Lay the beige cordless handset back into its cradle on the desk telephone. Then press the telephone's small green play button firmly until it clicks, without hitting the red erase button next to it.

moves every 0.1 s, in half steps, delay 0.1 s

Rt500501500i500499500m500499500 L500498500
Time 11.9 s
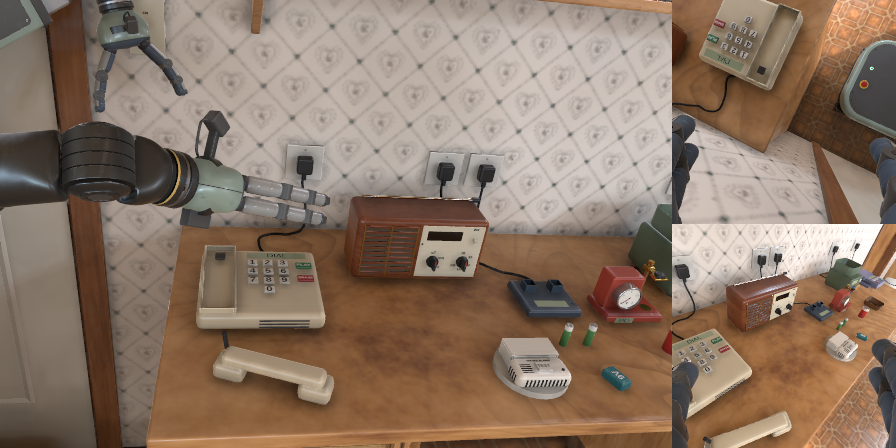C528 R490583417560544567580476445126t500425646i512574647m488574647e428561374 L419586516529593479416515449126t500575645i512426647m488426647e387539511

R500502500497498499500t500512500i500488500m500488500
R501510502491496496500
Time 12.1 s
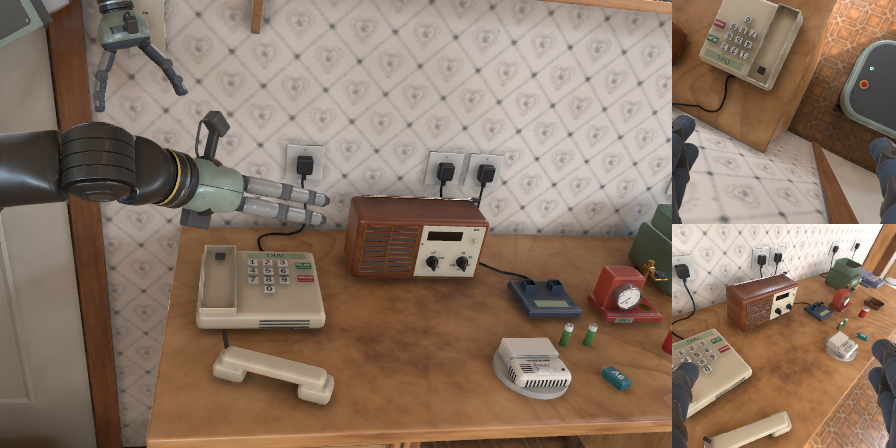C528 R490583417560544567580476445126t500426646i512572647m488572647e428561374 L419586516529593479416515449126t500575645i512426647m488426647e387539511

R503518505483494491500t500510499i500490499m500490499
R504528507475490489500t500507499i500490499m500490499
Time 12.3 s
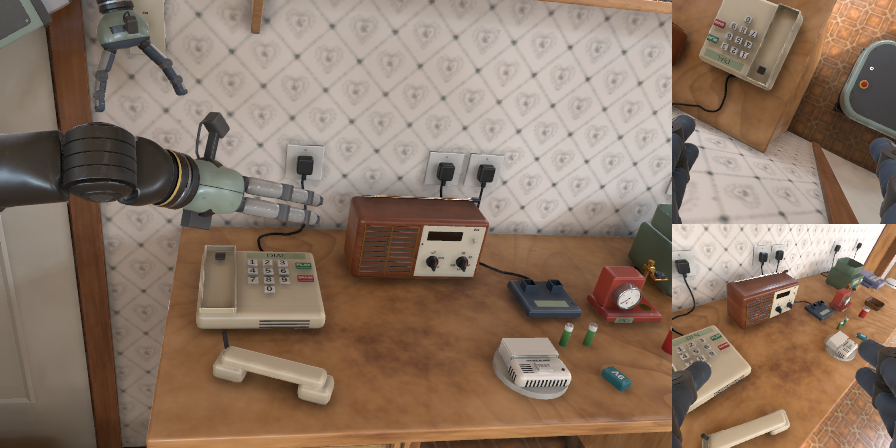C528 R490584417560545567580473447109t500436646i512562647m488562647e429561374 L419586516529593479416515449126t500575645i512426647m488426647e387539511

R504534507469486486500t500506500i500489500m500489500
R505538509465484483500t500506500i500488500m500488500
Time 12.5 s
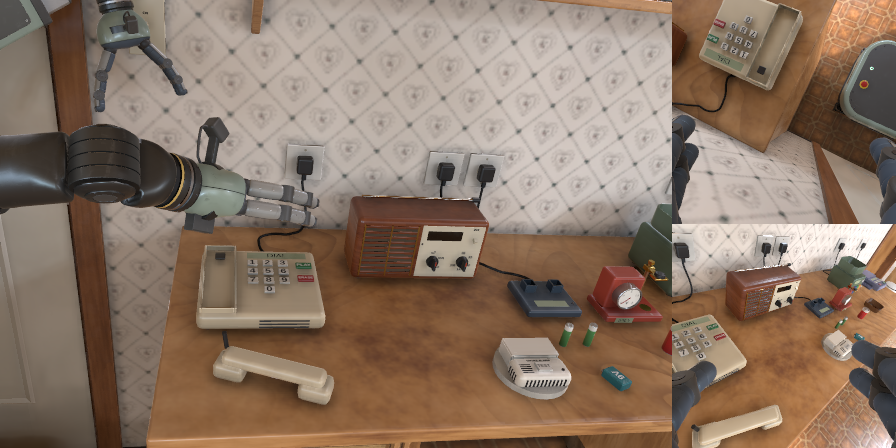C528 R490587418559548565580465452099t500440645i512556646m488556646e429562375 L419586516529593479416515449126t500575645i512426647m488426647e387539511

R505540509462482482500t500506500i500488500m500488500
R505540509462482485500t500507500i500489500m500489500
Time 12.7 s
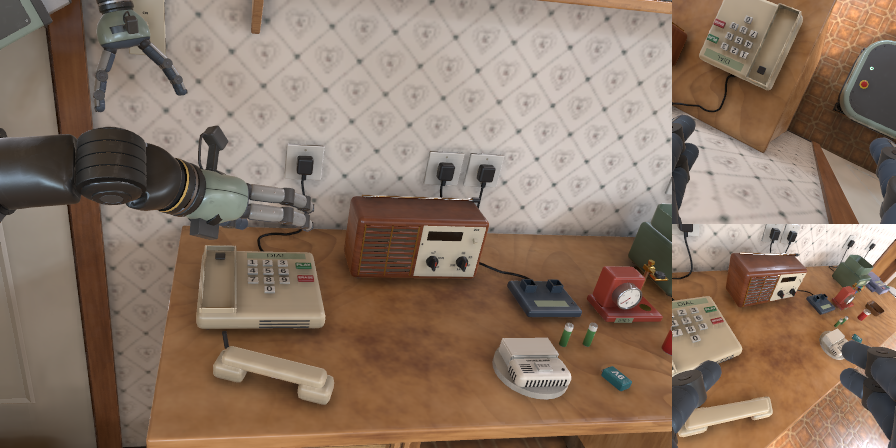C528 R490591419559552562581456461088t500444646i512549647m488549647e430563377 L419586516529593479416515449126t500575645i512426647m488426647e387539511

R505540509462480485500t500508500i500495500m500495500
R503542510462478485500t500509500i500497500m500497500
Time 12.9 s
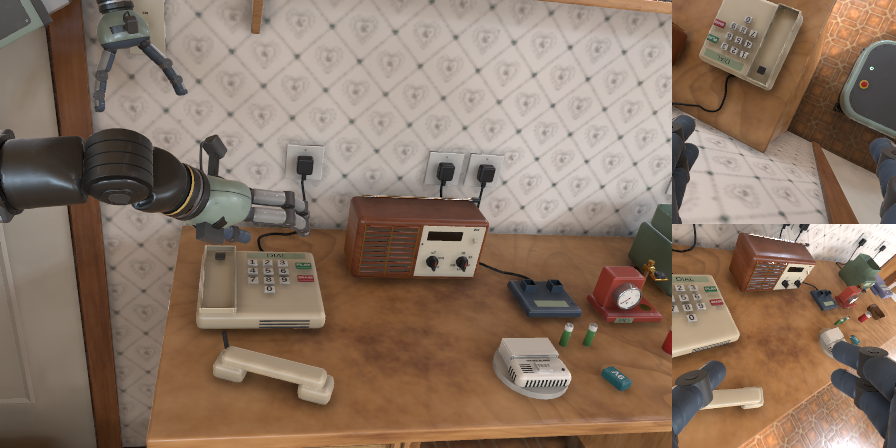C528 R491595420558556559580447471078t500448646i512543647m488543647e431564379 L419586516529593479416515449126t500575645i512426647m488426647e387539511

R505542509462478485500t500509500
R505542509463478487500t500505500i500492499m500492499
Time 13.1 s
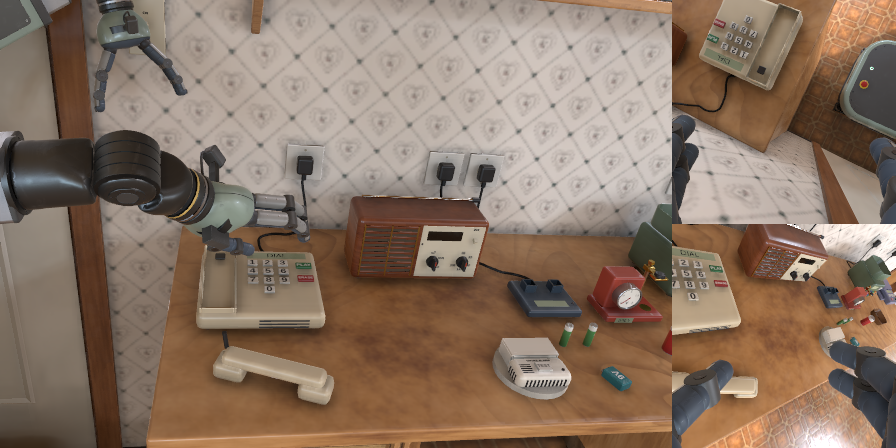C528 R491599420557560556579441484071t500454646i512542647m488542647e432565381 L419586516529593479416515449126t500575645i512426647m488426647e387539511

R505540509464478489500t500502500i500499500m500499500
R504540507464476489500t500507499i500495500m500495500
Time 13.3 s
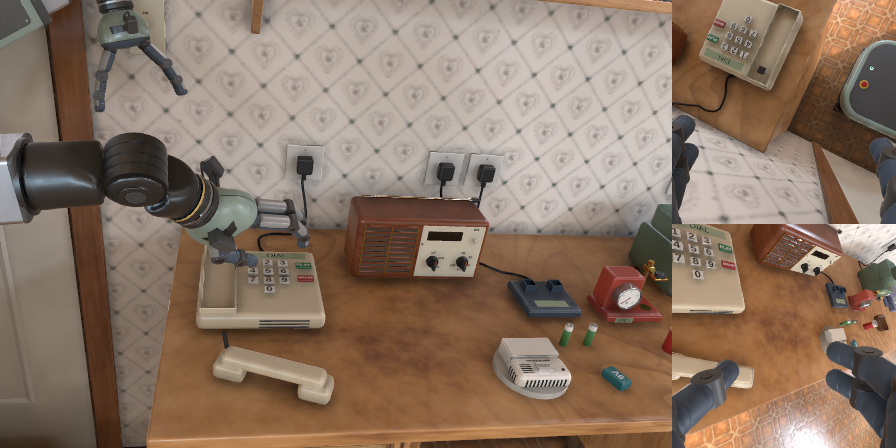C528 R492603421556564553577436497064t500457646i512538646m488538646e433566383 L419586516529593479416515449126t500575645i512426647m488426647e387539511

R503540510464474489500t500502500i500503501m500503501
R503542510464474489500
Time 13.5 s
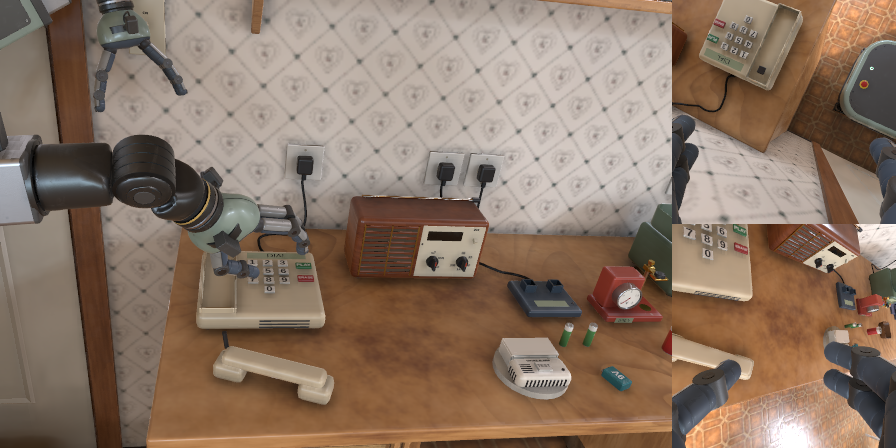C528 R492607422554568549574434510060t500460645i512537646m488537646e434567386 L419586516529593479416515449126t500575645i512426647m488426647e387539511

R505542509465474490500t500498500i500503500m500503500
R504542507465474490500
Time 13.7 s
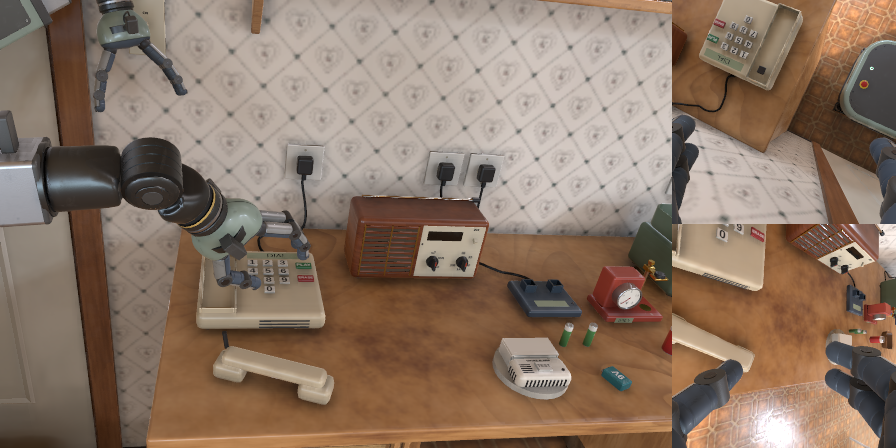C528 R492611423553571546570433524063t500459646i512540647m488540647e435568388 L419586516529593479416515449126t500575645i512426647m488426647e387539511

R504540507466472492500
R504540507466470492500
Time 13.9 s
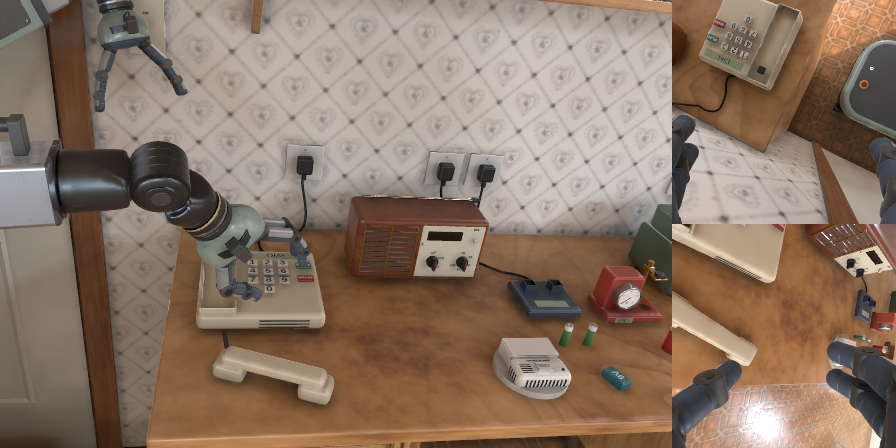C528 R493615423551575542566434537065t500459645i512540647m488540647e437570390 L419586516529593479416515449126t500575645i512426647m488426647e387539511

R504542507467470494500
R504542507467470494500
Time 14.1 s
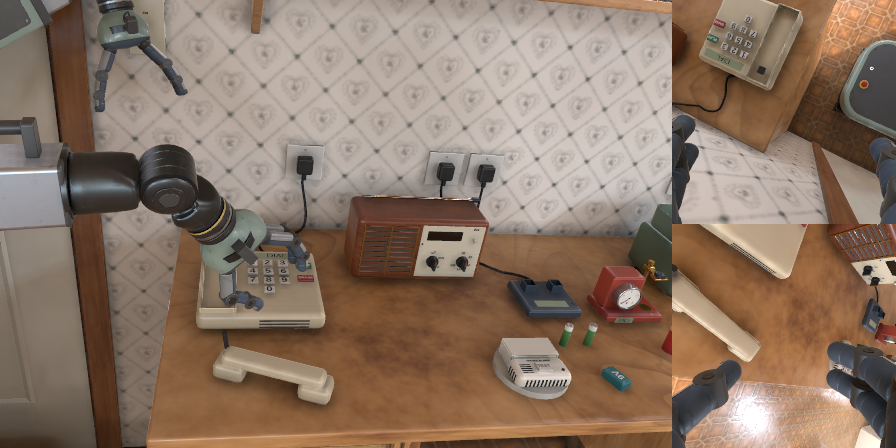C528 R493619424549578539560437550065t500459645i512540647m488540647e438572393 L419586516529593479416515449126t500575645i512426647m488426647e387539511

R504542507467470494500
R503540510468470495500
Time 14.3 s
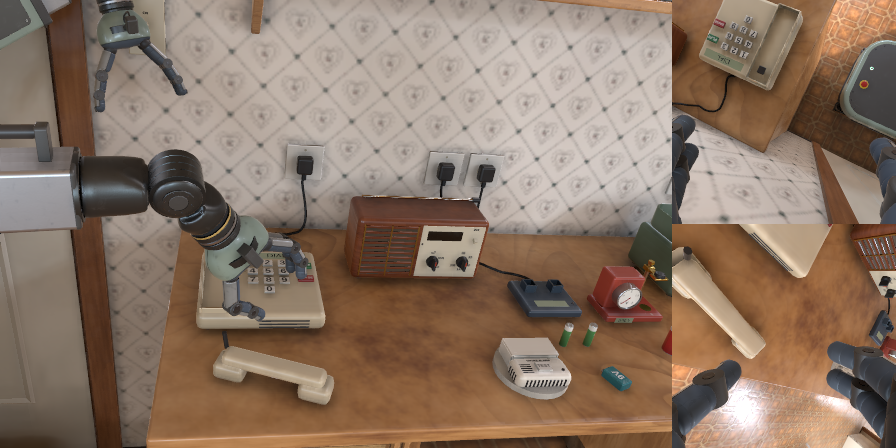C528 R493623425548581535553442562065t500459645i512540647m488540647e440573395 L419586516529593479416515449126t500575645i512426647m488426647e387539511

R504542507469468497500
R504542507469468497500
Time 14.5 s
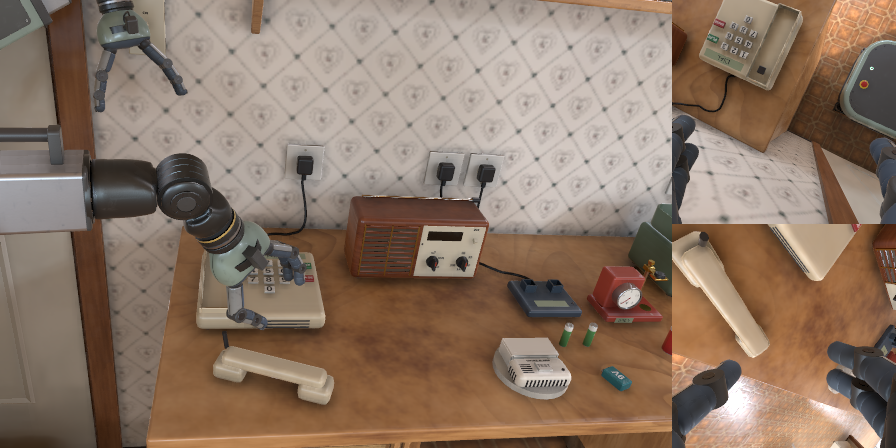C528 R493627425546583531546448572065t500459645i512541647m488541647e441575398 L419586516529593479416515449126t500575645i512426647m488426647e387539511

R503542505469468497500
R503542505468468500500
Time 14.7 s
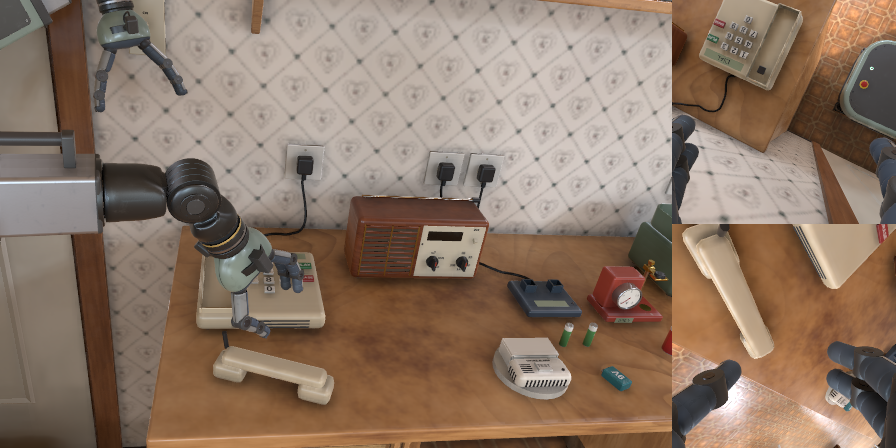C528 R494631426544586527537456582065t500459645i512541647m488541647e443577400 L419586516529593479416515449126t500575645i512426647m488426647e387539511

R503540505470468501500
R503538505473468501500
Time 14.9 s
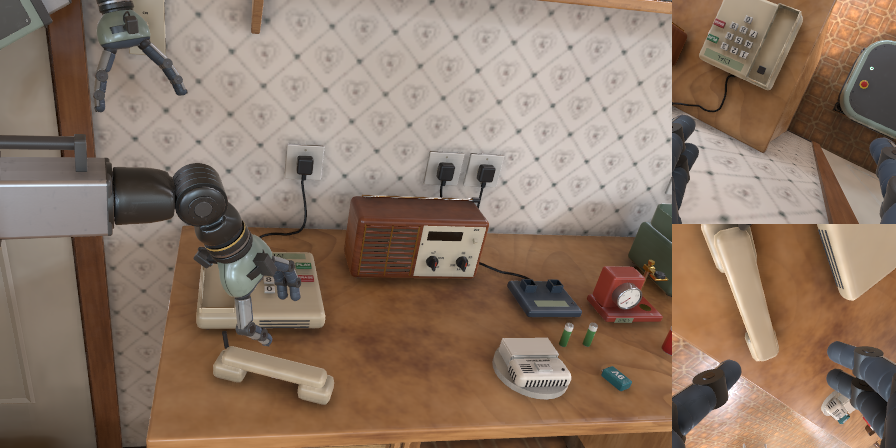C528 R494635426541588522528464589065t500459645i512541647m488541647e445579403 L419586516529593479416515449126t500575645i512426647m488426647e387539511

R503538505478474501500
R502536503484482500500
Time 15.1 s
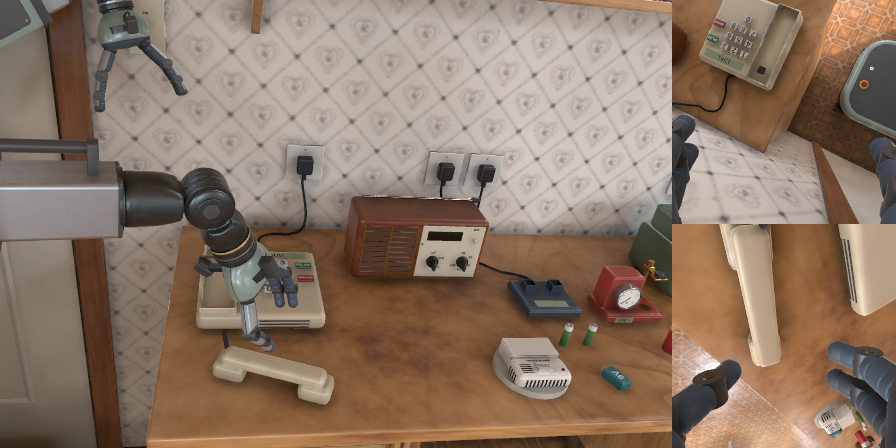C528 R494639427539590519519472594065t500459645i512541647m488541647e447581405 L419586516529593479416515449126t500575645i512426647m488426647e387539511

R501528502491490500500
hold
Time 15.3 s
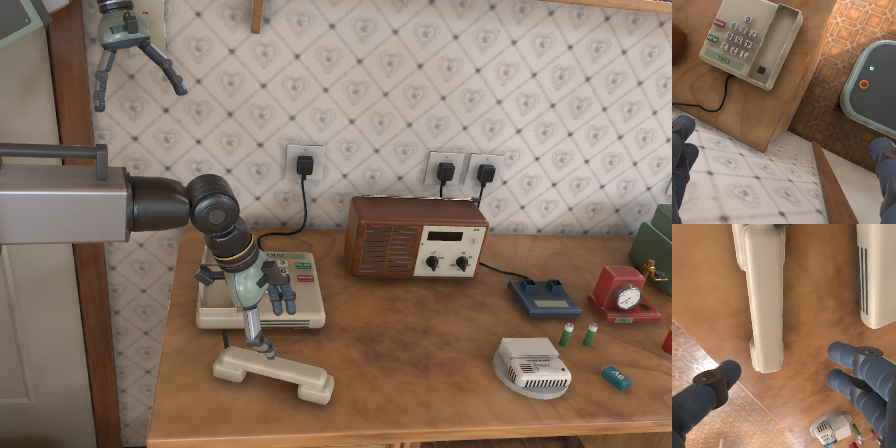C528 R494642427538591517514476596065t500459645i512541647m488541647e448584407 L419586516529593479416515449126t500575645i512426647m488426647e387539511

hold
hold
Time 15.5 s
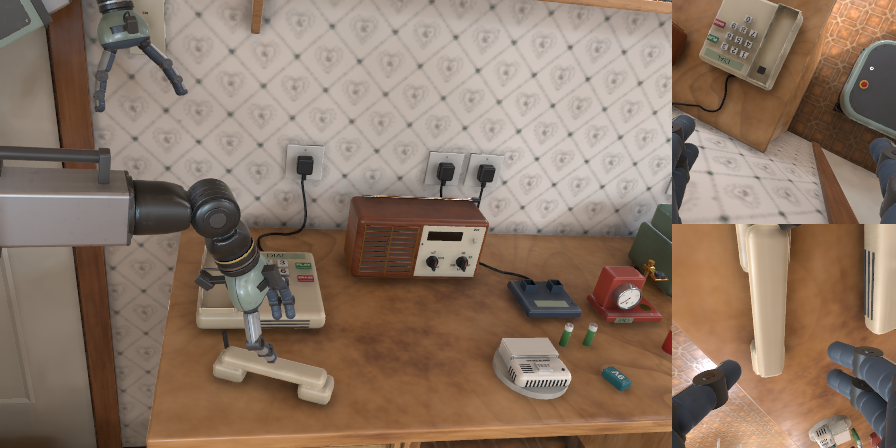C528 R494644427538591516513477597065t500459645i512541647m488541647e448585408 L419586516529593479416515449126t500575645i512426647m488426647e387539511

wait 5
R500508500
R500522500
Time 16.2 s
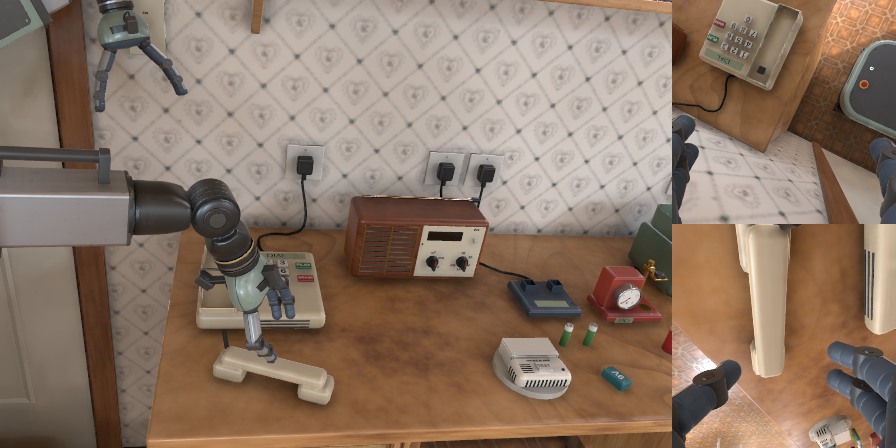C528 R494644427538591516513477597065t500459645i512541647m488541647e448585408 L419586516529593479416515449126t500575645i512426647m488426647e387539511

R500542500
R501556502t500505500i500495500m500495500
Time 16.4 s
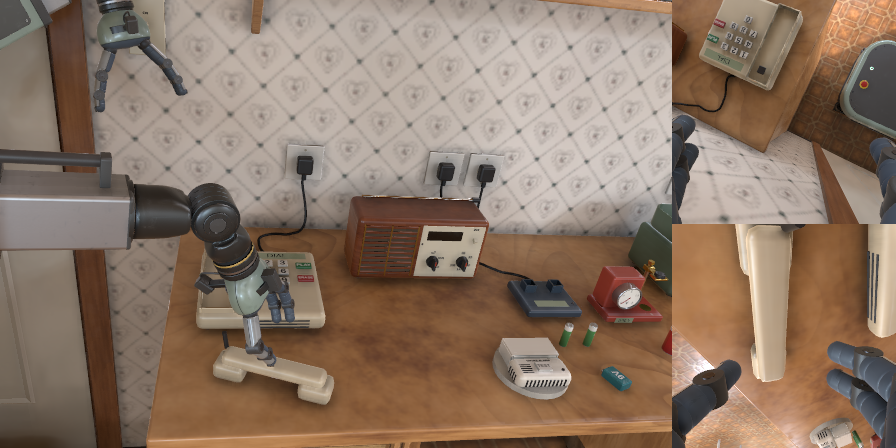C528 R494646427537591516513477597065t500459645i512541647m488541647e448587408 L419586516529593479416515449126t500575645i512426647m488426647e387539511

R500562500
R500558500t500505500i500495500m500495500
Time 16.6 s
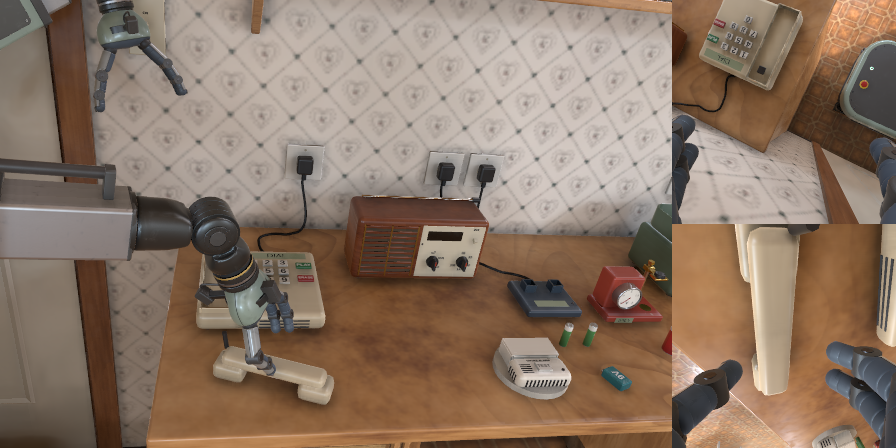C528 R494652428538591516513477597060t500461645i512538647m488538647e448591408 L419586516529593479416515449126t500575645i512426647m488426647e387539511

R500544500t500503500
R500532500t500510499i500493499m500493499
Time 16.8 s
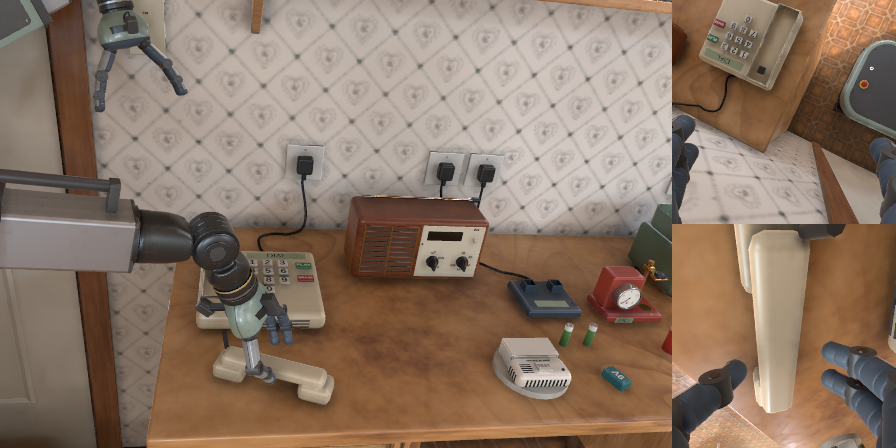C528 R494657428537591516513477597055t500464645i512536647m488536647e449595408 L419586516529593479416515449126t500575645i512426647m488426647e387539511

R500518500t500510500i500490500m500490500
R499510498t500511500i500488500m500488500
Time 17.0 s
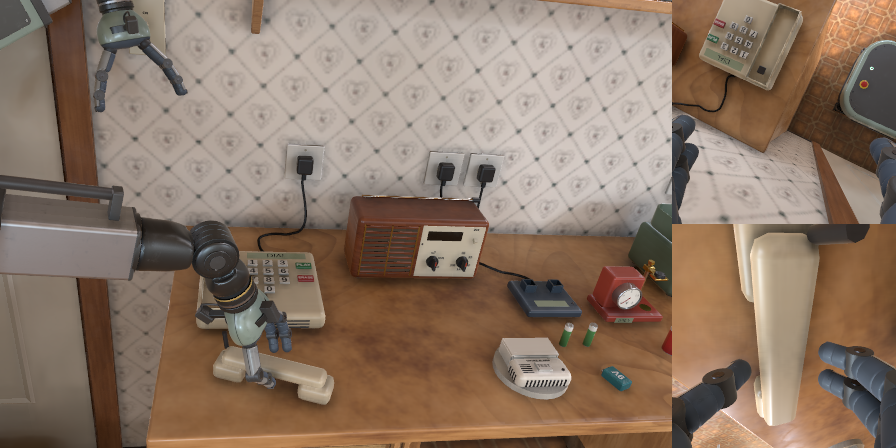C528 R494660428538591516513477596046t500469645i512532646m488532646e449598408 L419586516529593479416515449126t500575645i512426647m488426647e387539511

Rt500506500i500489500m500489500
Rt500510497i500493498m500493498
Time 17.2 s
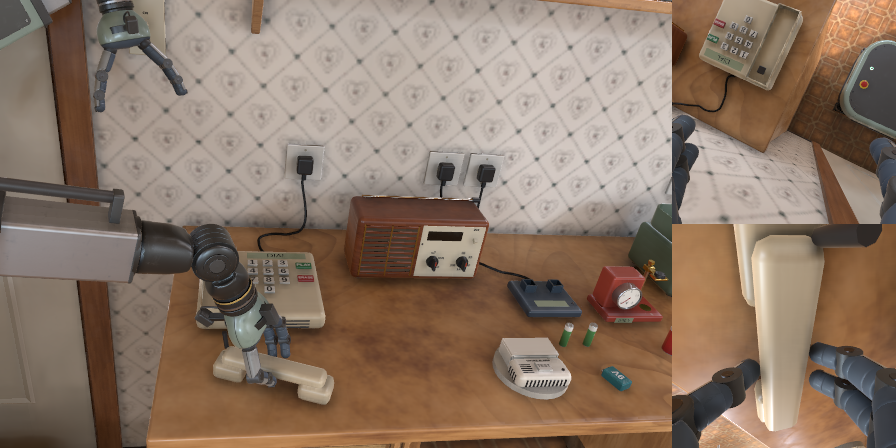C528 R494661428538591516513477597034t500475645i512525647m488525647e449599408 L419586516529593479416515449126t500575645i512426647m488426647e387539511

Rt500520492i500487495m500487495
Rt500528487i500481492m500481492
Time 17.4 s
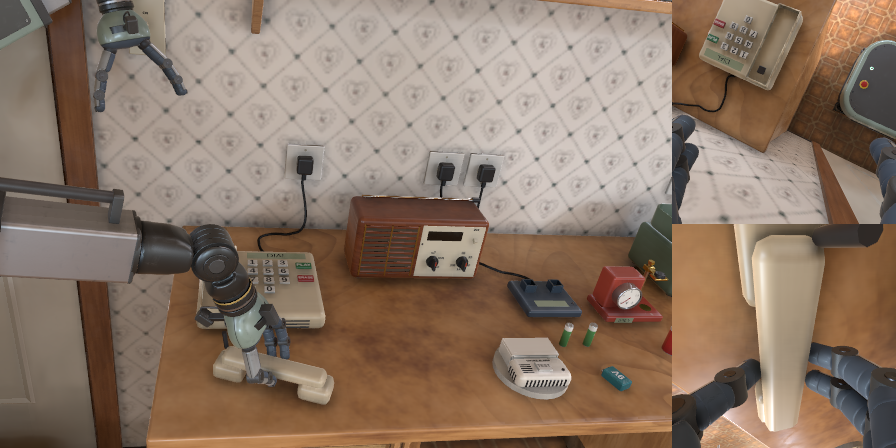C528 R494661428538591516513477597031t500476645i512524646m488524646e449599408 L419586516529593479416515449126t500575645i512426647m488426647e387539511

Ri500480493m500480493
Rt500528487i500478492m500478492
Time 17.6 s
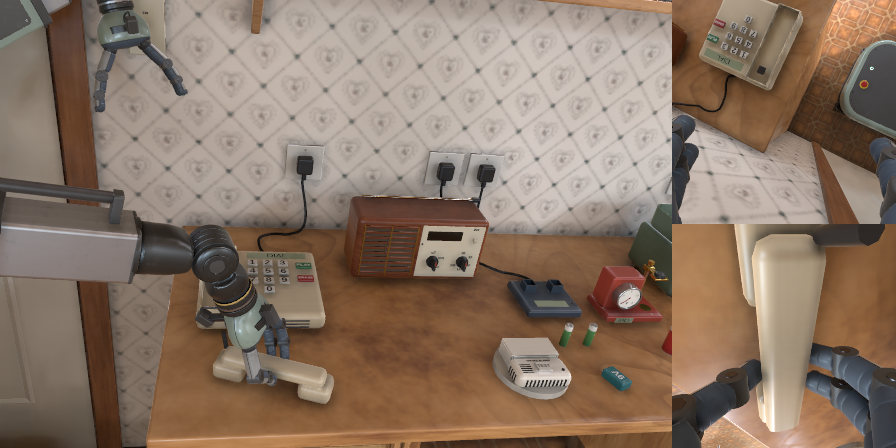C528 R494661427537591516513477597029t500477644i512523646m488523646e449599408 L419586516529593479416515449126t500575645i512426647m488426647e387539511

hold
R500496500
R500482500
R500464500500502500500
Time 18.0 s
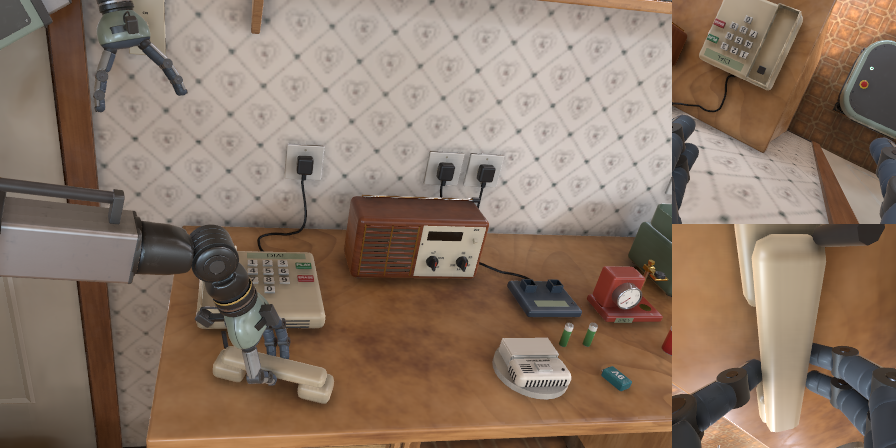C528 R494661427537591516513477597029t500477644i512523646m488523646e449599408 L419586516529593479416515449126t500575645i512426647m488426647e387539511

R497442506500510500500
R492426514500520500500
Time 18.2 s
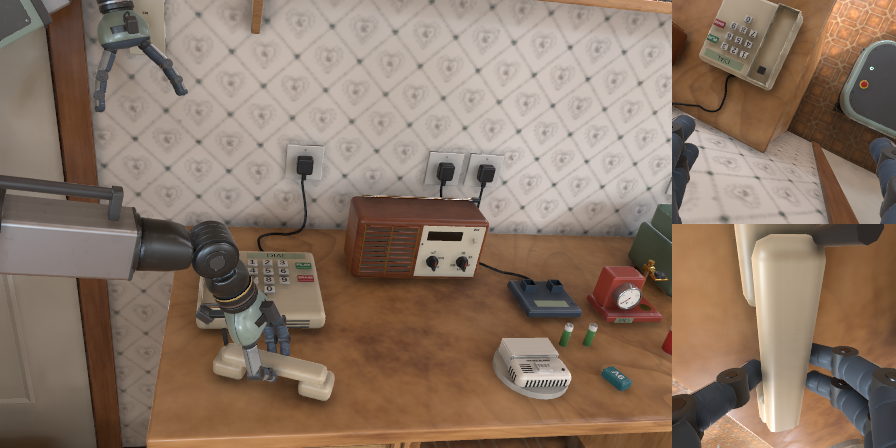C528 R494658428537591516513477596029t500477644i512523646m488523646e449597408 L419586516529593479416515449126t500575645i512426647m488426647e387539511

R483424530500532500500
R476428543500540500500
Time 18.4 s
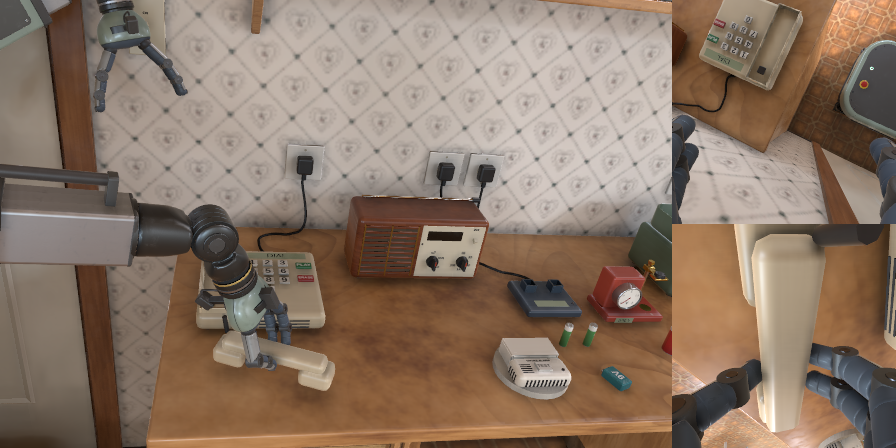C528 R494652429538591514518477596029t500477644i512523646m488523646e448592410 L419586516529593479416515449126t500575645i512426647m488426647e387539511

R467442560498544501500
R462454567498544501500
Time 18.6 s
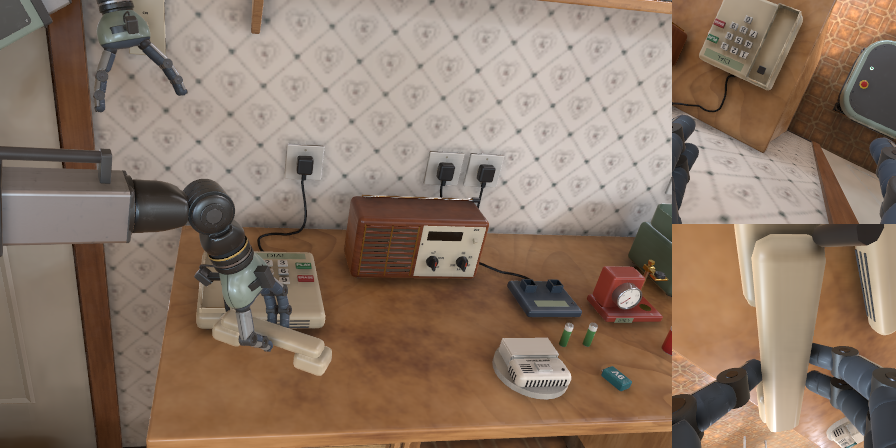C528 R492646432540591509530478593029t500477644i512523646m488523646e445587415 L419586516529593479416515449126t500575645i512426647m488426647e387539511

R459468574498544501500
R458476577500544500500
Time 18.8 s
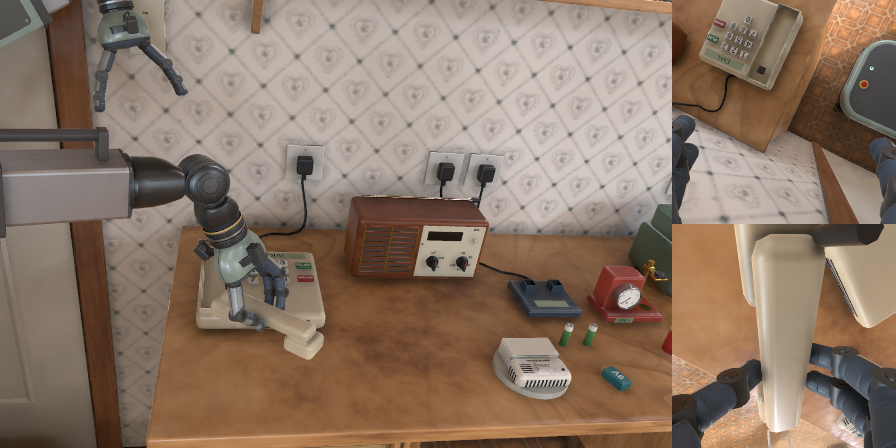C528 R488641438540592503543478588029t500477644i512523646m488523646e442583423 L419586516529593479416515449126t500575645i512426647m488426647e387539511

R457484578500544500500
R457490578501542502500
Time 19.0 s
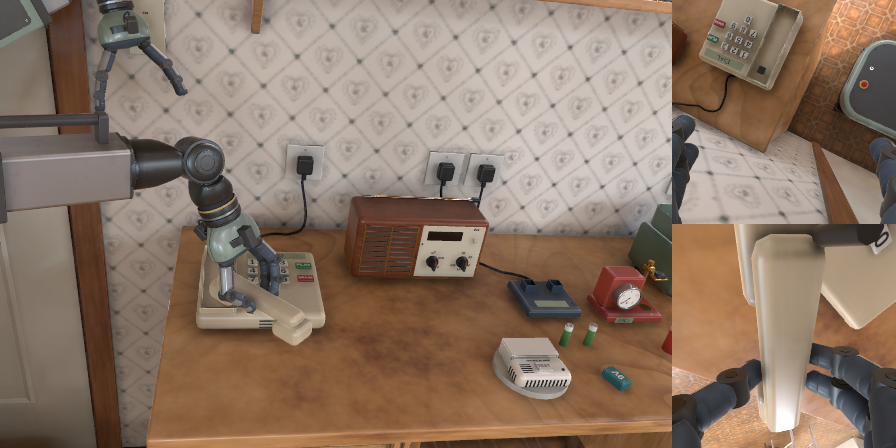C528 R484639445540592497555479581029t500477644i512523646m488523646e440581432 L419586516529593479416515449126t500575645i512426647m488426647e387539511

R458494579499542503500
R458496579499544503500
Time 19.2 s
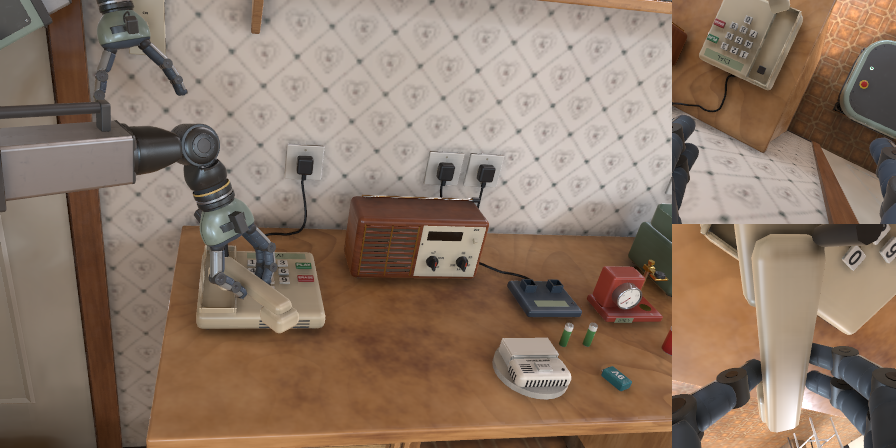C528 R480638452539592492565479573029t500477644i512523646m488523646e437581441 L419586516529593479416515449126t500575645i512426647m488426647e387539511

R458498579498544501500
R457500578500544500500
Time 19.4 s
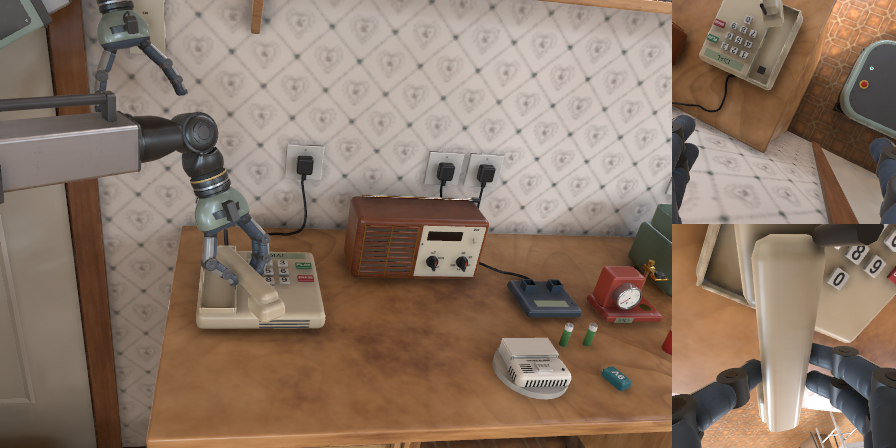C528 R476638459537592486575480563029t500477644i512523646m488523646e436580450 L419586516529593479416515449126t500575645i512426647m488426647e387539511

R457504578500542500500
R458508577501542502500
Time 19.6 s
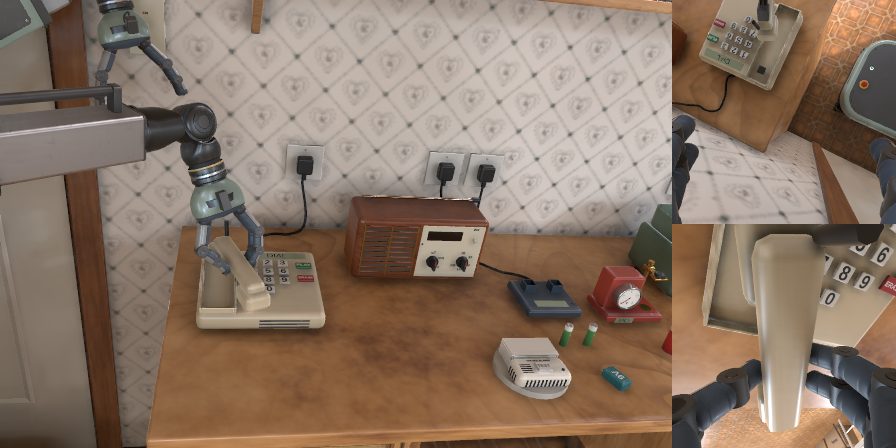C528 R472638466534592481583480552029t500477644i512523646m488523645e434581459 L419586516529593479416515449126t500575645i512426647m488426647e387539511

R462516570501540502500
R467520560499536503500
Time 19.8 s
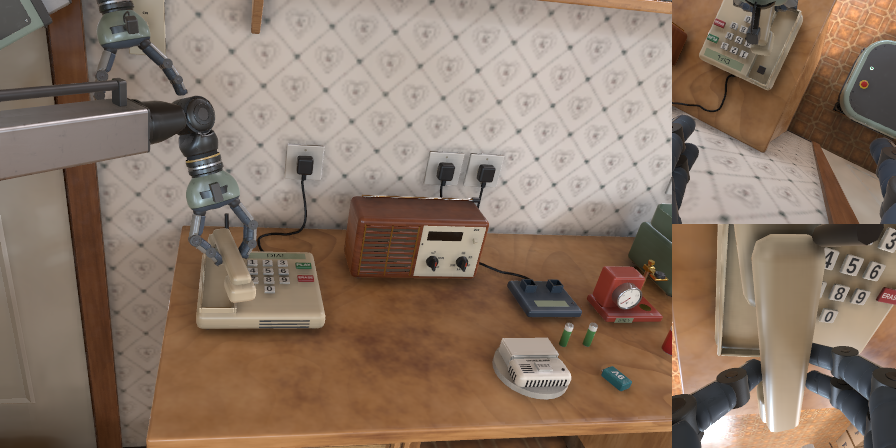C528 R468639473531592476589480541029t500477644i512523646m488523646e433581468 L419586516529593479416515449126t500575645i512426647m488426647e387539511

R476526543498526501500
R484528528500516500500 L501498497
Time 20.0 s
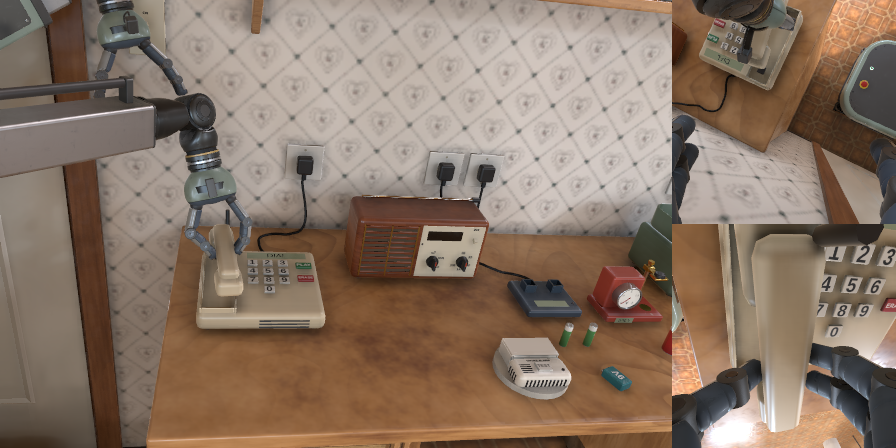C528 R465641479528592473593481530029t500477644i512523646m488523645e433583476 L419586516529593479416515449126t500575645i512426647m488426647e387539511

R492520514
R498508504
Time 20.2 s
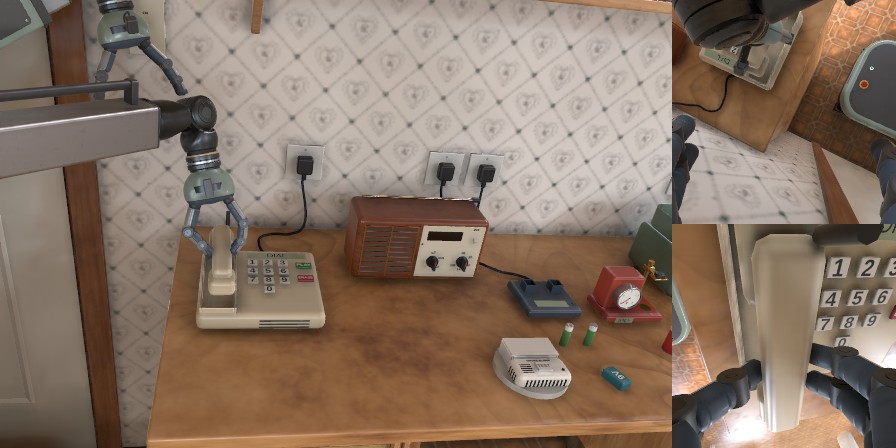C528 R463644482526592470595481524029t500477644i512523646m488523645e432586480 L419586516529593479416515449126t500575645i512426647m488426647e387539511

hold
hold
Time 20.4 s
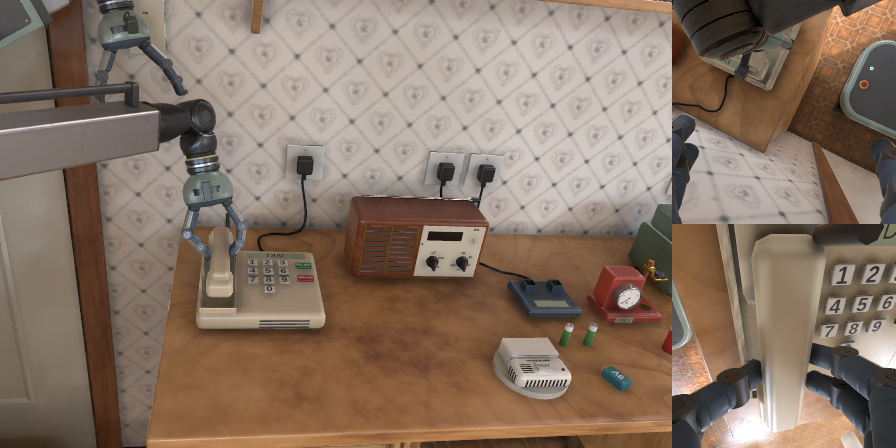C528 R463645483526592470595481523029t500477644i512523646m488523646e432587481 L419586516529593479416515449126t500575645i512426647m488426647e387539511

hold
hold
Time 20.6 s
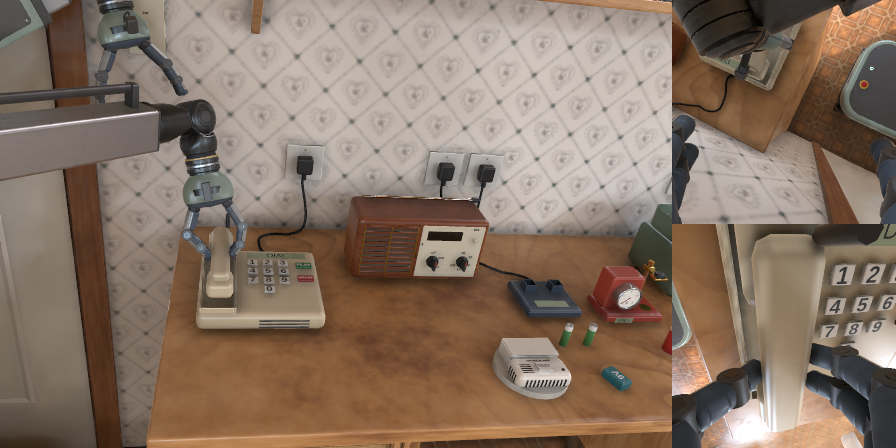C528 R463645483526592471595481523029t500477644i512523646m488523646e432587481 L419586516529593479416515449126t500575645i512426647m488426647e387539511

R499502498
R497506499500502500500
R497510499
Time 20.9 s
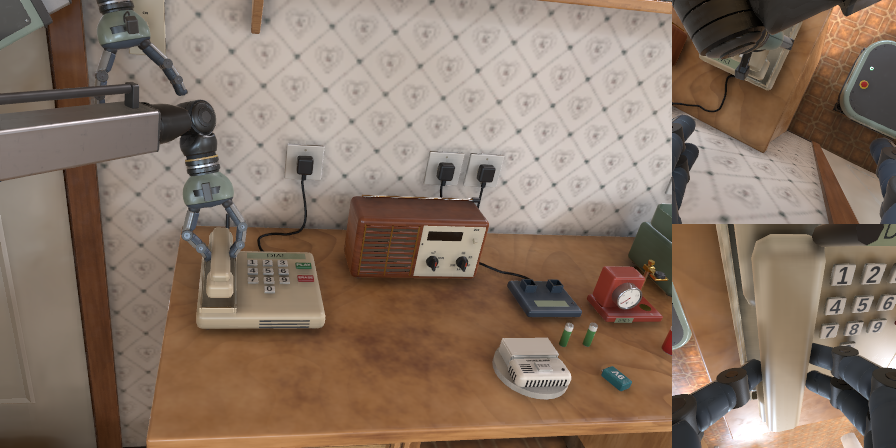C528 R463646483526592471595481523029t500477644i512523646m488523646e432587480 L419586516529593479416515449126t500575645i512426647m488426647e387539511

R499510498
R499512498
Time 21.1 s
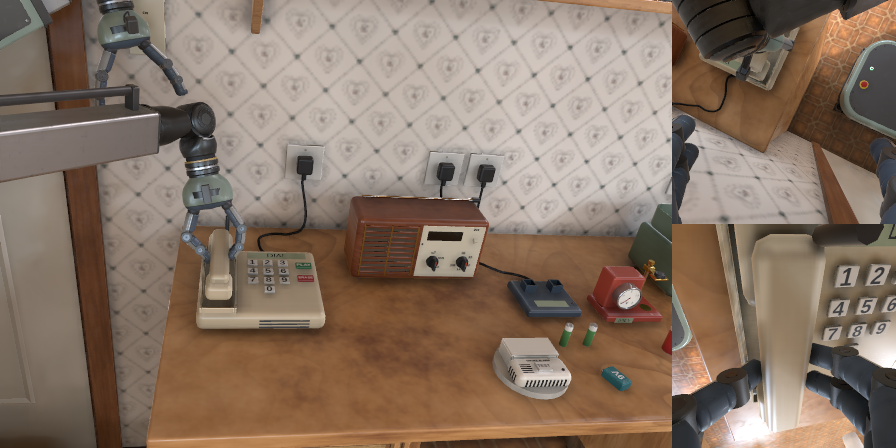C528 R462647483526592470596481522029t500477644i512523646m488523646e432588481 L420586516529593479416515449126t500575645i512426647m488426647e387539511

R499512498
R500510500
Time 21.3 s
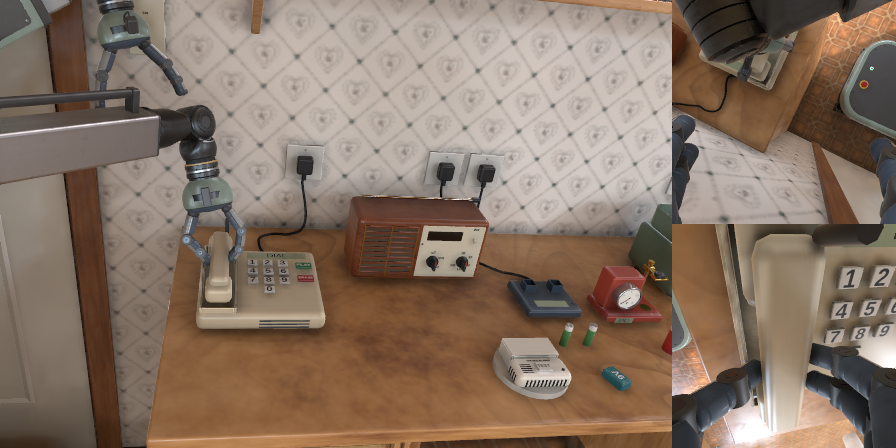C528 R462648483526592470596481522029t500477644i512523646m488523645e432589481 L420586516529593479416515449126t500575645i512426647m488426647e387539511

R502510499
R502510499
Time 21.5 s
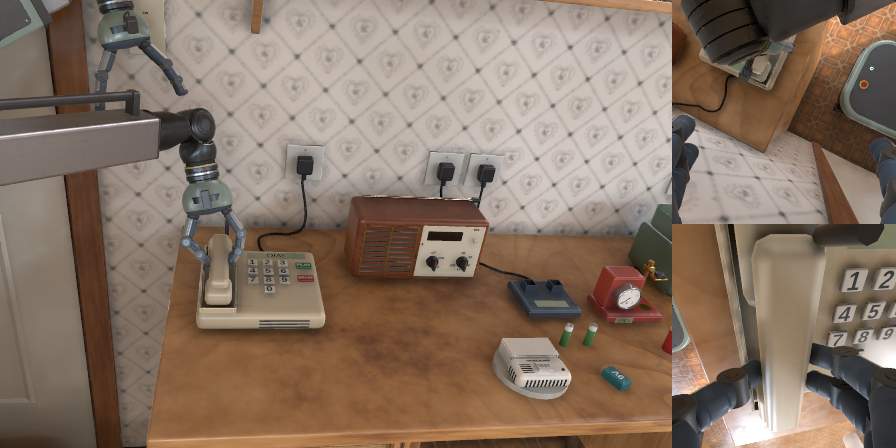C528 R462649483526592470596481523029t500477644i512523645m488523646e432590481 L419586516529593479416515449126t500575645i512426647m488426647e387539511

R501510497
R499510498
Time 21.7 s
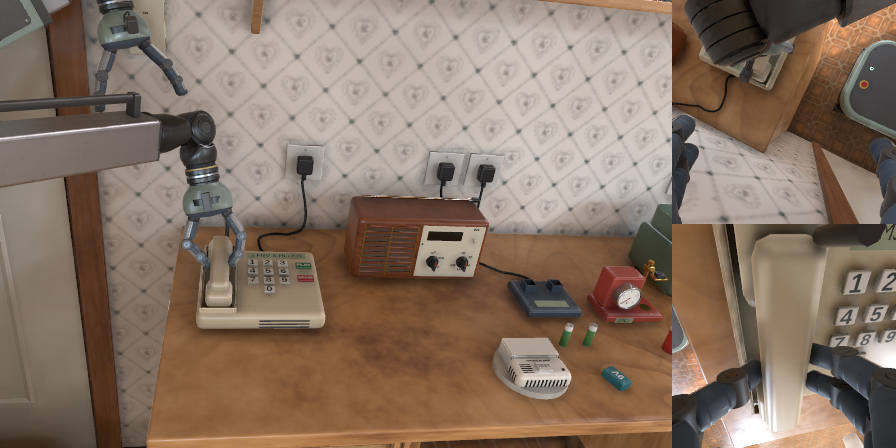C528 R463651483526592470596481523029t500477644i512523645m488523646e432591481 L419586516529593479416515449126t500575645i512426647m488426647e387539511

hold
R500496500
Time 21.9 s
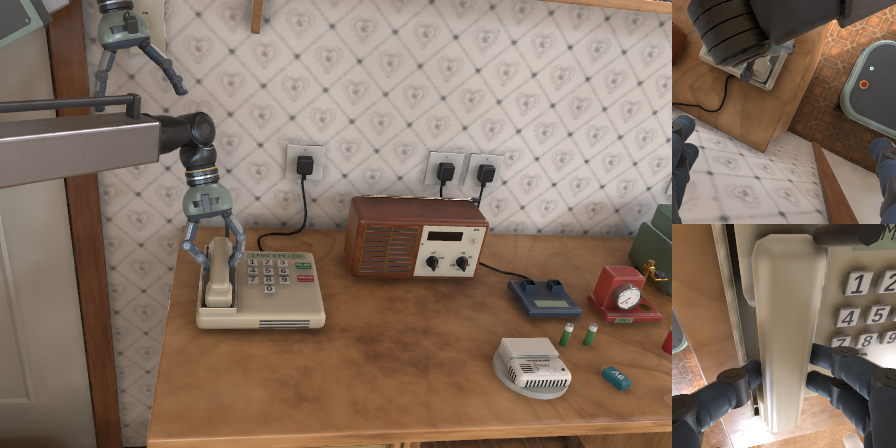C528 R462651483526592470595480522028t500477644i512523645m488523645e432592481 L419586516529593479416515449126t500575645i512426647m488426647e387539511

hold
hold
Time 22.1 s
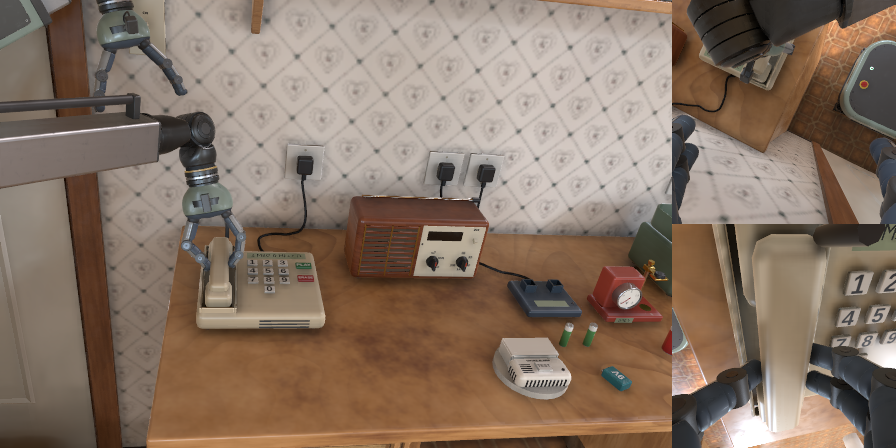C528 R462651483526592470595481522028t500477644i512523645m488523645e432592481 L419586516529593479416515449126t500575645i512426647m488426647e387539511

R501498497
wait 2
Rt500520492i500485495m500485495
Rt500506498i500495499m500495499
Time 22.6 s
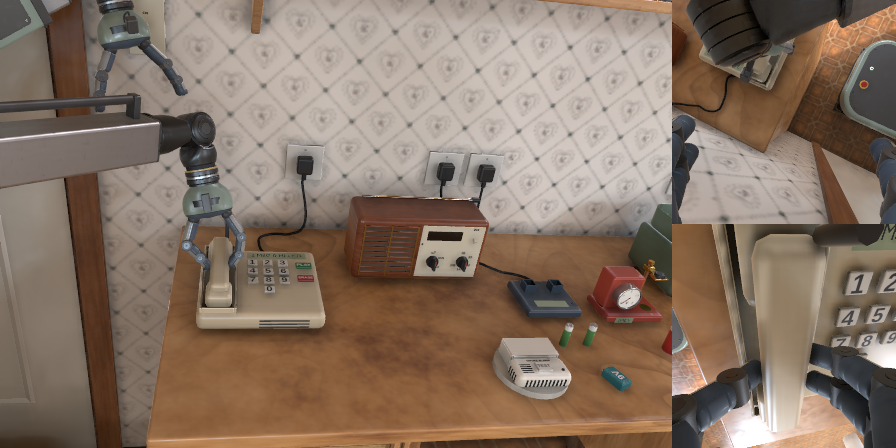C528 R462651483526592470596481522029t500477644i512523646m488523646e432592481 L419586516529593479416515449126t500575645i512426647m488426647e387539511

Rt500499500i500501500m500501500
Rt500497500i500503500m500503500
Rt500495500i500505500m500505500
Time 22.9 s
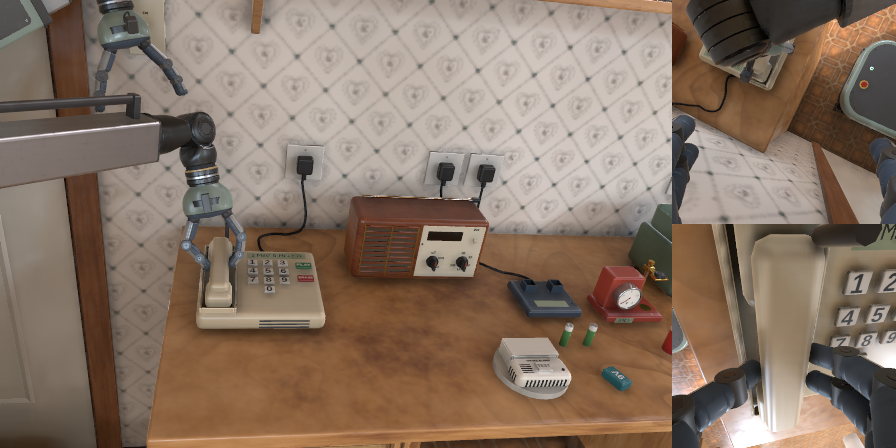C528 R463651483526592470595481522032t500475644i512524646m488524646e432591481 L419586516529593479416515449126t500575645i512426647m488426647e387539511

Rt500493500i500507500m500507500
Rt500494501i500506501m500506501
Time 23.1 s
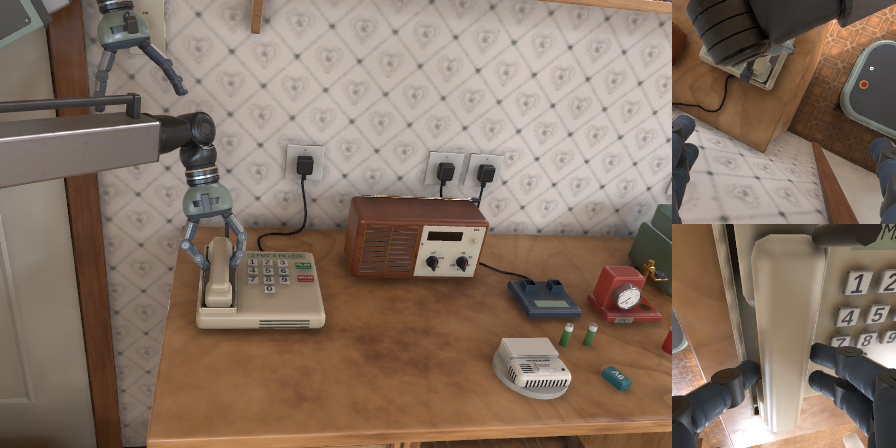C528 R462651483526592470596481522038t500472644i512527646m488527646e432591481 L419586516529593479416515449126t500575645i512426647m488426647e387539511

hold
hold
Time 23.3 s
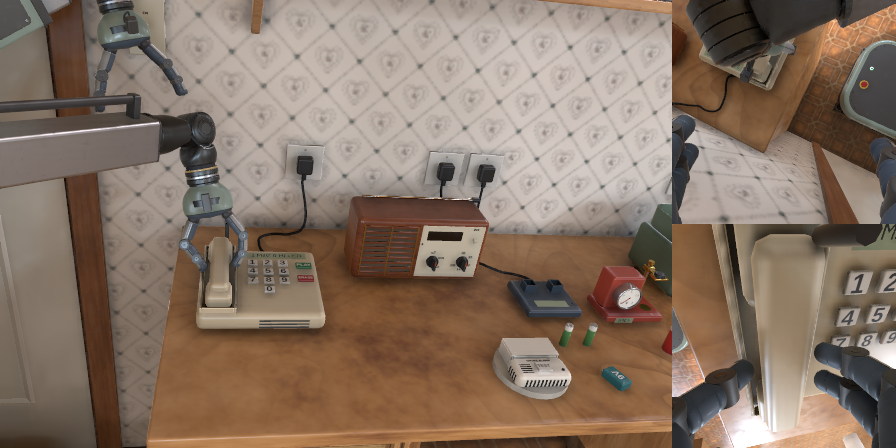C528 R463651483526592470596481522047t500468645i512532646m488531646e432591481 L419586516529593479416515449126t500575645i512426647m488426647e387539511

hold
R500484500
R500466500
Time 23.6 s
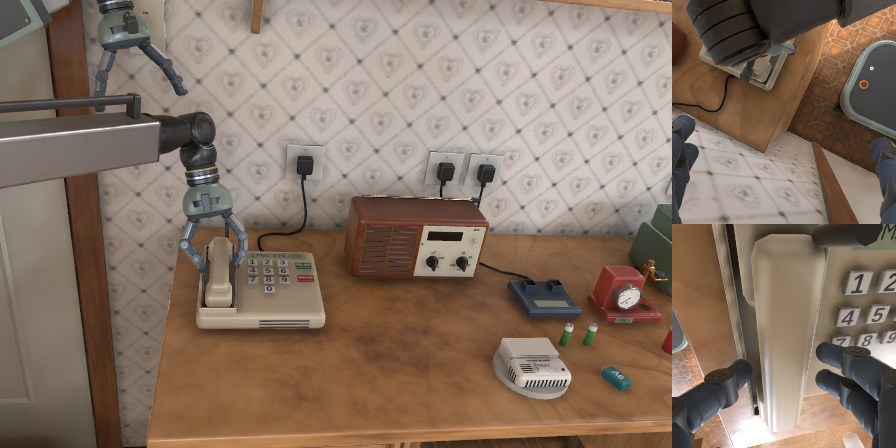C528 R462651483526592470596481522047t500467645i512532647m488532647e432591481 L419586516529593479416515449126t500575645i512426647m488426647e387539511

R502444499507506501500
R504434500514512501500
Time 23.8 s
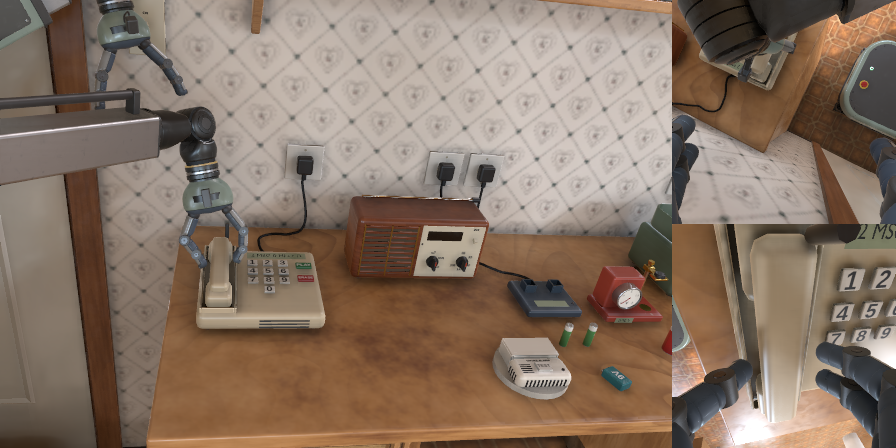C528 R462647483526592471596481522047t500467645i512532647m488532647e432589481 L419586516529593479416515449126t500575645i512426647m488426647e387539511

R514436504524518502500
R525446511531522501500
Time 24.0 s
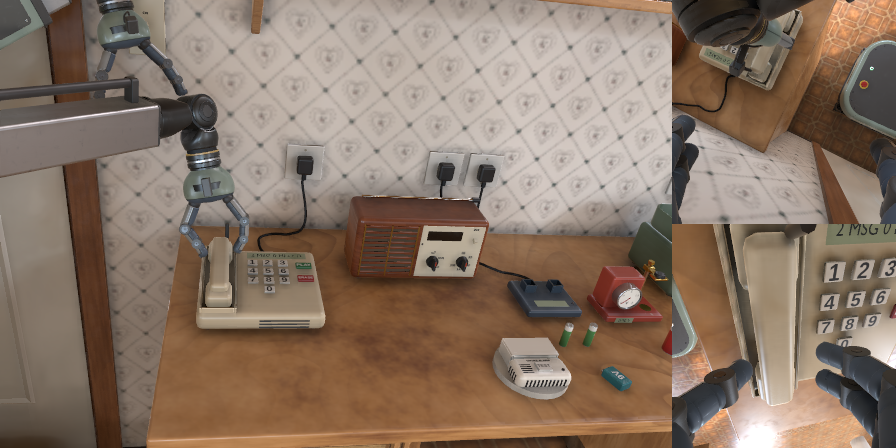C528 R463641483524594474596480517047t500467645i512532647m488532647e433584479 L419586516529593479416515449126t500575645i512426647m488426647e387539511

R538460518535526501500
R543472524535526501500
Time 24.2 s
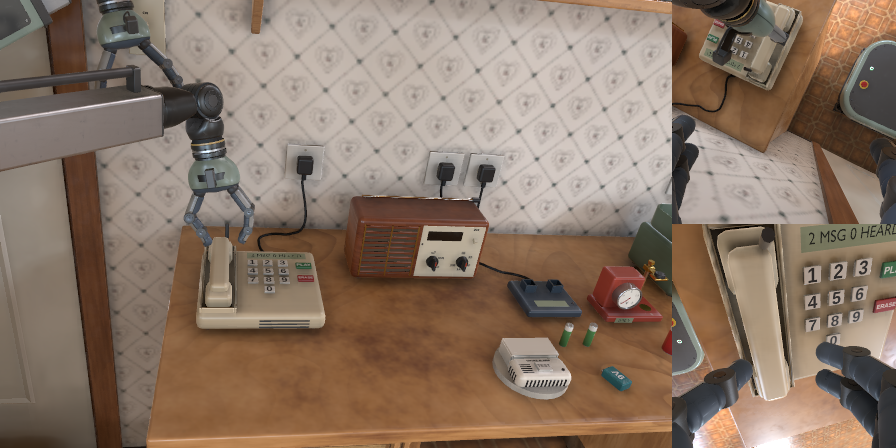C528 R465637485522596482597479508047t500467645i512532647m488532647e435578477 L419586516529593479416515449126t500575645i512426647m488426647e387539511

R548480528535526501500
R550488527535526501500
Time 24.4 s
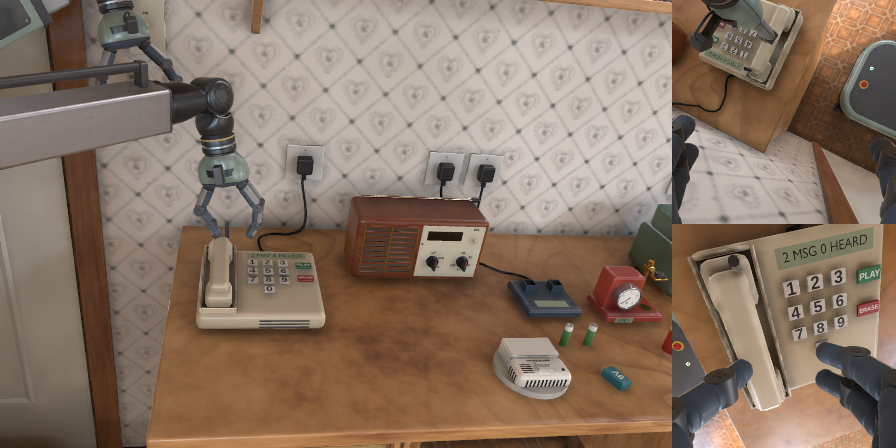C528 R469634487520597491598479497047t500467645i512532647m488532647e439575474 L419586516529593479416515449126t500575645i512426647m488426647e387539511

R550496527536526503500
R550500527536526503500
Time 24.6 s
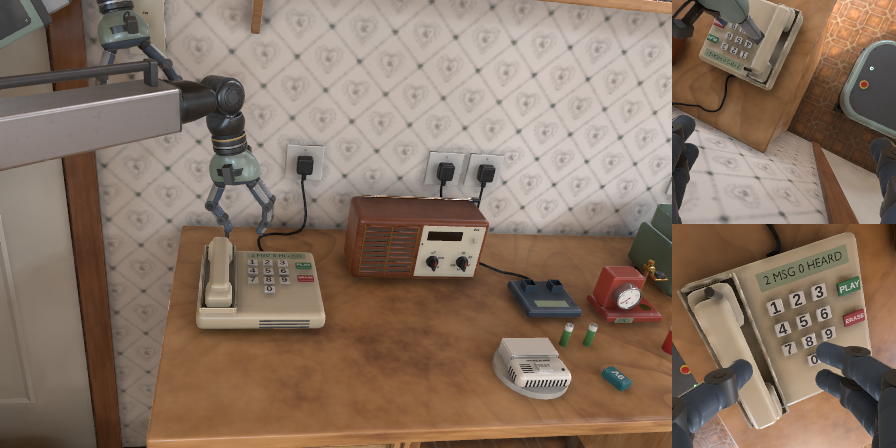C528 R474634490520598500597481487047t500467645i512532647m488532647e444574472 L419586516529593479416515449126t500575645i512426647m488426647e387539511

R551502529535526501500
R551504529535526501500
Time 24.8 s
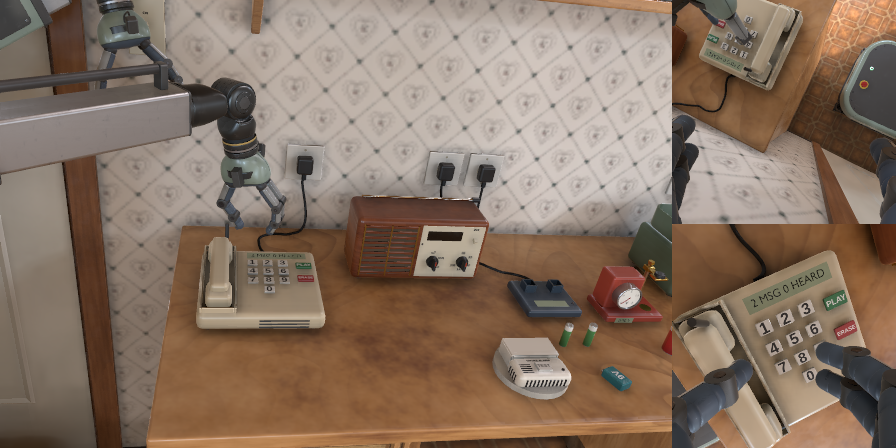C528 R478634493519598510596484477047t500467645i512532647m488532647e448574470 L419586516529593479416515449126t500575645i512426647m488426647e387539511

R550508527535526501500
R547512526536526503500
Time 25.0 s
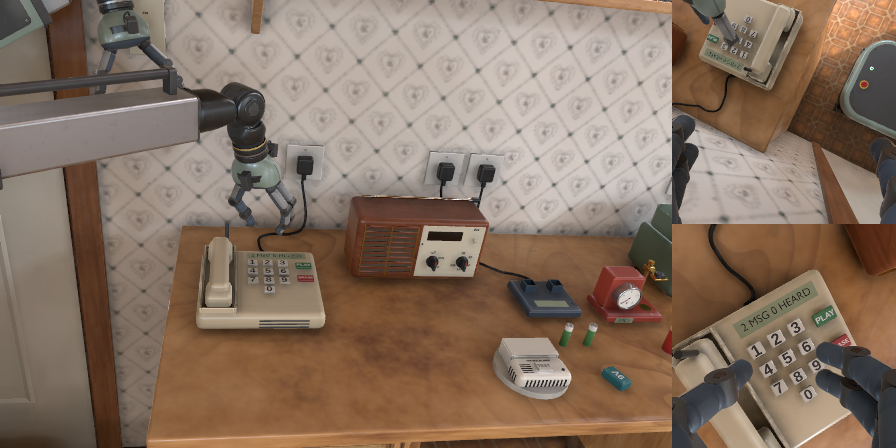C528 R483634496520596518594487467047t500467645i512532647m488532647e452575468 L419586516529593479416515449126t500575645i512426647m488426647e387539511

R545516527535526501500
R544520525535526501500
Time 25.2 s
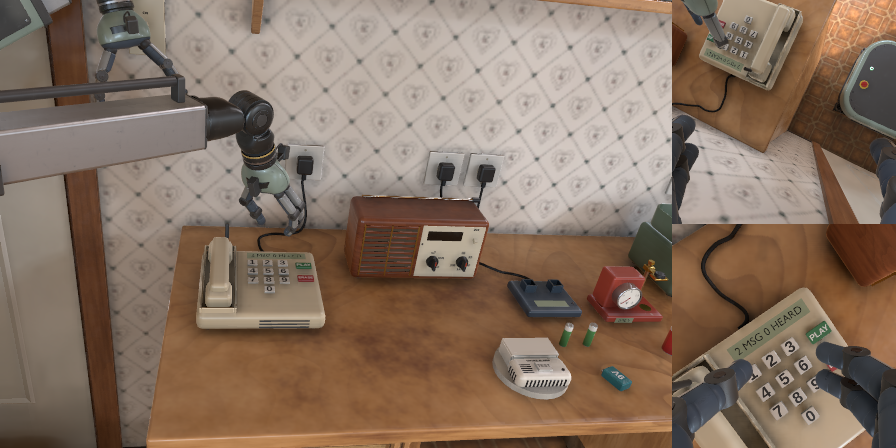C528 R487636499521594527591492458047t500467645i512532647m488532647e455577466 L420586516529593479416515449126t500575645i512426647m488426647e387539511

R541528523535526501500
R537536520535526501500
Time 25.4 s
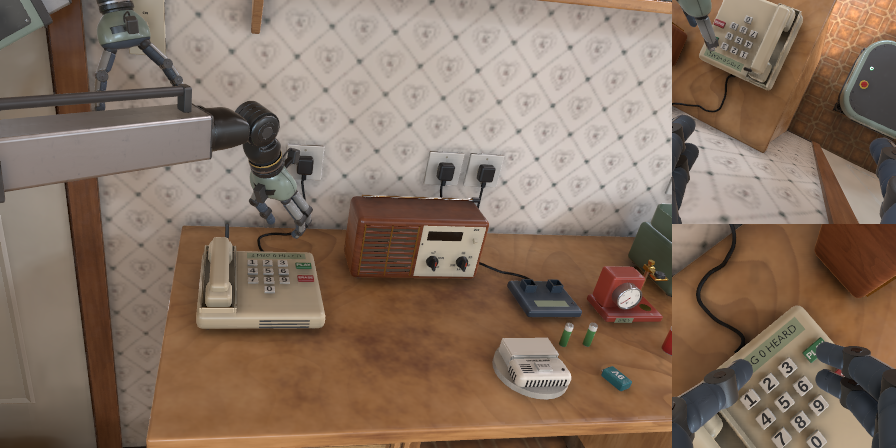C528 R491638502523591535587497450047t500467645i512532647m488532647e458580464 L419586516529593479416515449126t500575645i512426647m488426647e387539511

R529540515532524500500
R519542510528520500500
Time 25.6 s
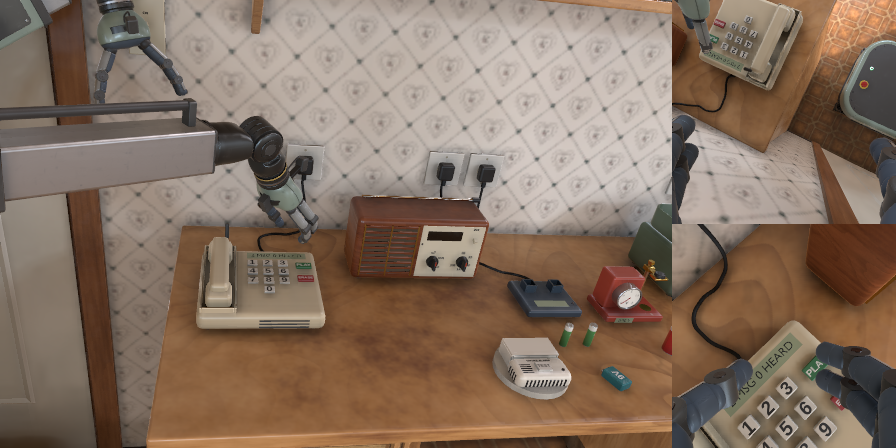C528 R495641504526587543582503443047t500467645i512532647m488532647e460585462 L420586516529593479416515449126t500575645i512426647m488426647e387539511

R512540505519514501500
R505538502
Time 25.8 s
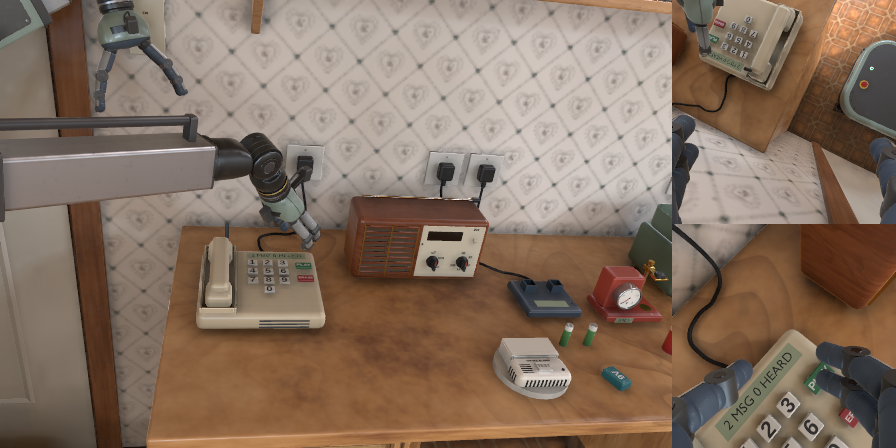C528 R496645505528583548579509439047t500467645i512532647m488532647e460590460 L420586516529593479416515449126t500575645i512426647m488426647e387539511

R503526501
hold
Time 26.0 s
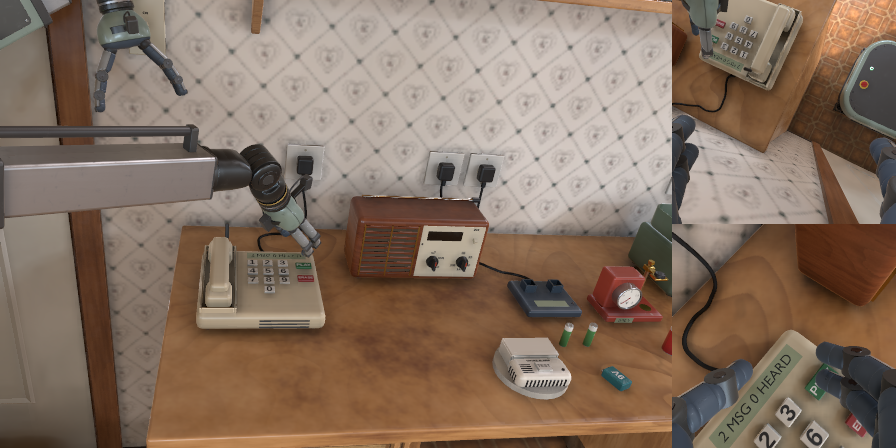C528 R497649506529582550578510438047t500467645i512532647m488532647e460594459 L420586516529593479416515449126t500575645i512426647m488426647e387539511

hold
hold
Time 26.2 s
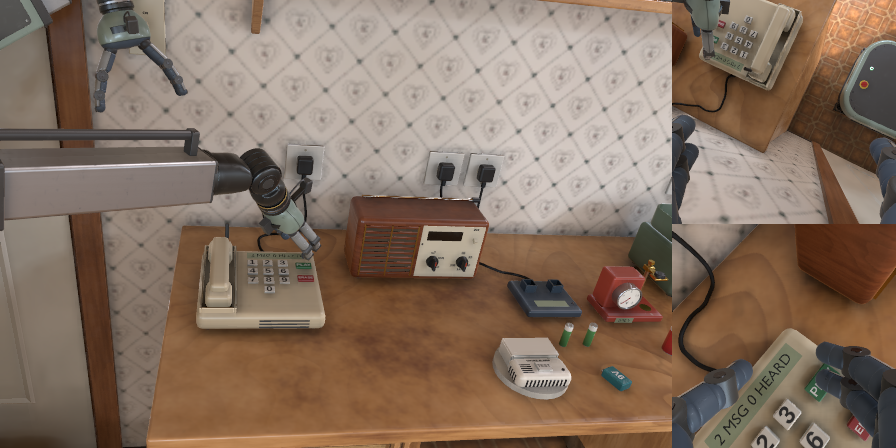C528 R497650506529582550578510438047t500467645i512532647m488532647e460596459 L420586516529593479416515449126t500575645i512426647m488426647e387539511

hold
R501502497
R501508497
R501512497
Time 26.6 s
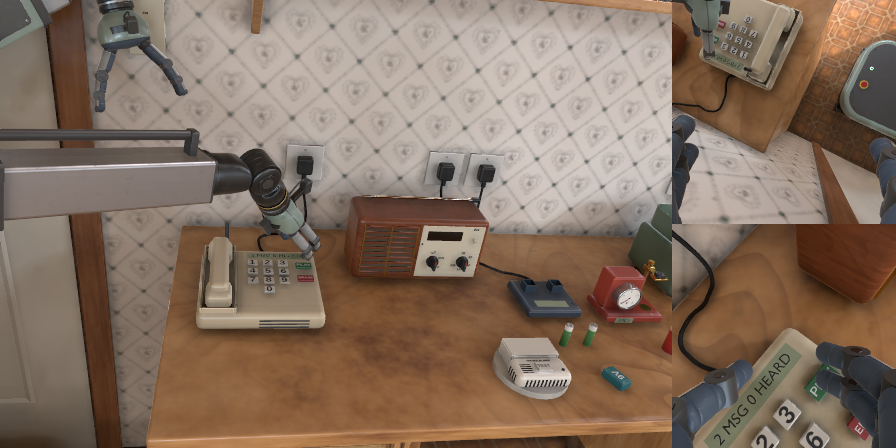C528 R497650506529582550578510438047t500467645i512532647m488532647e460596459 L420586516529593479416515449126t500575645i512426647m488426647e387539511

R499512498
R499512498
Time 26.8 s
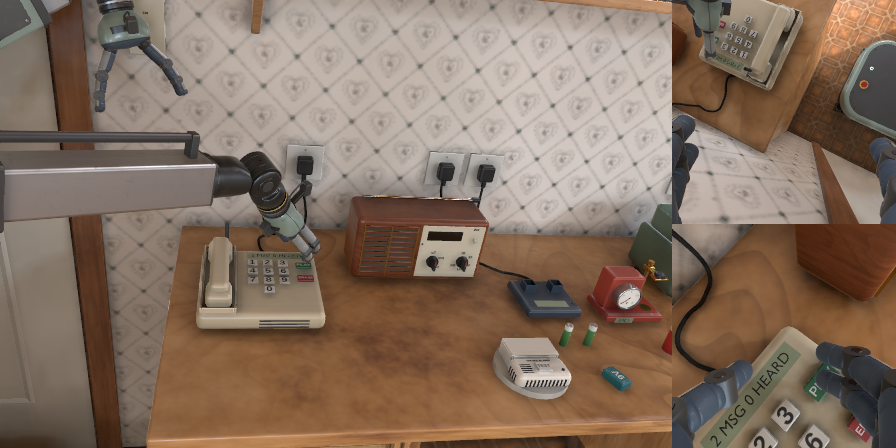C528 R497651505529582550578510438047t500467645i512532647m488532647e460597459 L420586516529593479416515449126t500575645i512426647m488426647e387539511

R500512500
R500512500
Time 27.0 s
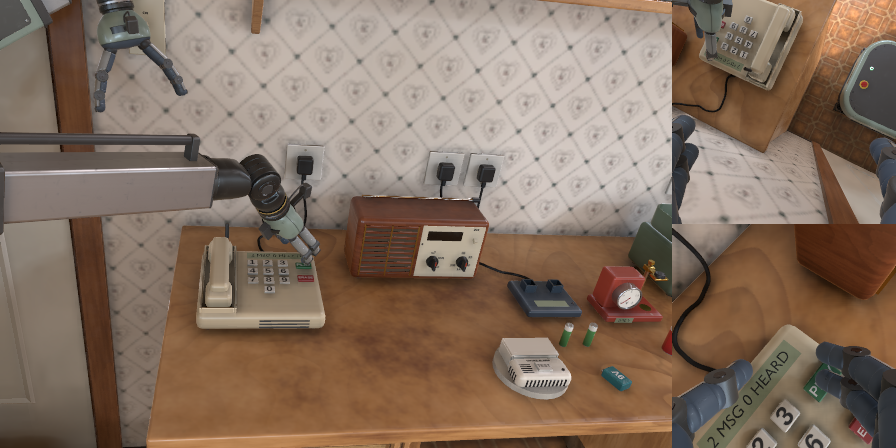C528 R497653505529582550578510438047t500467645i512532647m488532647e460598459 L420586516529593479416515449126t500575645i512426647m488426647e387539511

R500512500
R499514498
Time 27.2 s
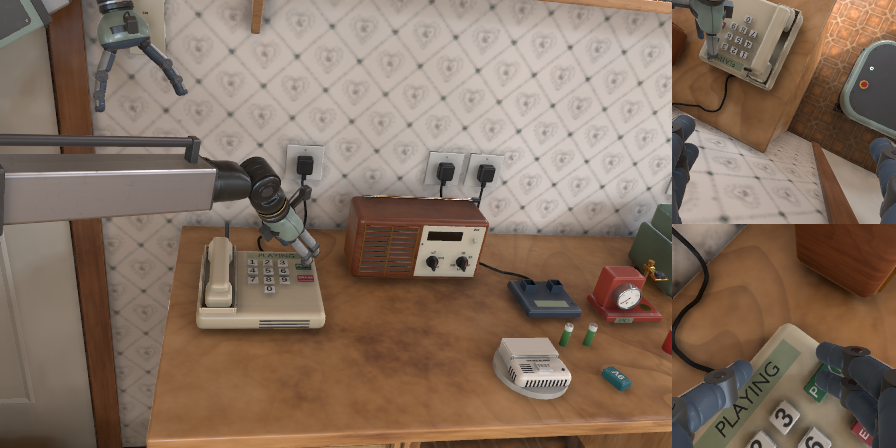C528 R497653506529582550578510438047t500467645i512532647m488532646e460599459 L419586516529593479416515449126t500575645i512426647m488426647e387539511

R499516498
R500498500
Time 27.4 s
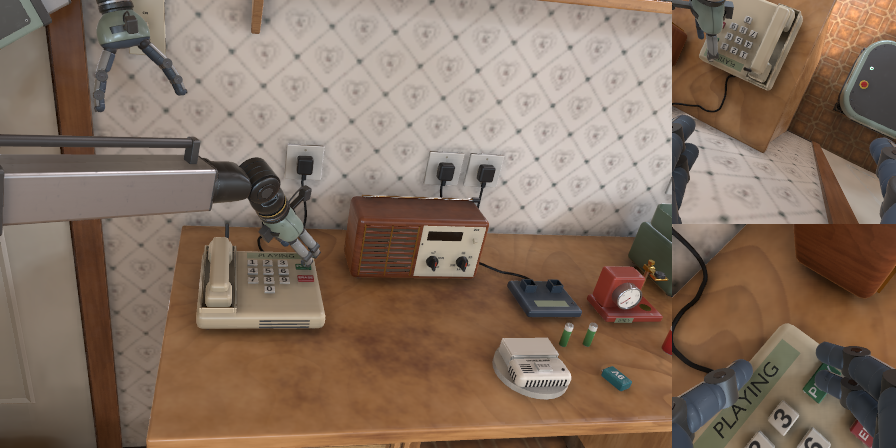C528 R497654505530581550578509438047t500467645i512532647m488531646e460600459 L419586516529593479416515449126t500575645i512426647m488426647e387539511

hold
Rm500502501
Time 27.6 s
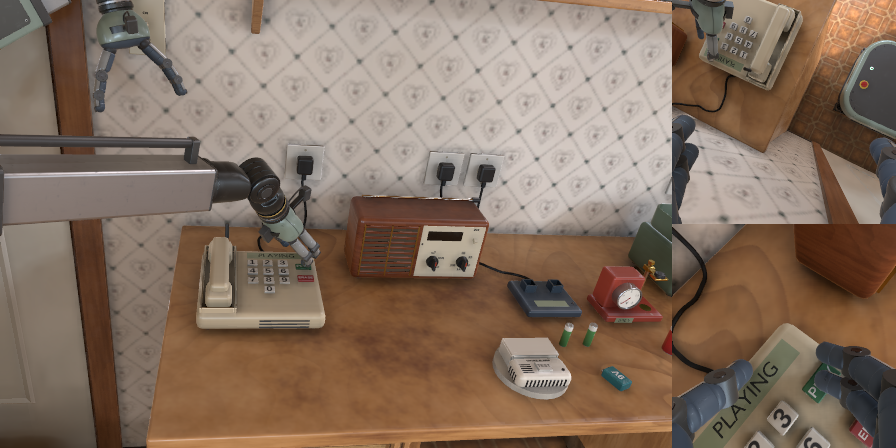C528 R497654505530582549578509438047t500467645i512532647m488531646e460600459 L419586516529593479416515449126t500575645i512426647m488426647e387539511

hold
hold
hold
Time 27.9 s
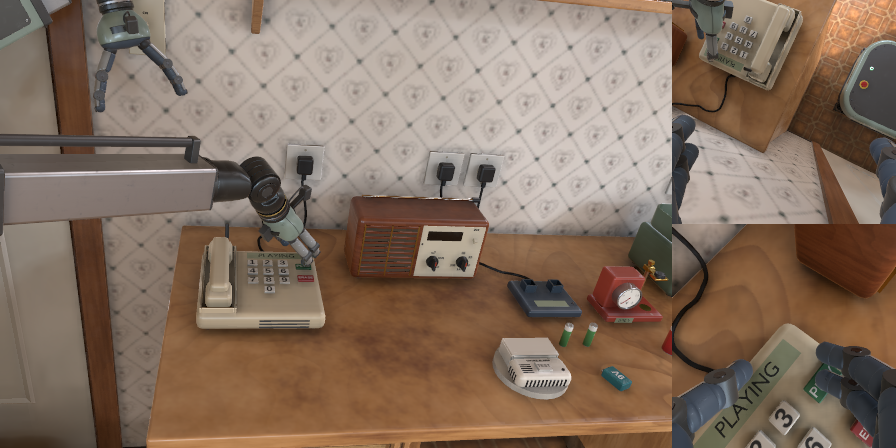C528 R497653506529582550578510438047t500467645i512532647m488532646e460599459 L419586516529593479416515449126t500575645i512426647m488426647e387539511

R499488498m500502501
R499472498t500494500i500506500m500508501
R499446498t500483500i500516500m500521500
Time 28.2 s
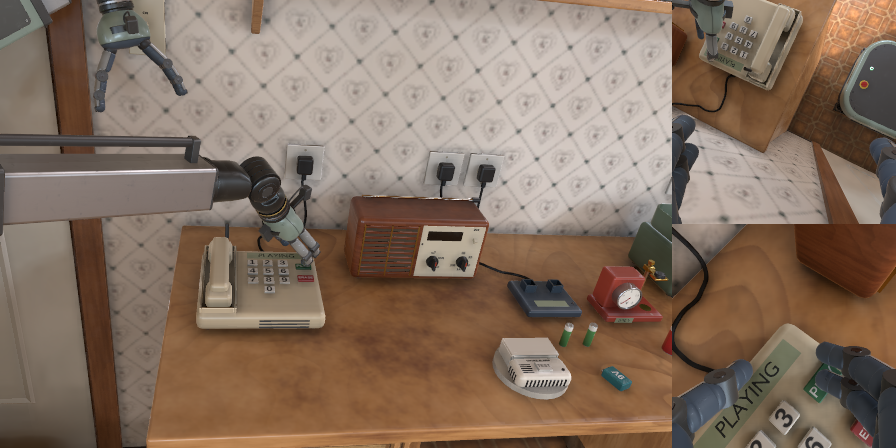C528 R497653506529582550578510438047t500467645i512532647m488532646e460599459 L419586516529593479416515449126t500575645i512426647m488426647e387539511

R497426495m500516500
R484412484t500490500m500508499
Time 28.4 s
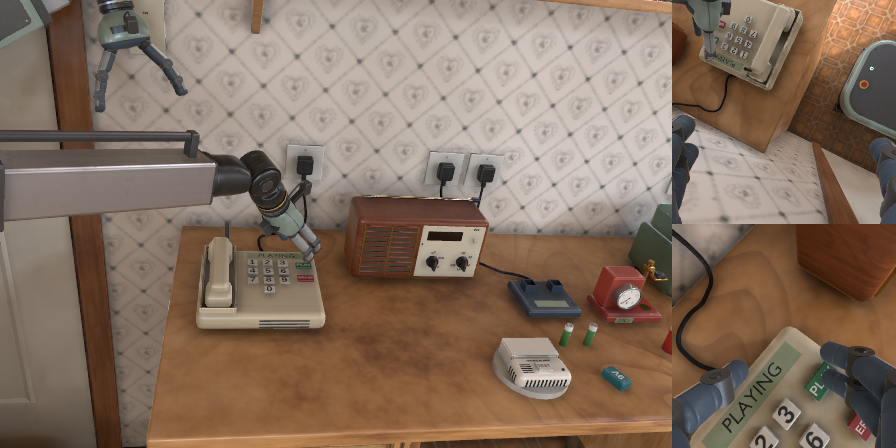C528 R497649505529582550578510438061t500461646i512538647m488540647e460595459 L420586516529593479416515449126t500575645i512426647m488426647e387539511

R470408471
R455412457
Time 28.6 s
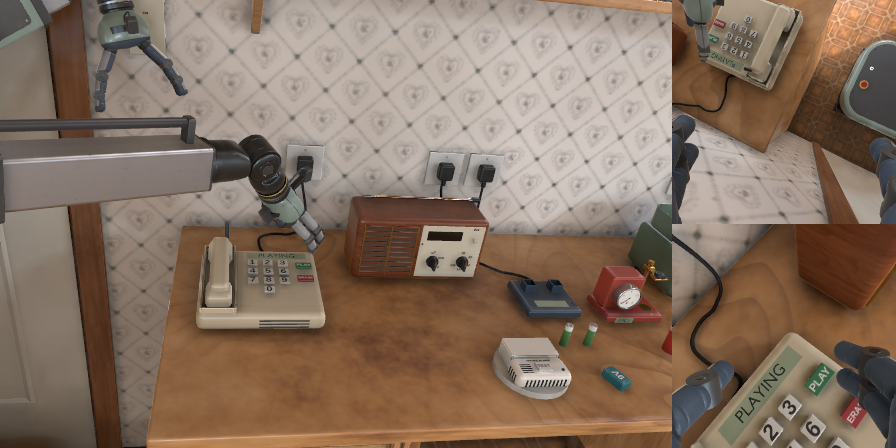C528 R496642505529582550578510438079t500452645i512546647m488549647e459589458 L420586516529593479416515449126t500575645i512426647m488426647e387539511

R445422448
R443436445
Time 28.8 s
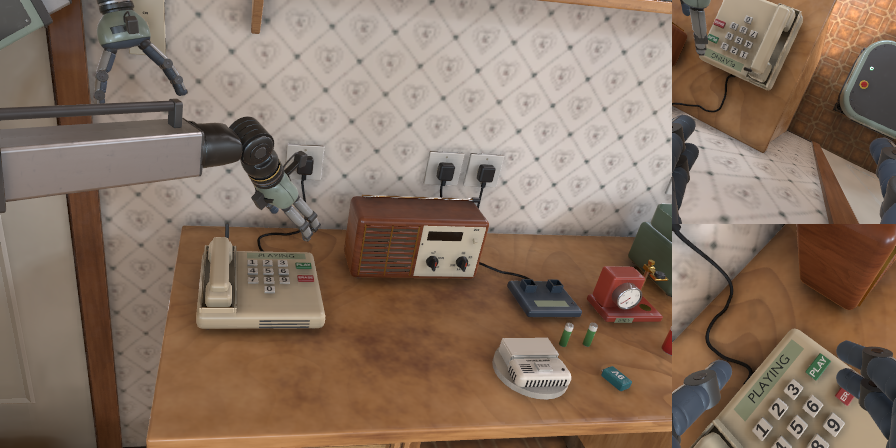C528 R492633501529582550578510438080t500451646i512547647m488548647e455582455 L420586516529593479416515449126t500575645i512426647m488426647e387539511

R446446450
R458460459
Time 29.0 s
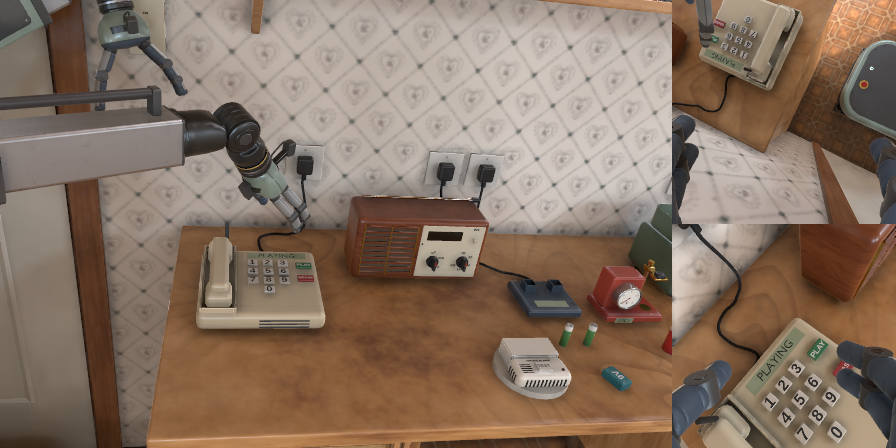C528 R487627496529582550578510438080t500451646i512548647m488548647e450577450 L419586516529593479416515449126t500575645i512426647m488426647e387539511

R470472471
R484484484
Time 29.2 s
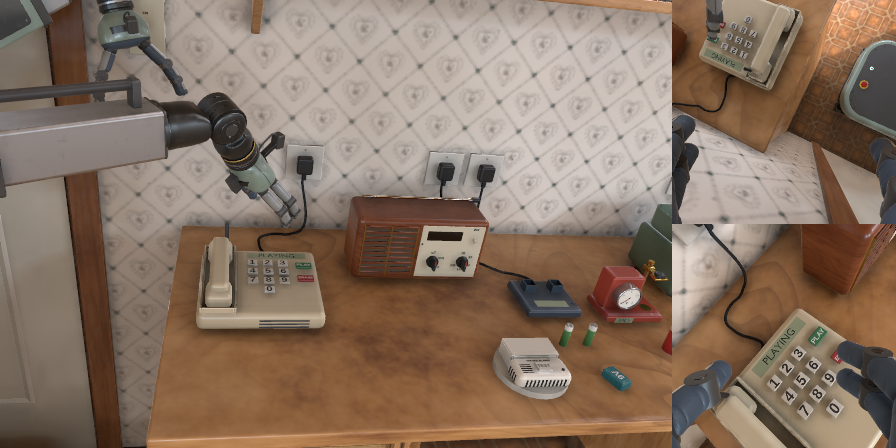C528 R483623492529582550578510438080t500451646i512548647m488548647e445573446 L419586516529593479416515449126t500575645i512426647m488426647e387539511

hold
hold
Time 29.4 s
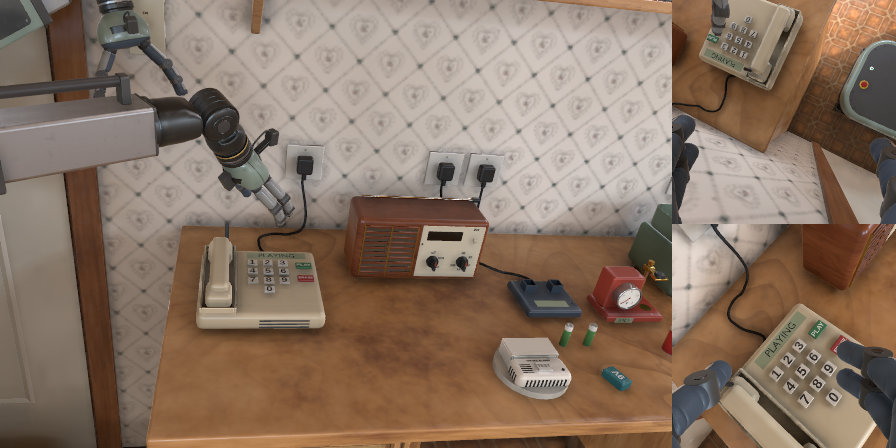C528 R481621490529582550578510438080t500451646i512548647m488548647e444572444 L419586516529593479416515449126t500575645i512426647m488426647e387539511

hold
hold
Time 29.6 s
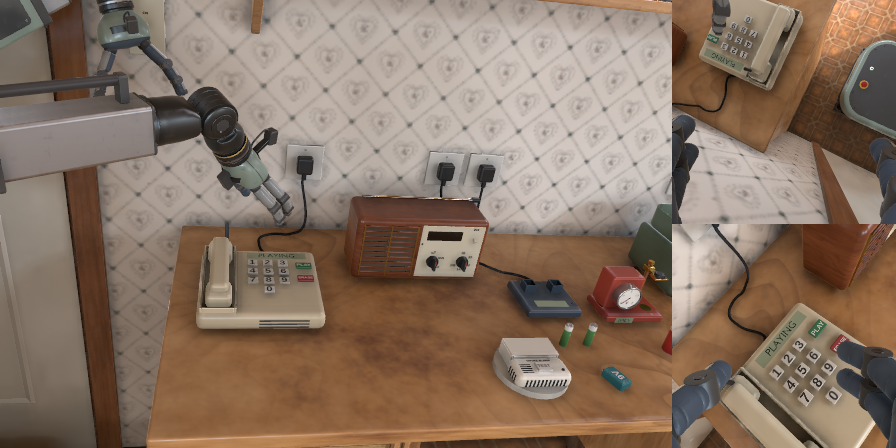C528 R481621490529582550578510438080t500451646i512548647m488548647e443572444 L419586516529593479416515449126t500575645i512426647m488426647e387539511

hold
hold
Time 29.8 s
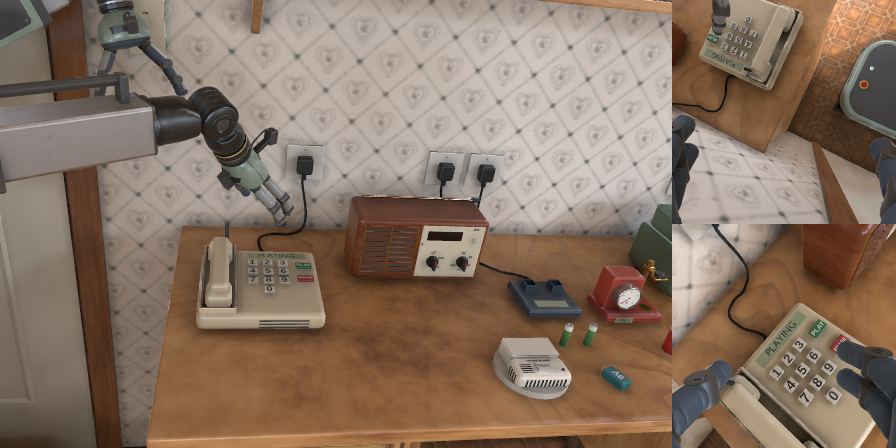C528 R481621490529582550578510438080t500451646i512548647m488548647e443572444 L419586516529593479416515449126t500575645i512426647m488426647e387539511

hold
hold
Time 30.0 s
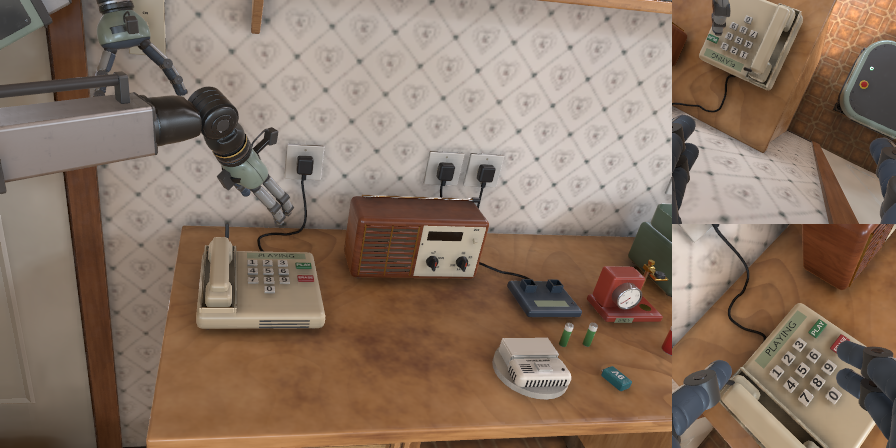C528 R481621490529582550578510438080t500451646i512548647m488548647e443572444 L419586516529593479416515449126t500575645i512426647m488426647e387539511

hold
hold
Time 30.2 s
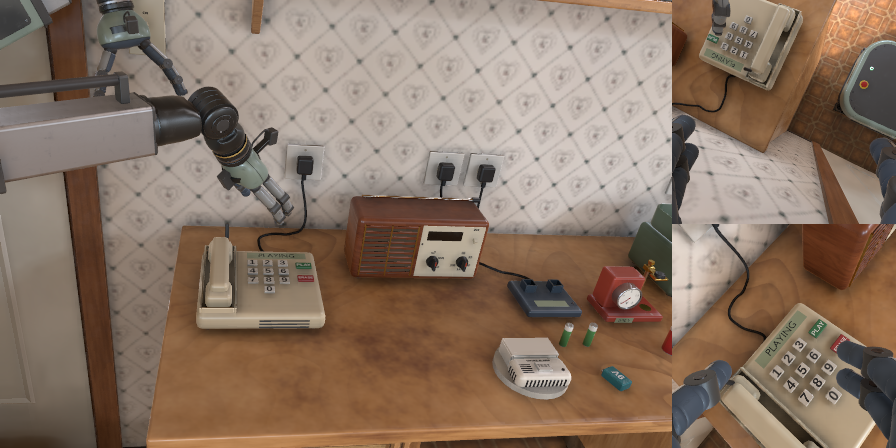C528 R481621490529582550578510438080t500451646i512548647m488548647e443572444 L419586516529593479416515449126t500575645i512426647m488426647e387539511

done
